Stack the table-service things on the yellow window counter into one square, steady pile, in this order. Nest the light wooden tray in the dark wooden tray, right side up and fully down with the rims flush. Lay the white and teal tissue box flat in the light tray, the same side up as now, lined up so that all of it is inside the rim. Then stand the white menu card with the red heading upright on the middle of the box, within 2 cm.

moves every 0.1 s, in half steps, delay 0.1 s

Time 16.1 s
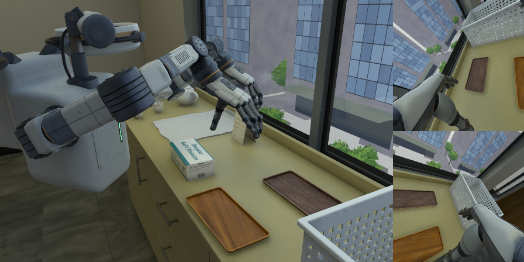C522 R521580440500600500593500464096t515488623i521606624m504606625r487607622l472604602e467540388 L536589518501600500407501536096t515512623i521394624m504394625r487393622l472396602e472582558

hold
R500496500 L500496500
R500484500e500484500 L500484500e500484500
R500466500e500466500 L500468500e500468500
R500454500e500456500 L500454500e500454500
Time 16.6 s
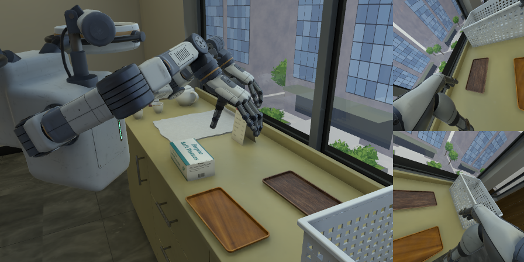C522 R521578440500600500593500464096t515488623i521606624m504606625r487607622l472604602e466539388 L536586518501600500407501536096t515512623i521394624m504394625r487393622l472396602e472581558

R500448500e499452501 L500446500e501446501
R500448500e499452501 L500448500e501448501
R500458500e500458500 L500458500e500458500
R500462500e500460500 L500462500e500462500
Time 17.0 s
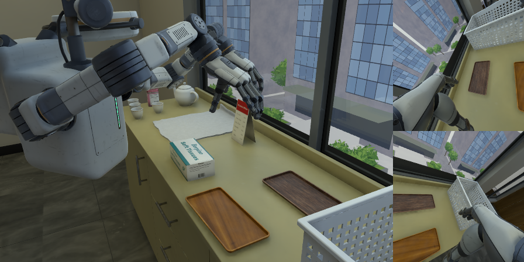C522 R521567440500600500593500464096t515488623i521606624m504606625r487607622l472604602e466528388 L536575518501600500407501536096t515512623i521394624m504394625r487393622l472396602e472570558

R500462500e500460500 L500460500e500460500
R500460500e500460500 L500460500e500460500
R500464500e501462499 L500464500e500464500
R500472500e503464497 L500472500e499472499
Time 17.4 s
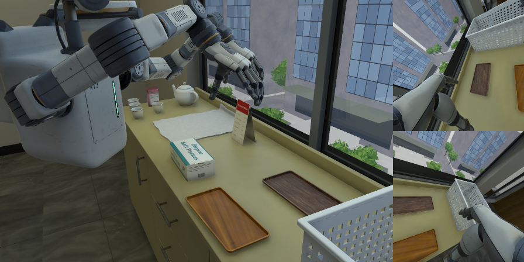C522 R521558440500600500593500464096t515488623i521606624m504606625r487607622l472604602e466520388 L536566518501600500407501536096t515512623i521394624m504394625r487393622l472396602e472561558

R500486500 L500486500
hold
hold
hold
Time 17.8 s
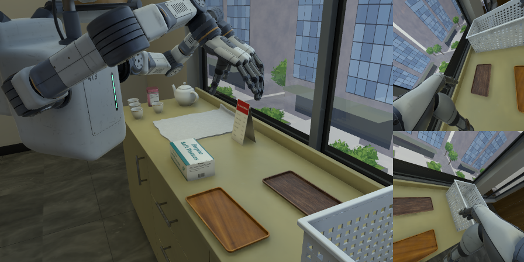C522 R521556440500600500593500464096t515488623i521606624m504606625r487607622l472604602e467515388 L536564518501600500407501536096t515512623i521394624m504394625r487393622l472396602e472558558

hold
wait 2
Li501500500m501500500r500516501l500505502
Li502500500r500543492l502529507
Li502500500m502500500r502562465l506558491
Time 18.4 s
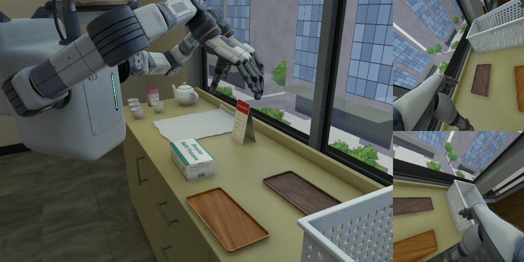C522 R521555440500600500593500464096t515488623i521606624m504606625r487607622l472604602e466515388 L536564518501600500407501536096t515512623i521394624m504394625r487397622l472397603e472557558

Lr503548448l507558463
Ll505532455
Lr501503480l501507470
Lr500500495l500499487
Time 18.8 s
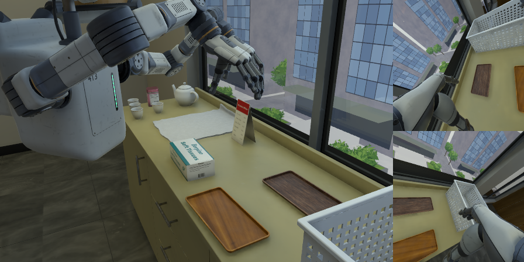C522 R521555440500600500593500464096t515488623i521606624m504606625r487607622l472604602e466515388 L536564518501600500407501536096t515512623i523394624m506394625r490461574l479462573e472557558

Lt500497501i501504501m500504500r500499496l500500494
R491500483 L498514487499498499500t500488501i500515501m500512500
R481500462 L495532473497494497500m500512500
R470500441 L493550458498492496500t500488500i500511500m500512500r500500499
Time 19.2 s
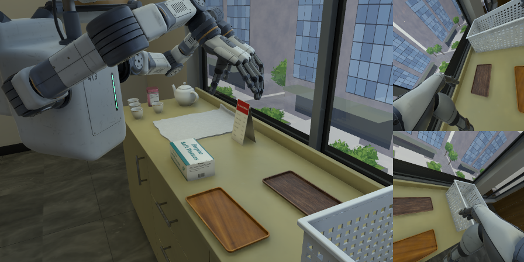C522 R521555439500600500593500464096t515488623i521606624m504606625r487607622l472604602e466515387 L536565517501600499406501535093t515508624i524401626m506399625r490460567l478461560e472558558

R463500426 L492562448497488494500t500489500i500511500m500512500
R457500415 L490576441496484493500t500487500i500512500m500512500
R454500409 L488580437495482490500t500487500i500511500m500512500
R451500407 L487582432495480487500t500489500i500512500m500512500
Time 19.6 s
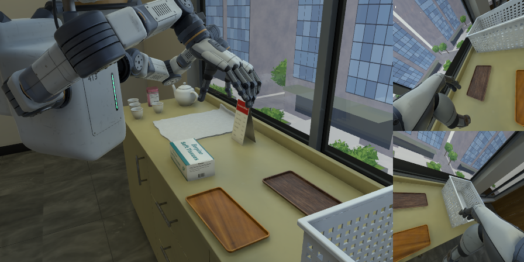C522 R513555424500600500593500464096t515488623i521606624m504606625r487607622l472604602e457517372 L535578506505600498404506526061t515492624i523418626m506415625r490460566l478461559e470567556

R451500407 L487582432495478487500t500490500i500512500m500512500
R449500405 L486584434495478487500t500491500i500513500m500512500
R451500407 L484580435495476487500t500490500i500506500m500510500
R451500407 L477580434497476486500t500491500i500504500m500505500
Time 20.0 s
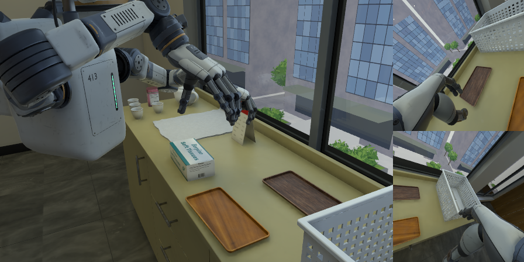C522 R502555403500600500593500464096t515488623i521606624m504606625r487607622l472604602e441522356 L533596491515599496402516510033t515479624i523432626m506430625r490460566l478461559e469575552

R452500405 L473580430498476484500t500498499i500503499m500502499
R455500411 L466578429498476484500t501490497i499507498m500506498r500500498l501499499
R458500419 L460576432498474484500t500498500i500502500m500501500r500500499l501500500
R464500433 L453572436501476484500t501491498i500504499m500504499r500500498l500500499
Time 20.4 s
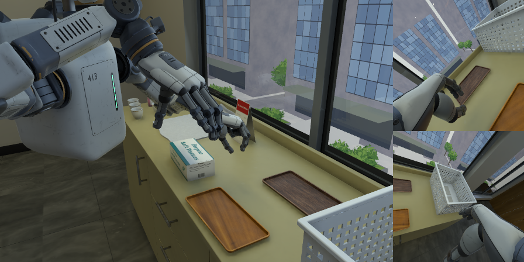C522 R492555383500600500593500464096t515488623i521606624m504606625r487607622l472604602e421529347 L527613476526596498404526491019t515471623i523438625m506436625r490460566l479461559e467594537

R470500441 L446568435501478484500t501486496i499506498m500506498r500500497l500500497
R475500451 L440564435502478486500t499502501i501497501m500499501r500500501l500500501e454544421
R479500461 L438560438501478487500e457532423
R488500475 L438556444501480487500t499510503l500500502
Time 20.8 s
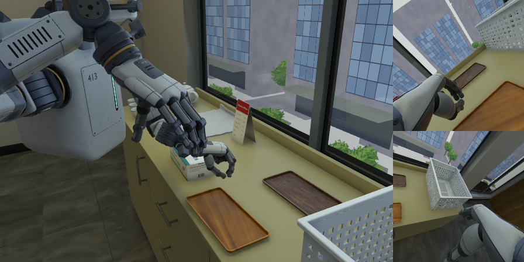C522 R485555369500600500593500464096t515488623i521606624m504606625r487607622l472604602e408534345 L516628462536593504410536474002t516460621i523443624m506442623r490460564l479461557e458607519

L443550449501484490500i500498500l500500501e443520432
L452546455501488493500e445514439
R500500500 L457544462501490496500
L468538473501494496500
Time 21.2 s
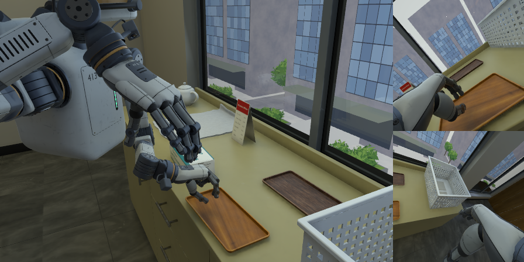C522 R483555366500600500593500464096t515488623i521606624m504606625r487607622l472604602e405535345 L504639451543590510418543463017t515469624i524437625m506437625r490460566l479461560e446611504

L481534482500496497500
L490524490
L497510497
L500504500
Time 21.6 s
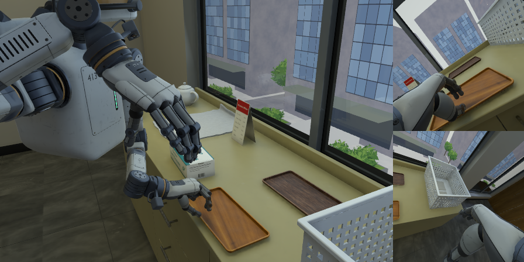C522 R483555366500600500593500464096t515488623i521606624m504606625r487607622l472604602e405535345 L499646446545589512420546461018t515469624i524437625m506437625r490460566l479461560e443611498

hold
hold
hold
L497518494500498500500
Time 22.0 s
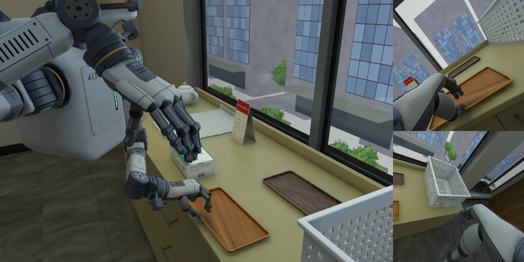C522 R483555366500600500593500464096t515488623i521606624m504606625r487607622l472604602e405535345 L499647446544589512420545461018t515469624i524437625m506437625r490460566l479461560e443611498

L493536490500496500500
L496538493
L499532499
L500520500
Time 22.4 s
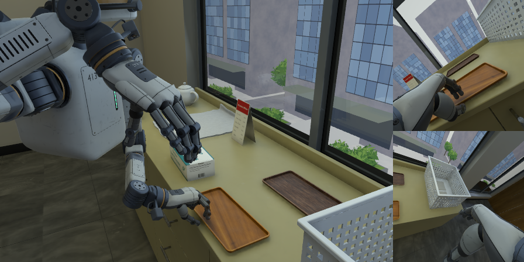C522 R483555366500600500593500464096t515488623i521606624m504606625r487607622l472604602e405535345 L498653445544589513421545459018t515469624i524437625m506437625r490460566l479461560e442611495

L500508500
hold
Lt500503501
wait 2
L501510501t500497501i500505500m500505500
L501514501
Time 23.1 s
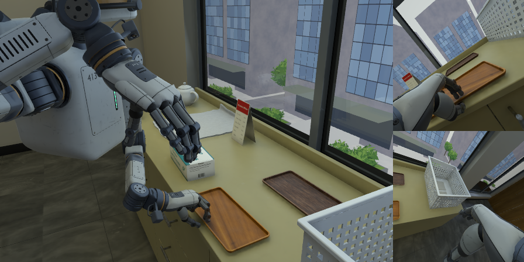C522 R483555366500600500593500464096t515488623i521606624m504606625r487607622l472604602e405535345 L498655444544589512421545459016t515468624i524437625m506437625r490460566l479461560e442611495

L500514503t500498501i500505500m500501500
Lt500499501i500499500
Lt499500501
Lt499500501
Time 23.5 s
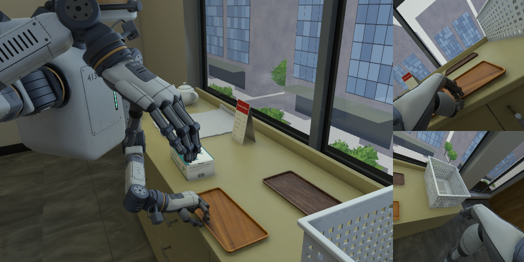C522 R483555366500600500593500464096t515488623i521606624m504606625r487607622l472604602e405535345 L498656444545589512421545459005t516459623i524440626m506439626r490460566l479461560e442611495

Lt499500501
Lt499501500i499504499m500503499
Lt500493497i499508498m500507497r500500498l500500498
Lt501485493i498511496m500511495r500500497l501500497
Lt502482492i498510496m499511495
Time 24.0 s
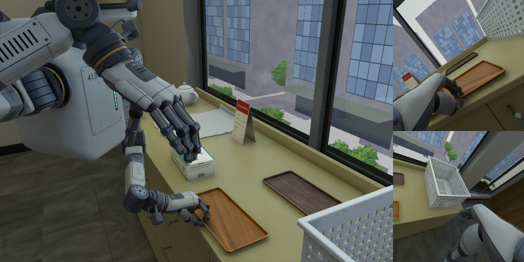C522 R483555366500600500593500464096t515488623i521606624m504606625r487607622l472604602e405535345 L498656444545589512421546459001t516456623i524441625m506440625r490460565l478461559e442611495

Lm499510496r500500497l501499497
Li499509497r500500497
L500502503500500503500t502483492l500500498
L503486503499500507500r500500497l500500498
L504468501495500511500
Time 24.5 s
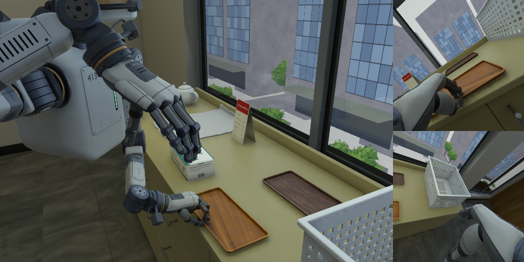C522 R483555366500600500593500464096t515488623i521606624m504606625r487607622l472604602e405535345 L498656444544589513421545460000t516456623i524441625m506441624r490460561l479460555e442611495

L507454501491500516500r500499497l500499498
L509448505489500520500e509500517
L513442507489500523500e513500512
L519438507487500526500i498510496r499499498l500499498e514500502
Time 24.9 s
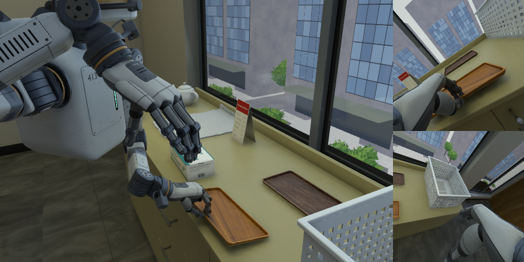C522 R483555366500600500593500464096t515488623i521606624m504606625r487607622l472604602e405535345 L499648445533594507416533457000t516455623i524441625m506441625r491459558l479460553e443611498

L520442508487500529500e517500494
L523444511487500529500
L521450509487500526500i498511496r500498499
L524452509488498524500
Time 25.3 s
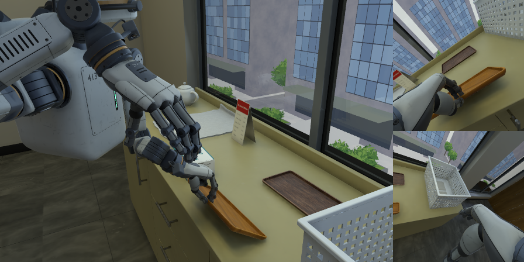C522 R483555366500600500593500464096t515488623i521606624m504606625r487607622l472604602e405535345 L502636447512599497411510455000t516455622i524440625m506441625r490459556l478459551e446611497

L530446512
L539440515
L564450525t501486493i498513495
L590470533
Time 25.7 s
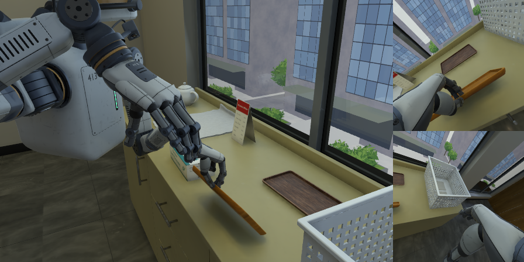C522 R483555366500600500593500464096t515488623i521606624m504606625r487607622l472604602e405535345 L508624449501600491411496454000t516454622i523439626m506440625r490457556l478458551e453610492

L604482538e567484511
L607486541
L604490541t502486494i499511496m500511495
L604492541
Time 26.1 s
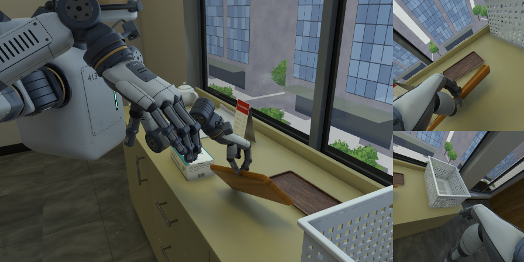C522 R483555366500600500593500464096t515488623i521606624m504606625r487607622l472604602e405535345 L529620457500600491411496455000t515455622i523441625m506440626r490457556l478458551e467607493

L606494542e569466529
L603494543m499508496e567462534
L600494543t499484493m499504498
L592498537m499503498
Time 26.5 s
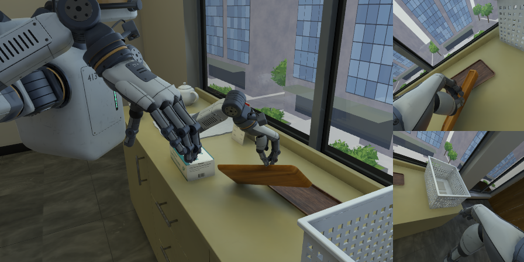C522 R483555366500600500593500464096t515488623i521606624m504606625r487607622l472604602e405535345 L551618466500600491411496455000t518451621i524443624m506448622r490457556l478458551e481600498

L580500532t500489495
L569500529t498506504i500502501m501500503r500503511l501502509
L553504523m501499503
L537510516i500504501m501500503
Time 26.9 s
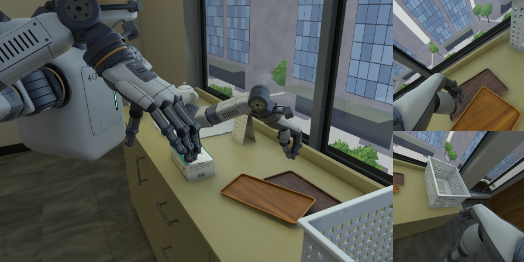C522 R483555366500600500593500464096t515488623i521606624m504606625r487607622l472604602e405535345 L569617472500600490411496455000t517451622i524443625m506447623r490458558l479459552e490593498

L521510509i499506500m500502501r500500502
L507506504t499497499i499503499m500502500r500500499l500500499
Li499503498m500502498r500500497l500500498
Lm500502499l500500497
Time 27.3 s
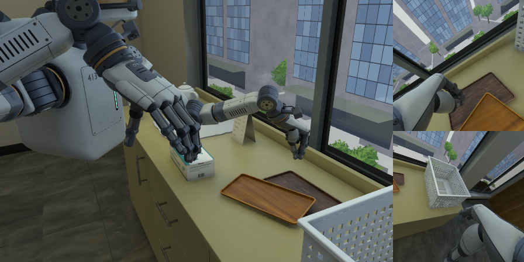C522 R483555366500600500593500464096t515488623i521606624m504606625r487607622l472604602e405535345 L574619474501600490411496456000t516457625i524447626m506448626r490460566l479461559e493590498

Lr500500498
L486508492503498497500t499499499i500501500m500499500l500500499
L466518484505494491500t499507500i500496500m500494500r500500501l500500501
L448530476510488487500t499513500i501491500m500489500r500500502l500500502
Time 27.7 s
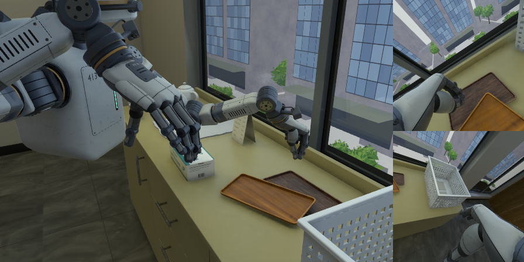C522 R483555366500600500593500464096t515488623i521606624m504606625r487607622l472604602e405535345 L573619474502600491411498455000t516456624i524446625m506448625r490460563l479461557e492591498

L441538472514484483500t499513500i500491500m500490500
L438540469516484480500r500500502l500500502e455534498
L438540469519482480500e468522505
L440538473519480480500e479514499
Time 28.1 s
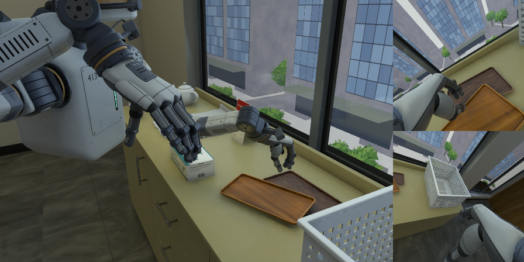C522 R483555366500600500593500464096t515488623i521606624m504606625r487607622l472604602e405535345 L562626469515599502417514446016t515468624i524437625m506437625r490460565l478461559e482600497

L440540473521482481500e475514482
L441540472521482481500e472514465
L443540470522482482500
L447542475521484484500
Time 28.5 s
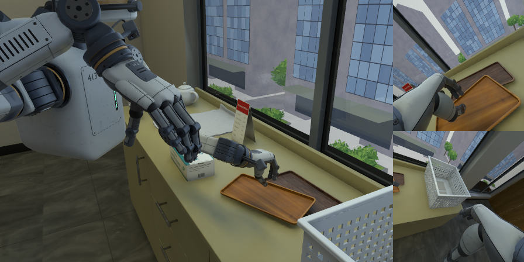C522 R483555366500600500593500464096t515488623i521606624m504606625r487607622l472604602e405535345 L549634464529593521429535439018t515470624i524436625m506437625r490460566l478461560e476603494

L454540479515486487500
L467540485511490491500
L484536493507494496500
L494526497
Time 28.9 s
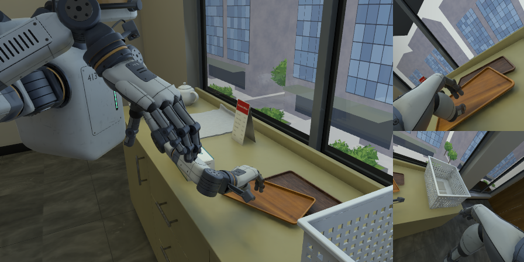C522 R483555366500600500593500464096t515488623i521606624m504606625r487607622l472604602e405535345 L539643459535586536441550437018t515470624i524436625m506437625r490460566l478461560e471604484

L499512499
L500504500
hold
hold
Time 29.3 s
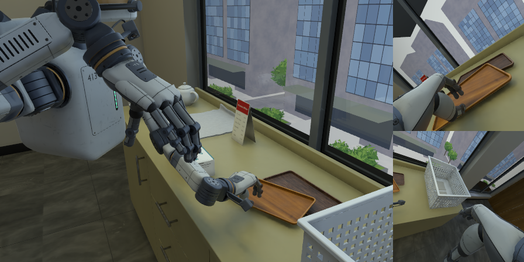C522 R483555366500600500593500464096t515488623i521606624m504606625r487607622l472604602e405535345 L539646459536586537441552437018t515470624i524436625m506437625r490460566l478461560e470604482

hold
L501520499500498500500e510494490
L500540497500496500500e515488481
L501542499e516486480
L500532500e514488485
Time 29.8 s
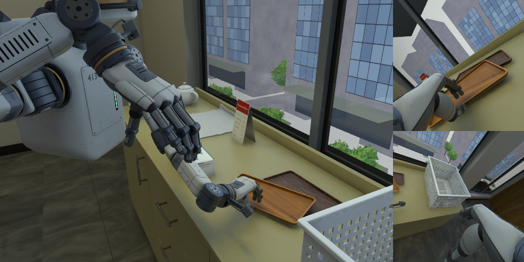C522 R483555366500600500593500464096t515488623i521606624m504606625r487607622l472604602e405535345 L539652458535586538442552437018t515470624i524436625m506437625r490460566l478461560e472602480

L500520500e510492493
Le507496498
Lt501502501
hold
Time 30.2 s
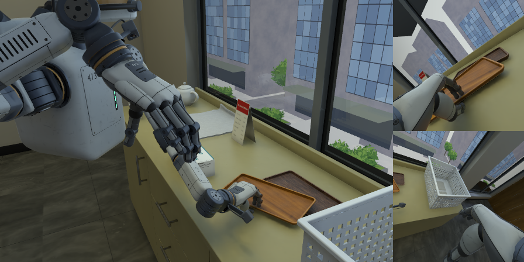C522 R483555366500600500593500464096t515488623i521606624m504606625r487607622l472604602e405535345 L539655458535586538442552437016t514467623i524436625m506437625r490460566l478461560e474601478

Lt501504502
hold
Lt501499501i500505500m500504500
L502508504t501497500
L502512504t501496500i500506500m500505500
Lt500497500i500506499m500505500
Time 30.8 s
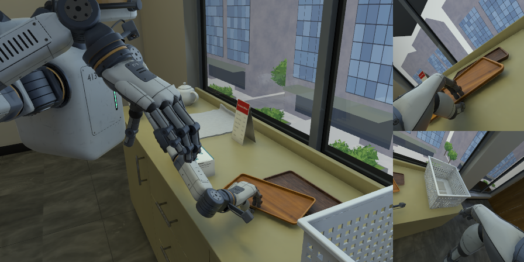C522 R483555366500600500593500464096t515488623i521606624m504606625r487607622l472604602e405535345 L539655458535586538442552437009t515464624i524440626m506440625r490460566l478461560e474600478

L499506501t500499501i500501500m500505500
Lt500499501m500505500
Lt500504501i499499500m500506500
Lt500502500i499502499m500502499
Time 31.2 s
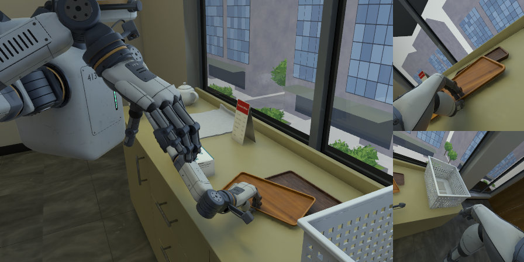C522 R483555366500600500593500464096t515488623i521606624m504606625r487607622l472604602e405535345 L539656458536585538443552437003t515460624i524442626m507442626r490460566l478461560e474600478

Lt500493497i499506498m499506496r500500499l501500499
Lt501484494i498509497m499509495r500500497l501500497
Lt502479491i498511496m499511494
Lr500500497
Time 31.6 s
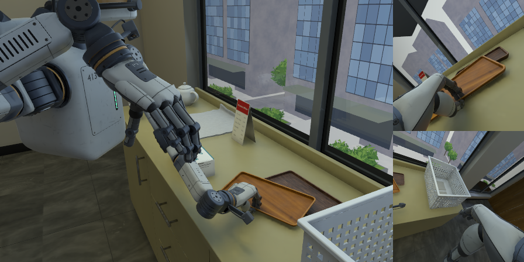C522 R483555366500600500593500464096t515488623i521606624m504606625r487607622l472604602e405535345 L539656458536585538442552437000t515459623i523444625m506444625r490460565l479461558e474600478

Lr500500497l500500498
Ll500500498
L499502501r500500497l501499498
L499490501494500506500r500500497l501499498
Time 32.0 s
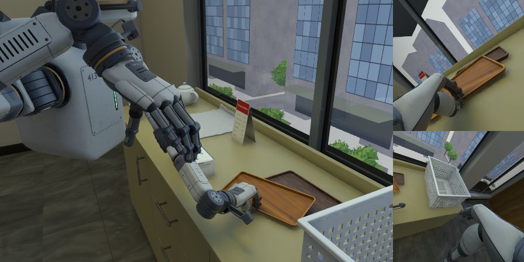C522 R483555366500600500593500464096t515488623i521606624m504606625r487607622l472604602e405535345 L539656458536585538442552437000t516459623i524444625m507444625r490460561l479460555e474600478

L499478501490500510500
L503466503489500512500r500499498l500500498e514504538
L504458504489500512500
L507452504486500515500
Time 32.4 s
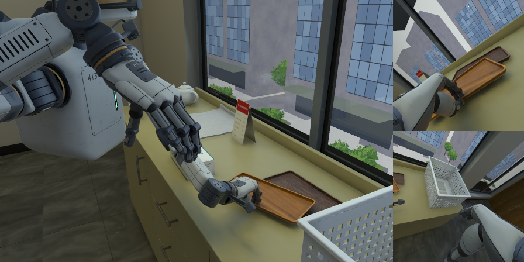C522 R483555366500600500593500464096t515488623i521606624m504606625r487607622l472604602e405535345 L539651458529590532439543433000t515458623i524444625m507444625r491460558l479460553e475601483

L507450507485500516500t502481492r499499499l500499499
L512442511481500517500
L515442517478500520500
L519440521477500522500t502482492i498511496r500499499l500499499
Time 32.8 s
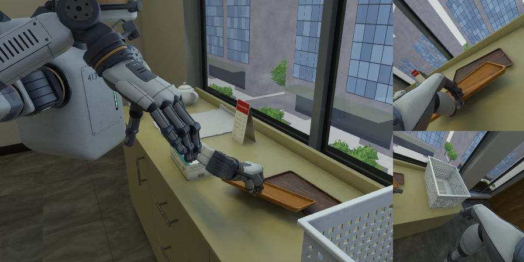C522 R483555366500600500593500464096t515488623i521606624m504606625r487607622l472604602e405535345 L541640460517597519435525429000t516458623i524444625m507444625r490459557l479459552e479601491

L523442522477500522500
L523450522478498520500
L522454523481498517500i497512495r500499499
L516452515489500512500
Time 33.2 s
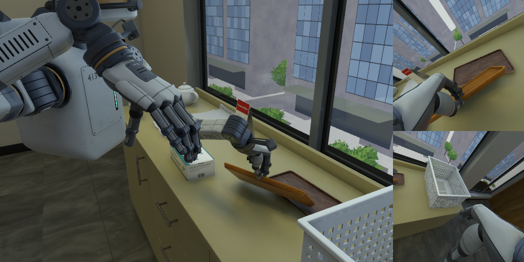C522 R483555366500600500593500464096t515488623i521606624m504606625r487607622l472604602e405535345 L545628464501600501433501426000t516457623i524443626m507443626r490458556l478458551e483598496

L516448507497502503500e509492484
L530458506501510499500e509492484
L550470511501518499500
L564482517501524499500t502484493i498514494m499512494
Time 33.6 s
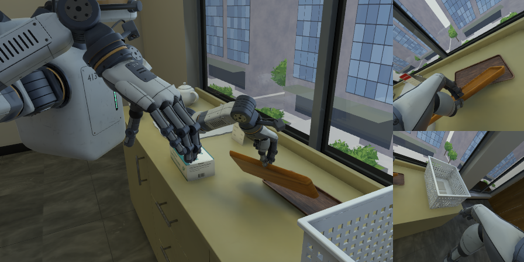C522 R483555366500600500593500464096t515488623i521606624m504606625r487607622l472604602e405535345 L550619467497600498429496430000t515457623i523443626m507443626r490457556l478458551e487596495

L568490518501528499500
L567496517501528499500
L563498515499526499500
L557500515499522499500
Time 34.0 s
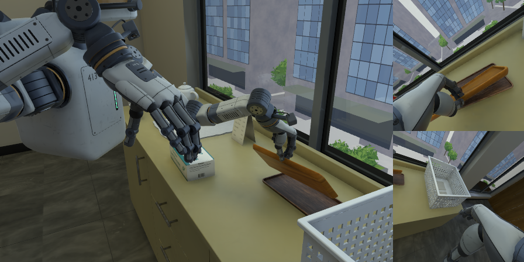C522 R483555366500600500593500464096t515488623i521606624m504606625r487607622l472604602e405535345 L564617470497600499416496446000t515457623i524443625m508443626r490457556l478458551e493590498

L548500513501518499500
L537502510500512497500
L526506508500506497500
L514504505
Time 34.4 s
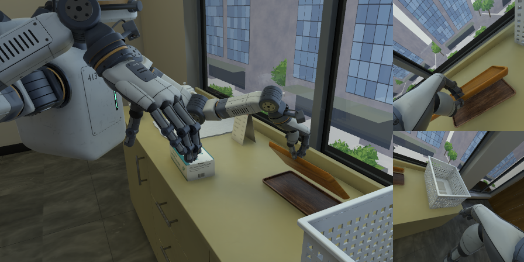C522 R483555366500600500593500464096t515488623i521606624m504606625r487607622l472604602e405535345 L574618473497600498410496456000t515457623i524443625m508443626r490457556l478458551e496586499

L506502500m498513493
hold
hold
hold
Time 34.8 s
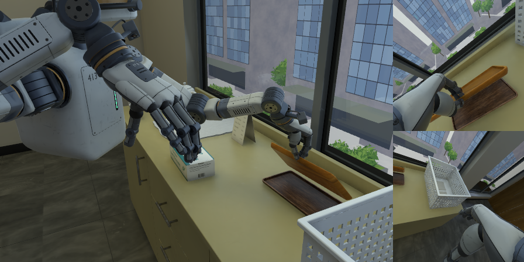C522 R483555366500600500593500464096t515488623i521606624m504606625r487607622l472604602e405535345 L575619473497600499410497456000t515457623i524443625m507443626r490457556l478458551e497585499

L500518500501500501500
L501536499502498504500
L503546497500496506500
L500544497500496506500
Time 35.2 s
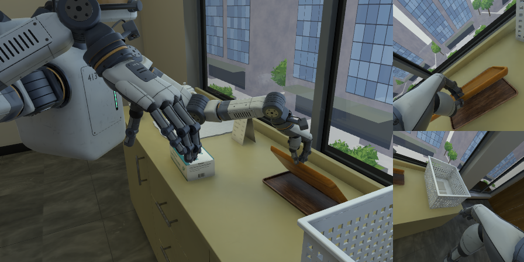C522 R483555366500600500593500464096t515488623i521606624m504606625r487607622l472604602e405535345 L575624473494600499411495456000t515457623i524443625m507443626r490457556l478458551e497585498

L488538492503498497500t503485494
L477534486505500489500
L471534487505500486500
L473536488504500484500
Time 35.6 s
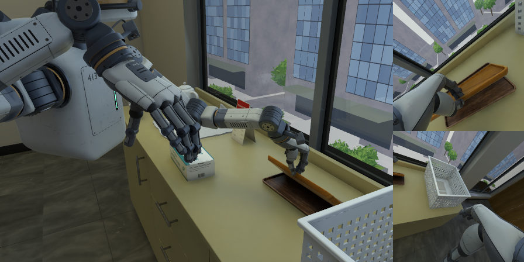C522 R483555366500600500593500464096t515488623i521606624m504606625r487607622l472604602e405535345 L572633471498600502411499454000t516458623i524444625m507443626r490457556l478458551e494588496

L477540489505502486500
L483540492505502489500
L489540495505500489500t503482493i498511496
L491538497505500489500
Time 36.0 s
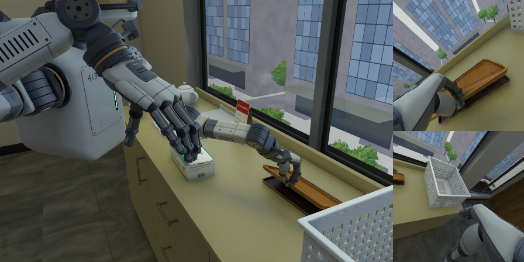C522 R483555366500600500593500464096t515488623i521606624m504606625r487607622l472604602e405535345 L568641469508600505411510455000t516459623i524445625m507444625r490457556l478458551e488595498

L491538497504500490500
L494534497503500491500
L496530499503500491500
L497524500t503480491i498509496m499509495
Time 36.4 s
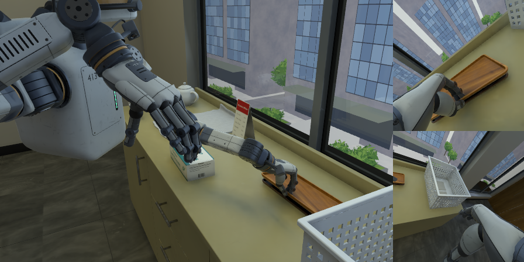C522 R483555366500600500593500464096t515488623i521606624m504606625r487607622l472604602e405535345 L567649468516598508412518455000t516460624i524446625m507445625r490457556l478458551e484598497

L500516500501500496500
L500510500
L500508500
hold
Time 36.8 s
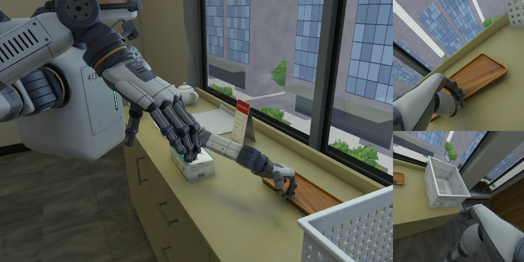C522 R483555366500600500593500464096t515488623i521606624m504606625r487607622l472604602e405535345 L567652468519598509413521456000t516460624i524446625m507445624r490457556l478458551e483598496

hold
Lt503479491m498508497
Lt502484494i498506498m499506498
L500500500500500500500t501494498i499502499m500502499
Lt500501500i500499500m501499500
L500498500t500503500i501497500m501497500
Lt500505500i501495500m500495500
L507498504500502500500t500507500i500493500m500493500r500500503l501502503
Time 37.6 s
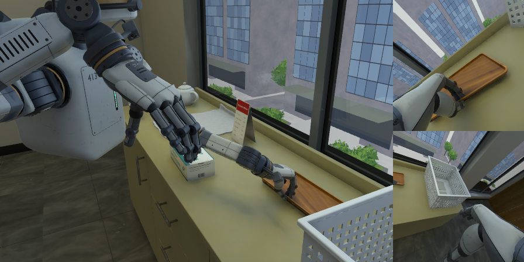C522 R483555366500600500593500464096t515488623i521606624m504606625r487607622l472604602e405535345 L567652468519598510413521456004t515462624i524444625m507443624r490457556l478458551e483599496

L514498508i500495500m499496500r500501503l500501503
L519498509500502500500t500503500m499498501r500502507l501502505
L517498508500504500500i500500501r500501504l500501503
L513498507t500499500
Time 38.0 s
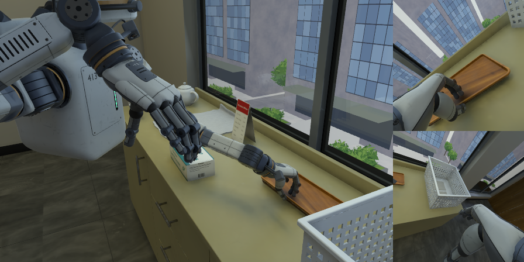C522 R483555366500600500593500464096t515488623i521606624m504606625r487607622l472604602e405535345 L570652469519598509412521457017t515470624i524438625m506438625r490459560l478459554e484598496

L507498504i499500500r500500502l500500502
L497496500t500497500
L490490496r500500502e499502510
L490470496t500496499r500500502l500500502
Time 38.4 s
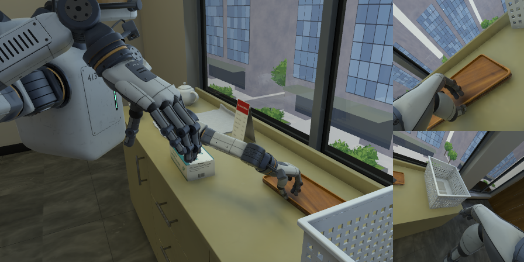C522 R483555366500600500593500464096t515488623i521606624m504606625r487607622l472604602e405535345 L571651470519598509412521458018t515471625i524438625m506438625r490459563l478460557e485597497

L493450496t500499499
L494440494r500500502
L496440496t500501500l501501501
L497454497
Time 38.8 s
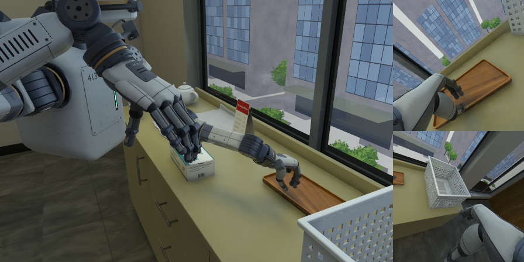C522 R483555366500600500593500464096t515488623i521606624m504606625r487607622l472604602e405535345 L569641469519598509412521458015t515468624i523438625m506438625r490459565l478460559e485597500

L499470499
L500486500
L501494501
hold
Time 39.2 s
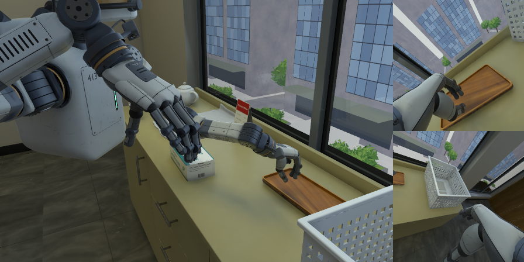C522 R483555366500600500593500464096t515488623i521606624m504606625r487607622l472604602e405535345 L569634469519598509412521458016t515468624i523438625m506438625r490459566l479461560e486597501

hold
hold
Lt500502501i501496501m500499500
Lt499517503i501479501m500488501r500501505l500500501
Lt499541499i500460497m500465499r498491528l500500515
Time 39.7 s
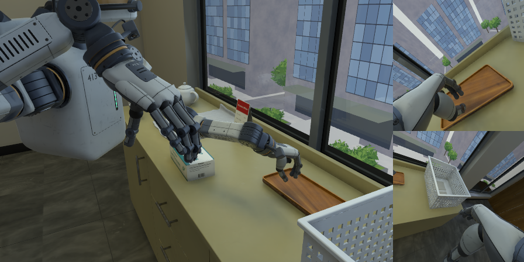C522 R483555366500600500593500464096t515488623i521606624m504606625r487607622l472604602e405535345 L569634469519598509412521458019t515470625i524435626m506437625r490459566l479461560e486596501

Lt500556487i499447487m499446490r495458547l496480540
Lt499548482i497456483m498448483r494425536l492439539
Lt498529484i497475487r498426512l488418509
Lt501513490i498488491m499486491r502455494l494438487
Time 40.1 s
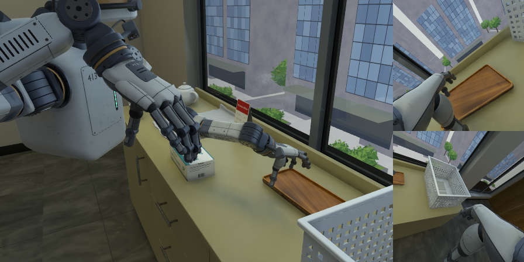C522 R483555366500600500593500464096t515488623i521606624m504606625r487607622l472604602e405535345 L569634469519598509412521458096t514529613i522378613m505379614r485405616l473423606e486597501

Lm499494496l499473483
Lt502502497r501489494l501491491
L490500507t500495504i500504503m500504504r500498501l502499499
L474498522499500501500t500495504i500504504
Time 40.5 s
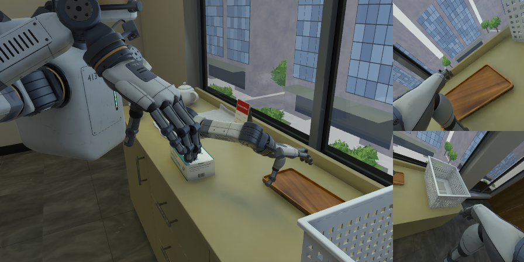C522 R483555366500600500593500464096t515488623i521606624m504606625r487607622l472604602e405535345 L569634469519598509412521458096t516536607i521371607m504370608r487373607l469377586e486597501

L456498538496502502500t500496504m500505504
L439500550496502502500i500499499m500501500e457516575
L428500561494504503500t500494504i500502501m500502501l500501501e447512585
L423498567493504504500t500499500i500501500m500501500e437506589
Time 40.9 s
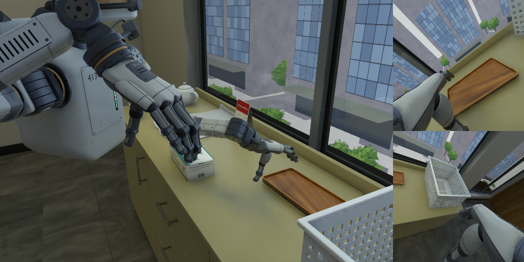C522 R483555366500600500593500464096t515488623i521606624m504606625r487607622l472604602e405535345 L558634479518598506411519458096t515531611i521374610m504375613r487375610l471379588e479600511

L420498570490504505500t500496502i500504503m500502501e433494591
L417498570490502505500t500492505i500506504m500503502e429482592
L417498570492502506500t500490506i500506504m500504502
L418498571490504507500t500505498i500498500m500498500
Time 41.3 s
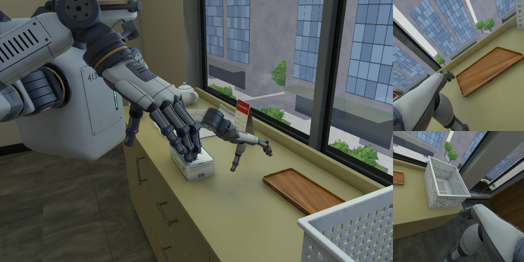C522 R483555366500600500593500464096t515488623i521606624m504606625r487607622l472604602e405535345 L540633494516599499410515459096t515524616i521380614m504378614r487375610l471380589e464599532

L418498571489504506500i500496498
L418496569489504506500e400446568
L421496566490504505500e389450544
L420498570490504505500e385440534
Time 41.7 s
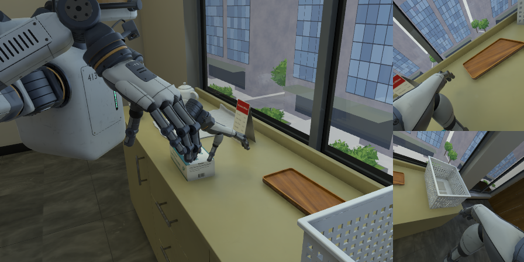C522 R483555366500600500593500464096t515488623i521606624m504606625r487607622l472604602e405535345 L523632510513599491408509461096t515531613i521377612m504376614r487375610l471380589e445588549

L418500571490502505500e386430524
L420500570490502505500e383438499
L424498571493502504500e385450476
L431496567496502502500e394472452
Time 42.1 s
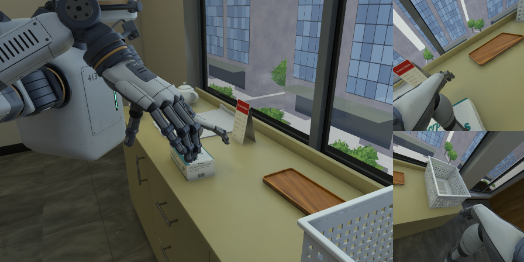C522 R483555366500600500593500464096t515488623i521606624m504606625r487607622l472604602e405535345 L505632525510598484407503463096t515531612i521377612m504375614r487375610l471380589e419575553

L439500561496502502500e408498435
L448502552e429510433
L459508541497500500500e455508449
L470516529e474506467
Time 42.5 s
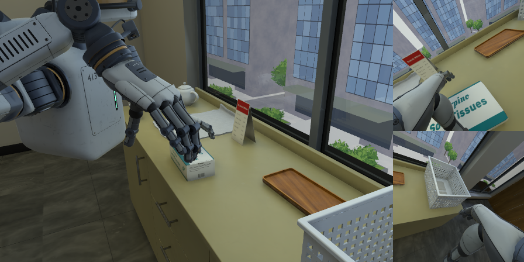C522 R483555366500600500593500464096t515488623i521606624m504606625r487607622l472604602e405535345 L491632537508598481407501464096t515531612i521377612m504375614r487375610l471380589e400572541

L482516519e488508481
L493508507e497512486
L499504501e500510492
Le501506496
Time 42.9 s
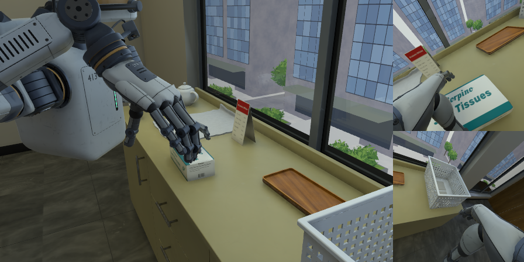C522 R483555366500600500593500464096t515488623i521606624m504606625r487607622l472604602e405535345 L488635540508598480407501464096t515531612i521377612m504375614r487375610l471380589e396573536

hold
hold
L494512503
L490524507
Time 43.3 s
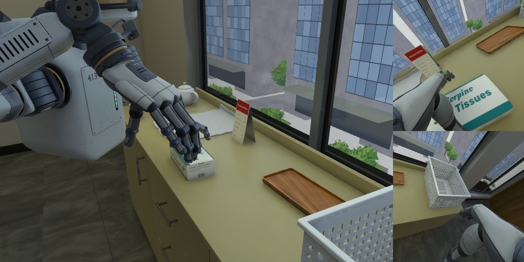C522 R483555366500600500593500464096t515488623i521606624m504606625r487607622l472604602e405535345 L488635540508598481406500465096t515531612i521377612m504375614r487375610l471380589e396574535

L490532507
L497530503
L500528500500498500500
L500522500
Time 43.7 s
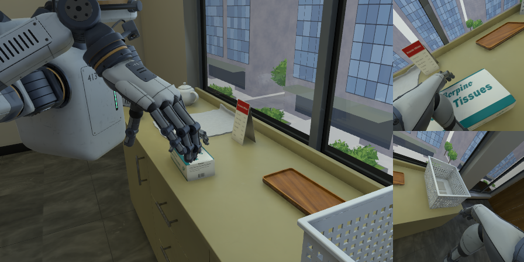C522 R483555366500600500593500464096t515488623i521606624m504606625r487607622l472604602e405535345 L486642541508598480407500465096t515531612i521377612m504375614r487375610l471380589e396575535

L499512501
hold
L500500500
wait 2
Lt500494503i500504504m500506504r500505504l501503503
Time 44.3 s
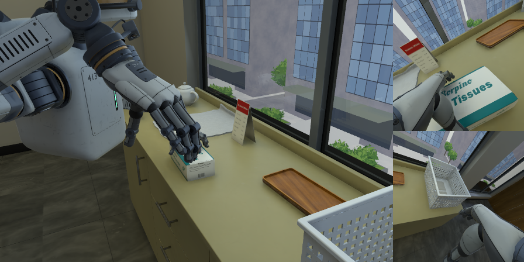C522 R483555366500600500593500464096t515488623i521606624m504606625r487607622l472604602e405535345 L486644542508598480407500464096t515531612i521377612m504375614r487375610l471380589e396577534

hold
Li500505504m500506504r500505504l501503503
Li500507505m500505504r500505504l501504503
Li500507504m500505503r500506504l500504504
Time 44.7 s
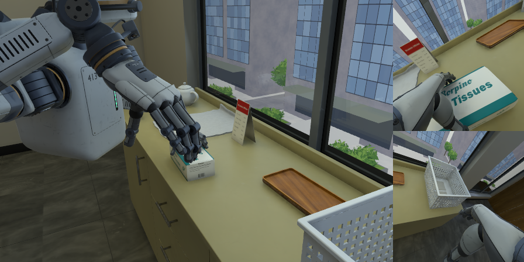C522 R483555366500600500593500464096t515488623i521606624m504606625r487607622l472604602e405535345 L486644542508598480407500464096t516525615i521381617m504382618r487381614l472383592e396577534

Lt500499501i500508504m500505503r500506504l500504503
Lt500497502i500503501m500506503r500506503l500504504
Lt500496502m500505503r500506503l500505504
Lt500495503m500505503r500506503l500505504
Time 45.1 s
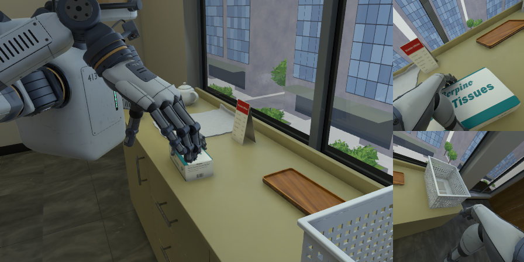C522 R483555366500600500593500464096t515488623i521606624m504606625r487607622l472604602e405535345 L486644542508598480407500464096t515523617i521388620m504388622r487388619l472388597e396577534

Li500499500m500505503r500505502l500504503
Lt500496501i500502501m500501500r500501500l500504503
Lt500486504i500507503m500503500r500502501
L500502500t500476506i500513504m500507500r500503501
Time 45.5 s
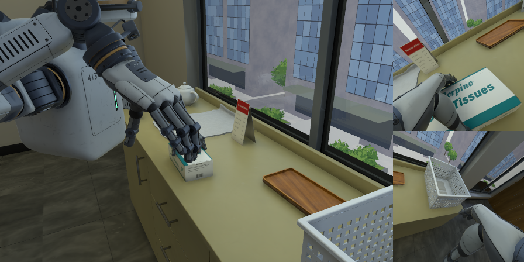C522 R483555366500600500593500464096t515488623i521606624m504606625r487607622l472604602e405535345 L486644542508598481407500464096t516520619i521388621m504390624r487390620l472394601e396577534

Lt499475506i500513504m500509501r500505502
L500492500t498475505i500515504m500512502r501507502l500503502
L501474499t498475504
L513456493l500503502
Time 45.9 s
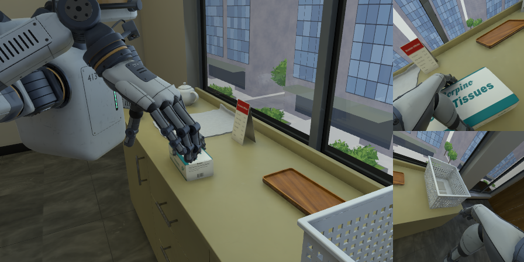C522 R483555366500600500593500464096t515488623i521606624m504606625r487607622l472604602e405535345 L486643542507598480407500464096t516516621i521390621m504391624r487390620l472395602e396576534

L526444481m500512502r501507502
L550450465e531542499
L572466453t497477503i500515504l500501500e559576493
L585480445e581580496
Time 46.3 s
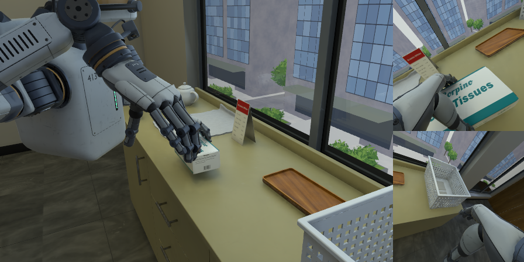C522 R483555366500600500593500464096t515488623i521606624m504606625r487607622l472604602e405535345 L494632536508598480407500463096t517514621i521390621m504391624r487391621l472397603e399579534

L586488444
L588492442503498500500t496478503i500516505m501513502r501508502l499498499
L585496445
L588498442
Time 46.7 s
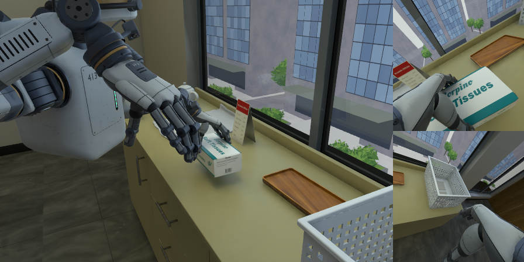C522 R483555366500600500593500464096t515488623i521606624m504606625r487607622l472604602e405535345 L513630524508598481407500462096t517514622i521391622m504391624r487391621l473398604e418595534

L588500442500498500500
L586498444t496479503
L588498445500498497500
L589498444500498497500
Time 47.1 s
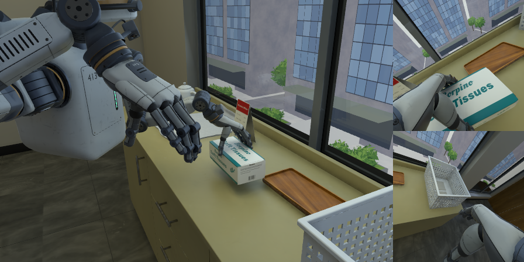C522 R483555366500600500593500464096t515488623i521606624m504606625r487607622l472604602e405535345 L532630511507598481408499461096t515514622i521391622m504391624r488391621l472397603e441603530

L588498442501498499500
L586498444501498499500
L586498444499498499500
L589498444499496499500
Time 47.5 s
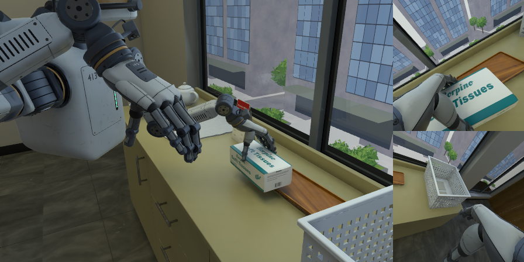C522 R483555366500600500593500464096t515488623i521606624m504606625r487607622l472604602e405535345 L552630499508598481408500460096t515514622i521391622m504391624r488391621l472397603e461605521

L588500445t497481502l499500500
L583500447500498497500
L577502451
L568502454
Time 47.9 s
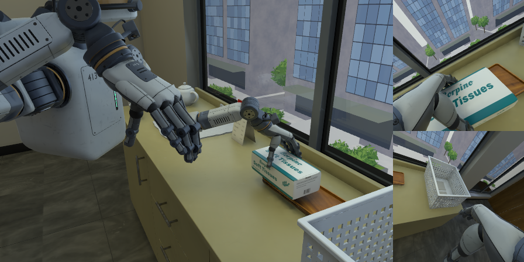C522 R483555366500600500593500464096t515488623i521606624m504606625r487607622l472604602e405535345 L571630487508598482409500458096t515513622i521391622m504391624r488391621l472397603e479600509

L558504462499498499500
L549508469
L533516476
L519516485
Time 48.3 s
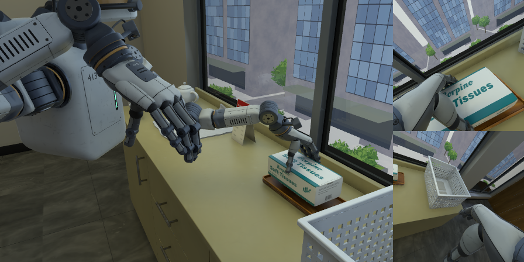C522 R483555366500600500593500464096t515488623i521606624m504606625r487607622l472604602e405535345 L583632479508598481409500458096t516512623i521391622m504391624r488391621l472397603e490593499

L507510493
Lt497484502i500517504r501509502l498500500
L499502499
hold
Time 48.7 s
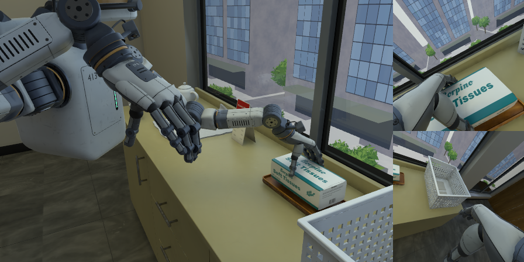C522 R483555366500600500593500464096t515488623i521606624m504606625r487607622l472604602e405535345 L584634477509598481409500458096t516513622i521391622m504391625r488392621l472397603e492591497

hold
hold
L496510502500498500500
L494522503500496500500
L496524502
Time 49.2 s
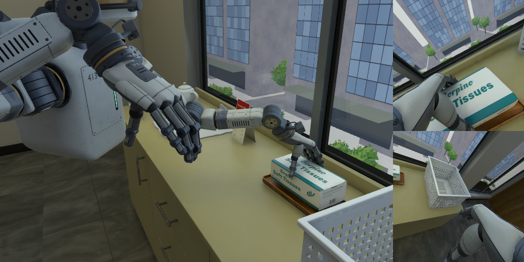C522 R483555366500600500593500464096t515488623i521606624m504606625r487607622l472604602e405535345 L584635477509598481409500457096t516513622i521392622m504392625r488392621l472398604e492591497

L497518500
hold
hold
hold
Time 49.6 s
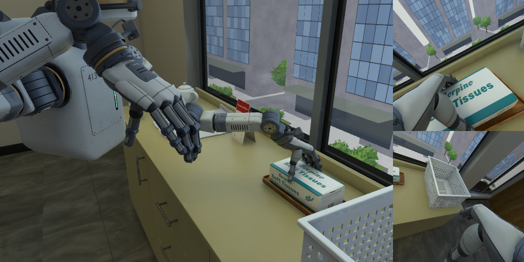C522 R483555366500600500593500464096t515488623i521606624m504606625r487607622l472604602e405535345 L583638477509598481410500456096t516513622i521392622m504392625r488392621l472398603e491592497

L500504500t497488502i500512503m500509501r500506502l499499499
Lt499496501i500504501m500503500r500502501
Lt500501500i500499500m500499500r500499499l500499500
Lt500503499i500497498m500497498r500497498l500497499
Lt500503499i500495497m500495497r500497498l499495497
Lt500510494i500482486m500488491r500483488l499486490
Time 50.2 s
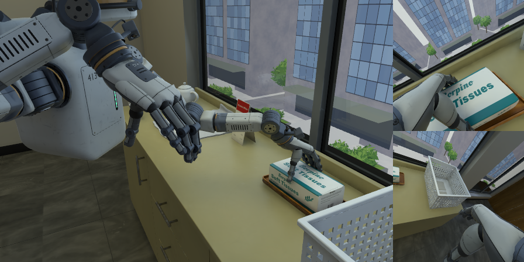C522 R483555366500600500593500464096t515488623i521606624m504606625r487607622l472604602e405535345 L583639477509598481410499456096t516517621i521390622m504390624r487390620l472397603e491592497

Lt500516489i500483487m500485489r500485489l499484487
Lt501511492i500491493m500492494r500490493l499488490
Lt497503497i500503503r500499500l500496496
Lt498498500r500502502l500499499
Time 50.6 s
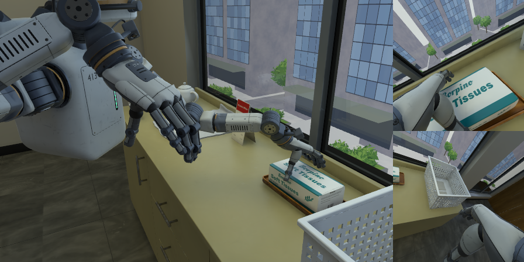C522 R483555366500600500593500464096t515488623i521606624m504606625r487607622l472604602e405535345 L583639477509598481410500456096t517531613i521373609m504376614r487375609l471382591e491592497

Lt499498501m500501501
hold
L500498500
L500484500
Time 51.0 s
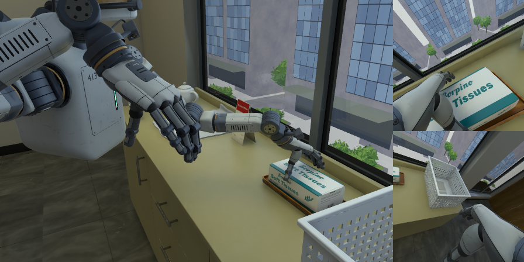C522 R483555366500600500593500464096t515488623i521606624m504606625r487607622l472604602e405535345 L583639477509598481410500456096t515529613i521378614m504378615r487377611l471381590e491592497

L500468500
L500458500
L500456500e507494510
L500458500
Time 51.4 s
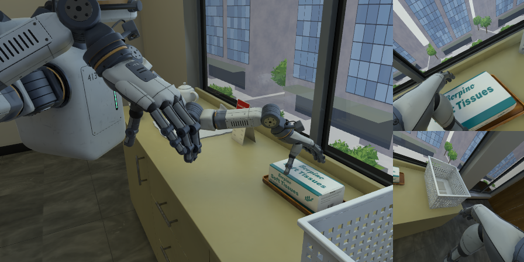C522 R483555366500600500593500464096t515488623i521606624m504606625r487607622l472604602e405535345 L583632478509598481410500456096t515529613i521378614m504378615r487377611l471381590e491592497

L501466499
L501480499
L500492500
hold
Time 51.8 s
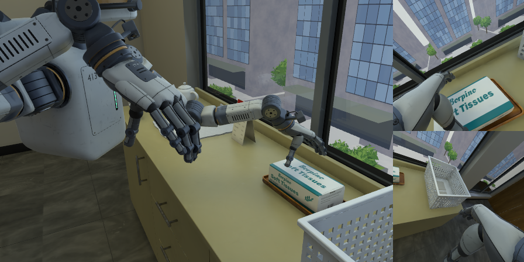C522 R483555366500600500593500464096t515488623i521606624m504606625r487607622l472604602e405535345 L583626477509598481410500456096t515529613i521378614m504378615r487377611l471381590e492590498

hold
hold
L493496521t500494504i500512508m500512508r500512508l501511510
L487490543501502501500t500489506
L480484564503504500500t500490506i500513508m500512508r500512508l500511509
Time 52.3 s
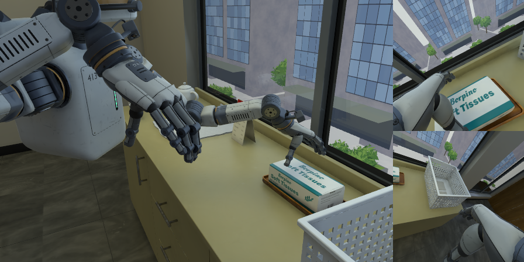C522 R483555366500600500593500464096t515488623i521606624m504606625r487607622l472604602e405535345 L583625479509598481410500456096t515528614i521380616m504380617r487379613l471383593e492591499

L475482578504506501500t500493504i500512505m500512504r500512504l500510506
L471478588504506501500t500496502i500512503m500512502r500512502l500511506
L470478593503506503500t500495503i500510502m500512501r500511501
L471478597504506504500t500489504i500512501m500513501r500513500l500503502
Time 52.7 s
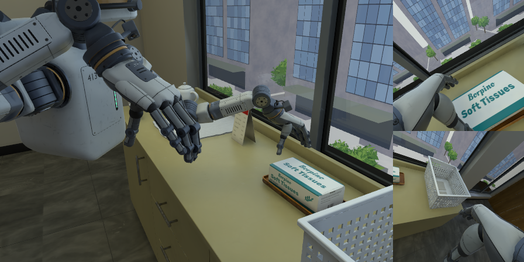C522 R483555366500600500593500464096t515488623i521606624m504606625r487607622l472604602e405535345 L578621496508598483409501459096t515517621i521398625m504397625r487397621l472399604e487594511

L472476600506508503500t500489503i500513500m500512500r500513500
L470476598506508503500t500489502i500512500m500512500r500512500l500501501
L470476598506508503500t500487501i500511500m500512500r500512500l501509504
L470476596506508503500t500488500i500512500m500512500r500512500l500510504
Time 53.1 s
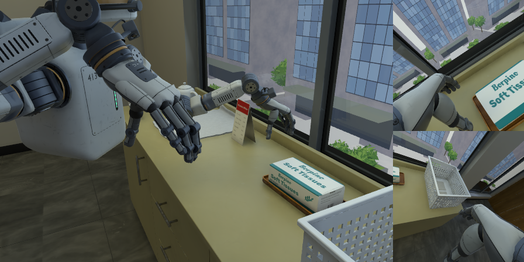C522 R483555366500600500593500464096t515488623i521606624m504606625r487607622l472604602e405535345 L571617518505599486407500464077t515505624i521414625m504413625r488413621l472402606e482593525

L470476598506508503500t500490500i500512500m500512500r500512500l500510502
L470476598506508503500t500491500i500505500m500506500r500505500l500513501
L471476597506508503500t500490500i500505500m500506500r500505500l500511500
L472476600507508501500t500490500l500511500
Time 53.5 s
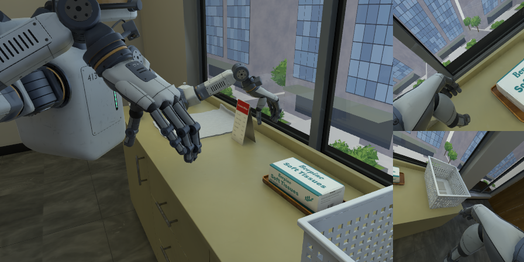C522 R483555366500600500593500464096t515488623i521606624m504606625r487607622l472604602e405535345 L564612539503599490404500470050t515491625i521427625m504427626r488426621l473416610e477589536

L472476600507508501500t500490500l500504500
L470476598506508503500t500497499i500503499m500502499l500504500
L470474601506506503500t501488498i500507499m500503499
L471476597507506501500t500496499i500501500m500501500
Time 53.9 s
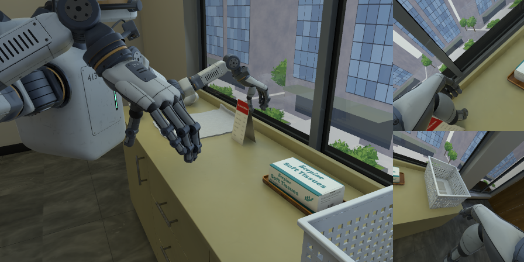C522 R483555366500600500593500464096t515488623i521606624m504606625r487607622l472604602e405535345 L557606561502600494403500477035t515480625i521430625m504430625r488429621l473426610e473582545

L471478597507506501500t500490499i500503500m500502500
L471480594504506501500t499502501i500496501m500498501
L474482586504504501500m500498500
L478484573506502500500
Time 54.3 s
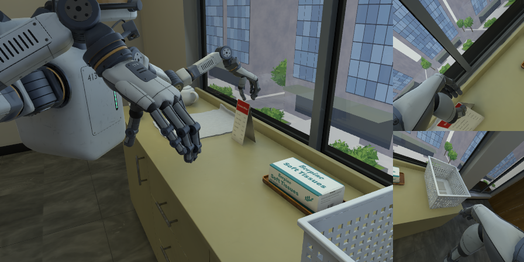C522 R483555366500600500593500464096t515488623i521606624m504606625r487607622l472604602e405535345 L551602582500600497402500482025t515472624i521433625m504432625r488429621l473427610e472574552

L482488563504502501500
L484500549503502500500
L490510534
L495510517
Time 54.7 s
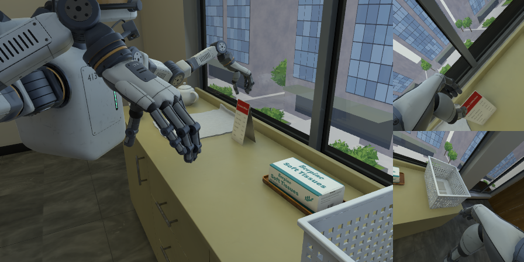C522 R483555366500600500593500464096t515488623i521606624m504606625r487607622l472604602e405535345 L547600596500600499401500484032t515476624i521430626m504430625r488429621l473427610e473567555

hold
hold
hold
L507518498500494500500
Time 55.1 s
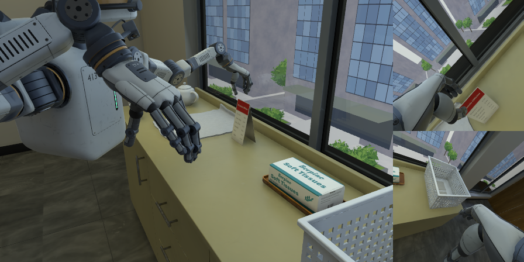C522 R483555366500600500593500464096t515488623i521606624m504606625r487607622l472604602e405535345 L546601598500600500401500484032t515476624i521430626m504430625r488429621l473427610e473566555

L511536500500488500500
L510544501
L504544501500496500500
L500538500
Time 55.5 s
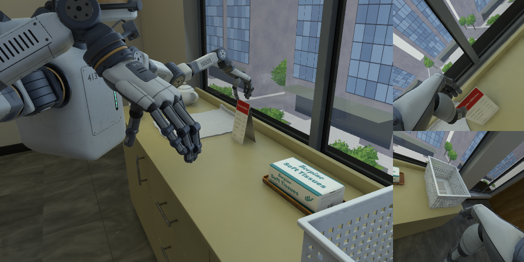C522 R483555366500600500593500464096t515488623i521606624m504606625r487607622l472604602e405535345 L548609598500600500402500479032t515476624i521430626m504430625r488429621l473427610e473568554

L500530500
L500516500
L500506500
hold
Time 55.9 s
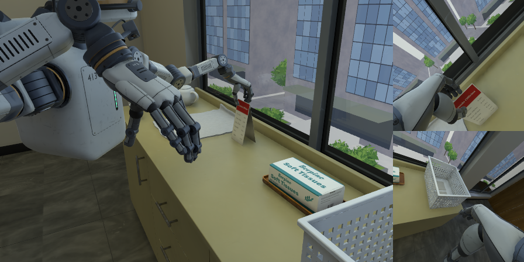C522 R483555366500600500593500464096t515488623i521606624m504606625r487607622l472604602e405535345 L548614598500600500402500478032t515476624i521430626m504430625r488429621l473427610e474571552

hold
Lt500494500i500506500m500505500r500505500l500504500
hold
Li500507500m500505500r500505500l500505500
Lt500495500i500507500m500505500r500505500l500505500
Lt500496500i500506500m500505500r500505500l500506500
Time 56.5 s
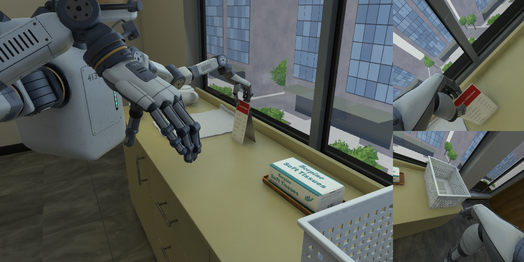C522 R483555366500600500593500464096t515488623i521606624m504606625r487607622l472604602e405535345 L548614598500600500402500478021t515471624i521436626m504435625r488434621l473431610e474571552

Lt500496500i500507499m500505500r500505500l500506500
Lt500495500i500507499m500505500r500505500l500506500
Lt500495500i500506500m500505500r500505500l500506500
Lt500495500i500505500m500505500r500505500l500506500
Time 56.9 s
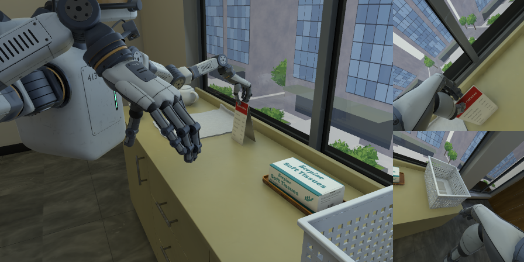C522 R483555366500600500593500464096t515488623i521606624m504606625r487607622l472604602e405535345 L548614598500600500402500478009t515466625i521444625m504441625r488440622l473439610e474571552

Lt500500499i500499500m500505500r500505500l500506500
Lt500501500m500505500r500505500
Lt500495499i500503499m500500499r500508500l500506499
Lt501488497i500507498m500500499
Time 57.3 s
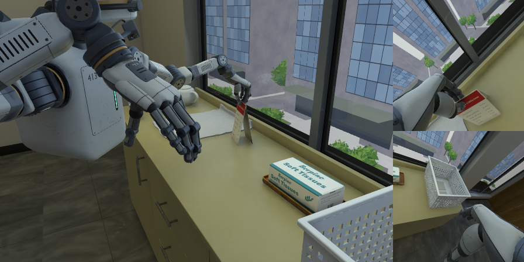C522 R483555366500600500593500464096t515488623i521606624m504606625r487607622l472604602e405535345 L548614598500600500402500478004t515465624i521445626m504446626r487446622l472446610e474571552

Lt501483495i499510497m500500499r500504500l500503500
L500492497t501484494m500502499r501503498
L500474494i499510497r501504498
L502460477i499511496m500502499
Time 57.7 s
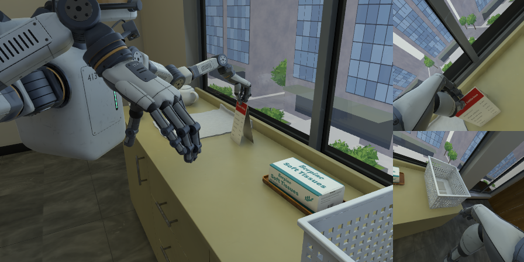C522 R483555366500600500593500464096t515488623i521606624m504606625r487607622l472604602e405535345 L548613598500600500402500478001t515462624i521446626m504446625r487450622l472450609e473571553

L506456450t501486495r500502499
L506462423
L505462408
L503464401
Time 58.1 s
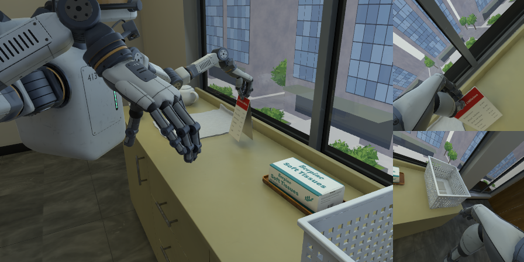C522 R483555366500600500593500464096t515488623i521606624m504606625r487607622l472604602e405535345 L549604588500600500403501478000t515462624i521447626m504447624r487451622l472450609e470575552

L504466397
L506470398
L506470398496500502500
L507470397
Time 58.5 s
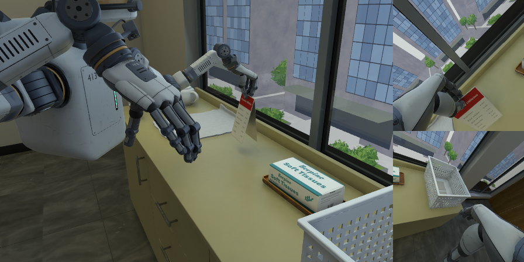C522 R483555366500600500593500464096t515488623i521606624m504606625r487607622l472604602e405535345 L549596567501600501403501477000t515462624i521447626m504447624r487451622l472450609e469580549

L509472398499498501500
L514476401
L520480400499498501500
L524482402
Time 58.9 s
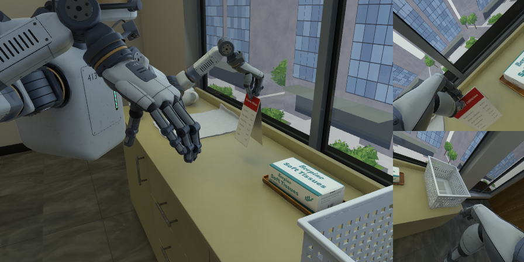C522 R483555366500600500593500464096t515488623i521606624m504606625r487607622l472604602e405535345 L552590545500600501403500475000t515462624i521447626m504447624r487451622l472450609e473580547

L529484403497498500500
L534488403t500486495
L539492407500498500500
L543494408500498500500
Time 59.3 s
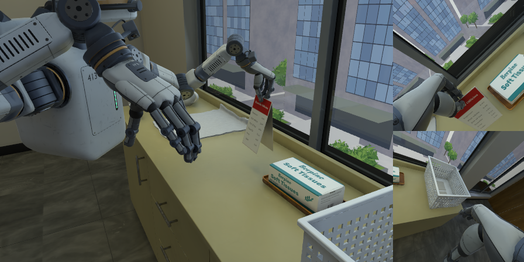C522 R483555366500600500593500464096t515488623i521606624m504606625r487607622l472604602e405535345 L558586523500600500403500474000t515462624i521447626m504447624r487451622l472450609e484577541

L546498408499498499500
L550500407499498499500
L553502409
L550502415499498499500
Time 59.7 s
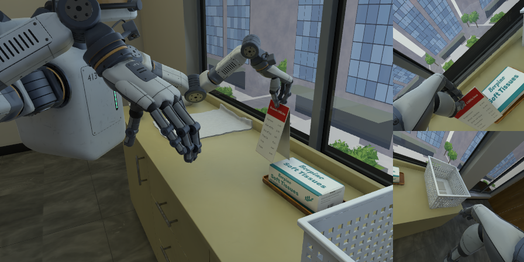C522 R483555366500600500593500464096t515488623i521606624m504606625r487607622l472604602e405535345 L567585505500600500404500473000t515462624i521447626m504447624r487450622l472450609e497575526

L545502424
L539502432
L535502440
L530504451501498499500
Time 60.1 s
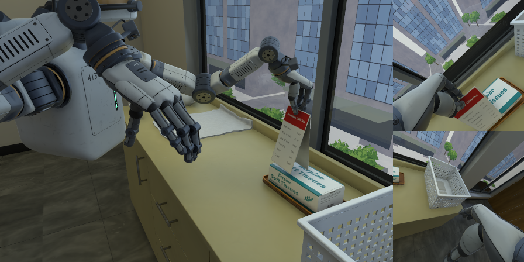C522 R483555366500600500593500464096t515488623i521606624m504606625r487607622l472604602e405535345 L578585485499600500404499472000t515462624i521447626m504447624r487450622l472450609e504571510

L522508463
L515508476499500499500
L507506490
hold
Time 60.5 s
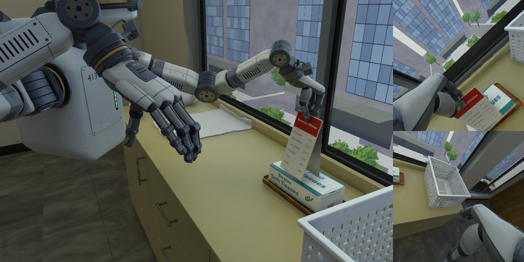C522 R483555366500600500593500464096t515488623i521606624m504606625r487607622l472604602e405535345 L583587477500600500404500471000t515462624i521447626m504447624r487450622l472450609e507568502

hold
Lt499486495i499512495
hold
hold
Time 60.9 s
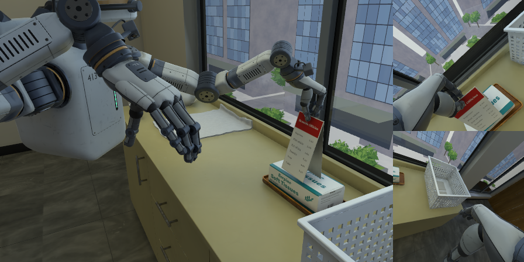C522 R483555366500600500593500464096t515488623i521606624m504606625r487607622l472604602e405535345 L583587476500600500404500472000t515462624i520447626m504447624r487450622l472450609e507568502

L503506503503492491500
L504512504507484484500
L503518503505488489500
L501518499
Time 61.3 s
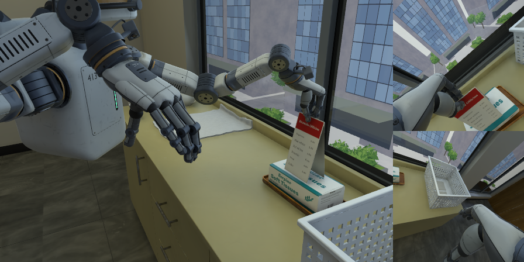C522 R483555366500600500593500464096t515488623i521606624m504606625r487607622l472604602e405535345 L584588477506600502406506466000t514462624i520447626m504447624r487450622l472450609e506570502

L500512500501498499500
Lm500500501r501503499
L500510500500500503500
hold
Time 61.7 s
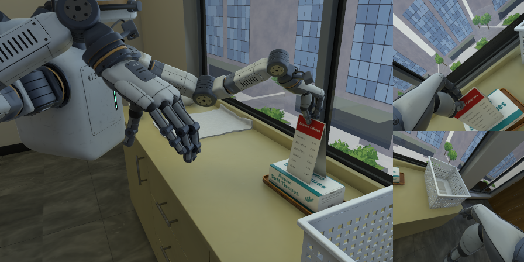C522 R483555366500600500593500464096t515488623i521606624m504606625r487607622l472604602e405535345 L584590477509600504407510463000t514462624i520447626m504447624r487450622l472450609e505571502

hold
Lt500490497i500509497m500501499r500502499
Lt500497499i500503499r500501500
Lt500501500i500499500m500499500r500499500l500499500
Lt500503500i500497500m500496501r500497500l500496500
Lt500505499i499494500m500494500r500496500l500495500
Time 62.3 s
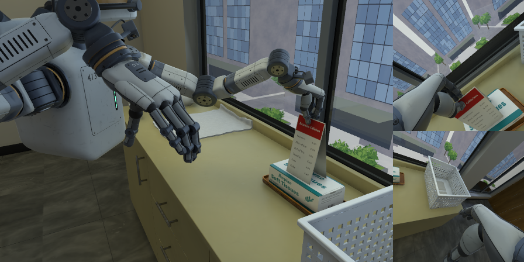C522 R483555366500600500593500464096t515488623i521606624m504606625r487607622l472604602e405535345 L584590477508600504407509464003t514464625i520446626m504446625r487449622l473450609e505571502

Lt501516499i499483499m500485500r500480500l500477500
Lt501516500i500483499m500485500r500479500l500480500
Lt501509500i501489499r501486499
Lt500501500r501495499l500495499
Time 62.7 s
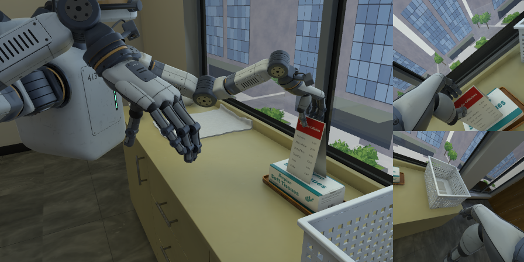C522 R483555366500600500593500464096t515488623i521606624m504606625r487607622l472604602e405535345 L584591477507600504407508464034t515479624i520429625m504431625r487430622l473429610e505572502

Li501500500
L500496500
L500480500
L500462500
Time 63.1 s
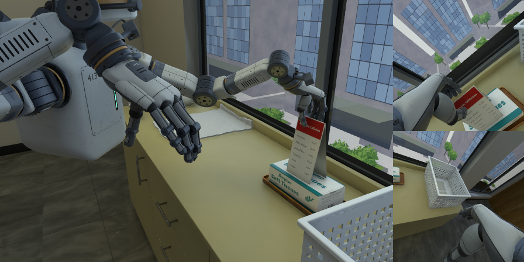C522 R483555366500600500593500464096t515488623i521606624m504606625r487607622l472604602e405535345 L584590477507600504407508464035t515478624i521428625m504428625r488428621l472426609e505572502

L496446499
L487438502
L466448504
L448470508
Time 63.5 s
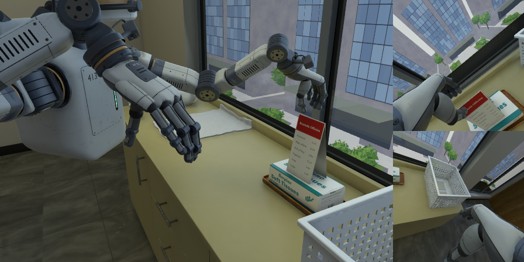C522 R483555366500600500593500464096t515488623i521606624m504606625r487607622l472604602e405535345 L582578477508600503407508464035t515478624i521428625m504428625r488428621l472426609e507567501

L444484507e491516530
L449492507501500501500
L456496505
L466498504
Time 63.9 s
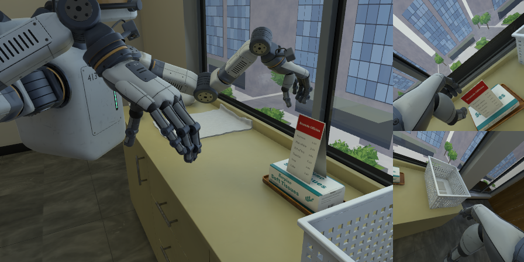C522 R483555366500600500593500464096t515488623i521606624m504606625r487607622l472604602e405535345 L571575479508600504407509463035t515478624i521428625m504428625r488428621l472426609e505570507

L479500502
hold
hold
hold
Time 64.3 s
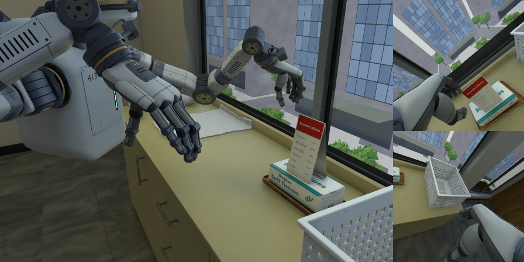C522 R483555366500600500593500464096t515488623i521606624m504606625r487607622l472604602e405535345 L567575480508600504407508463035t515478624i521428625m504428625r488428621l472426609e504571508

L500500500
hold
hold
hold
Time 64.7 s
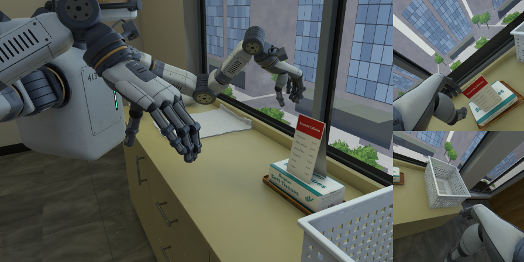C522 R483555366500600500593500464096t515488623i521606624m504606625r487607622l472604602e405535345 L567575480507600504407508463035t515478624i521428625m504428625r488428621l472426609e504571508

hold
hold
hold
hold
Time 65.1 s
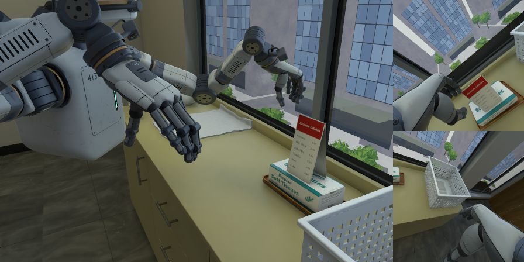C522 R483555366500600500593500464096t515488623i521606624m504606625r487607622l472604602e405535345 L567575480507600504407508463035t515478624i521428625m504428625r488428621l472426609e504571508

done
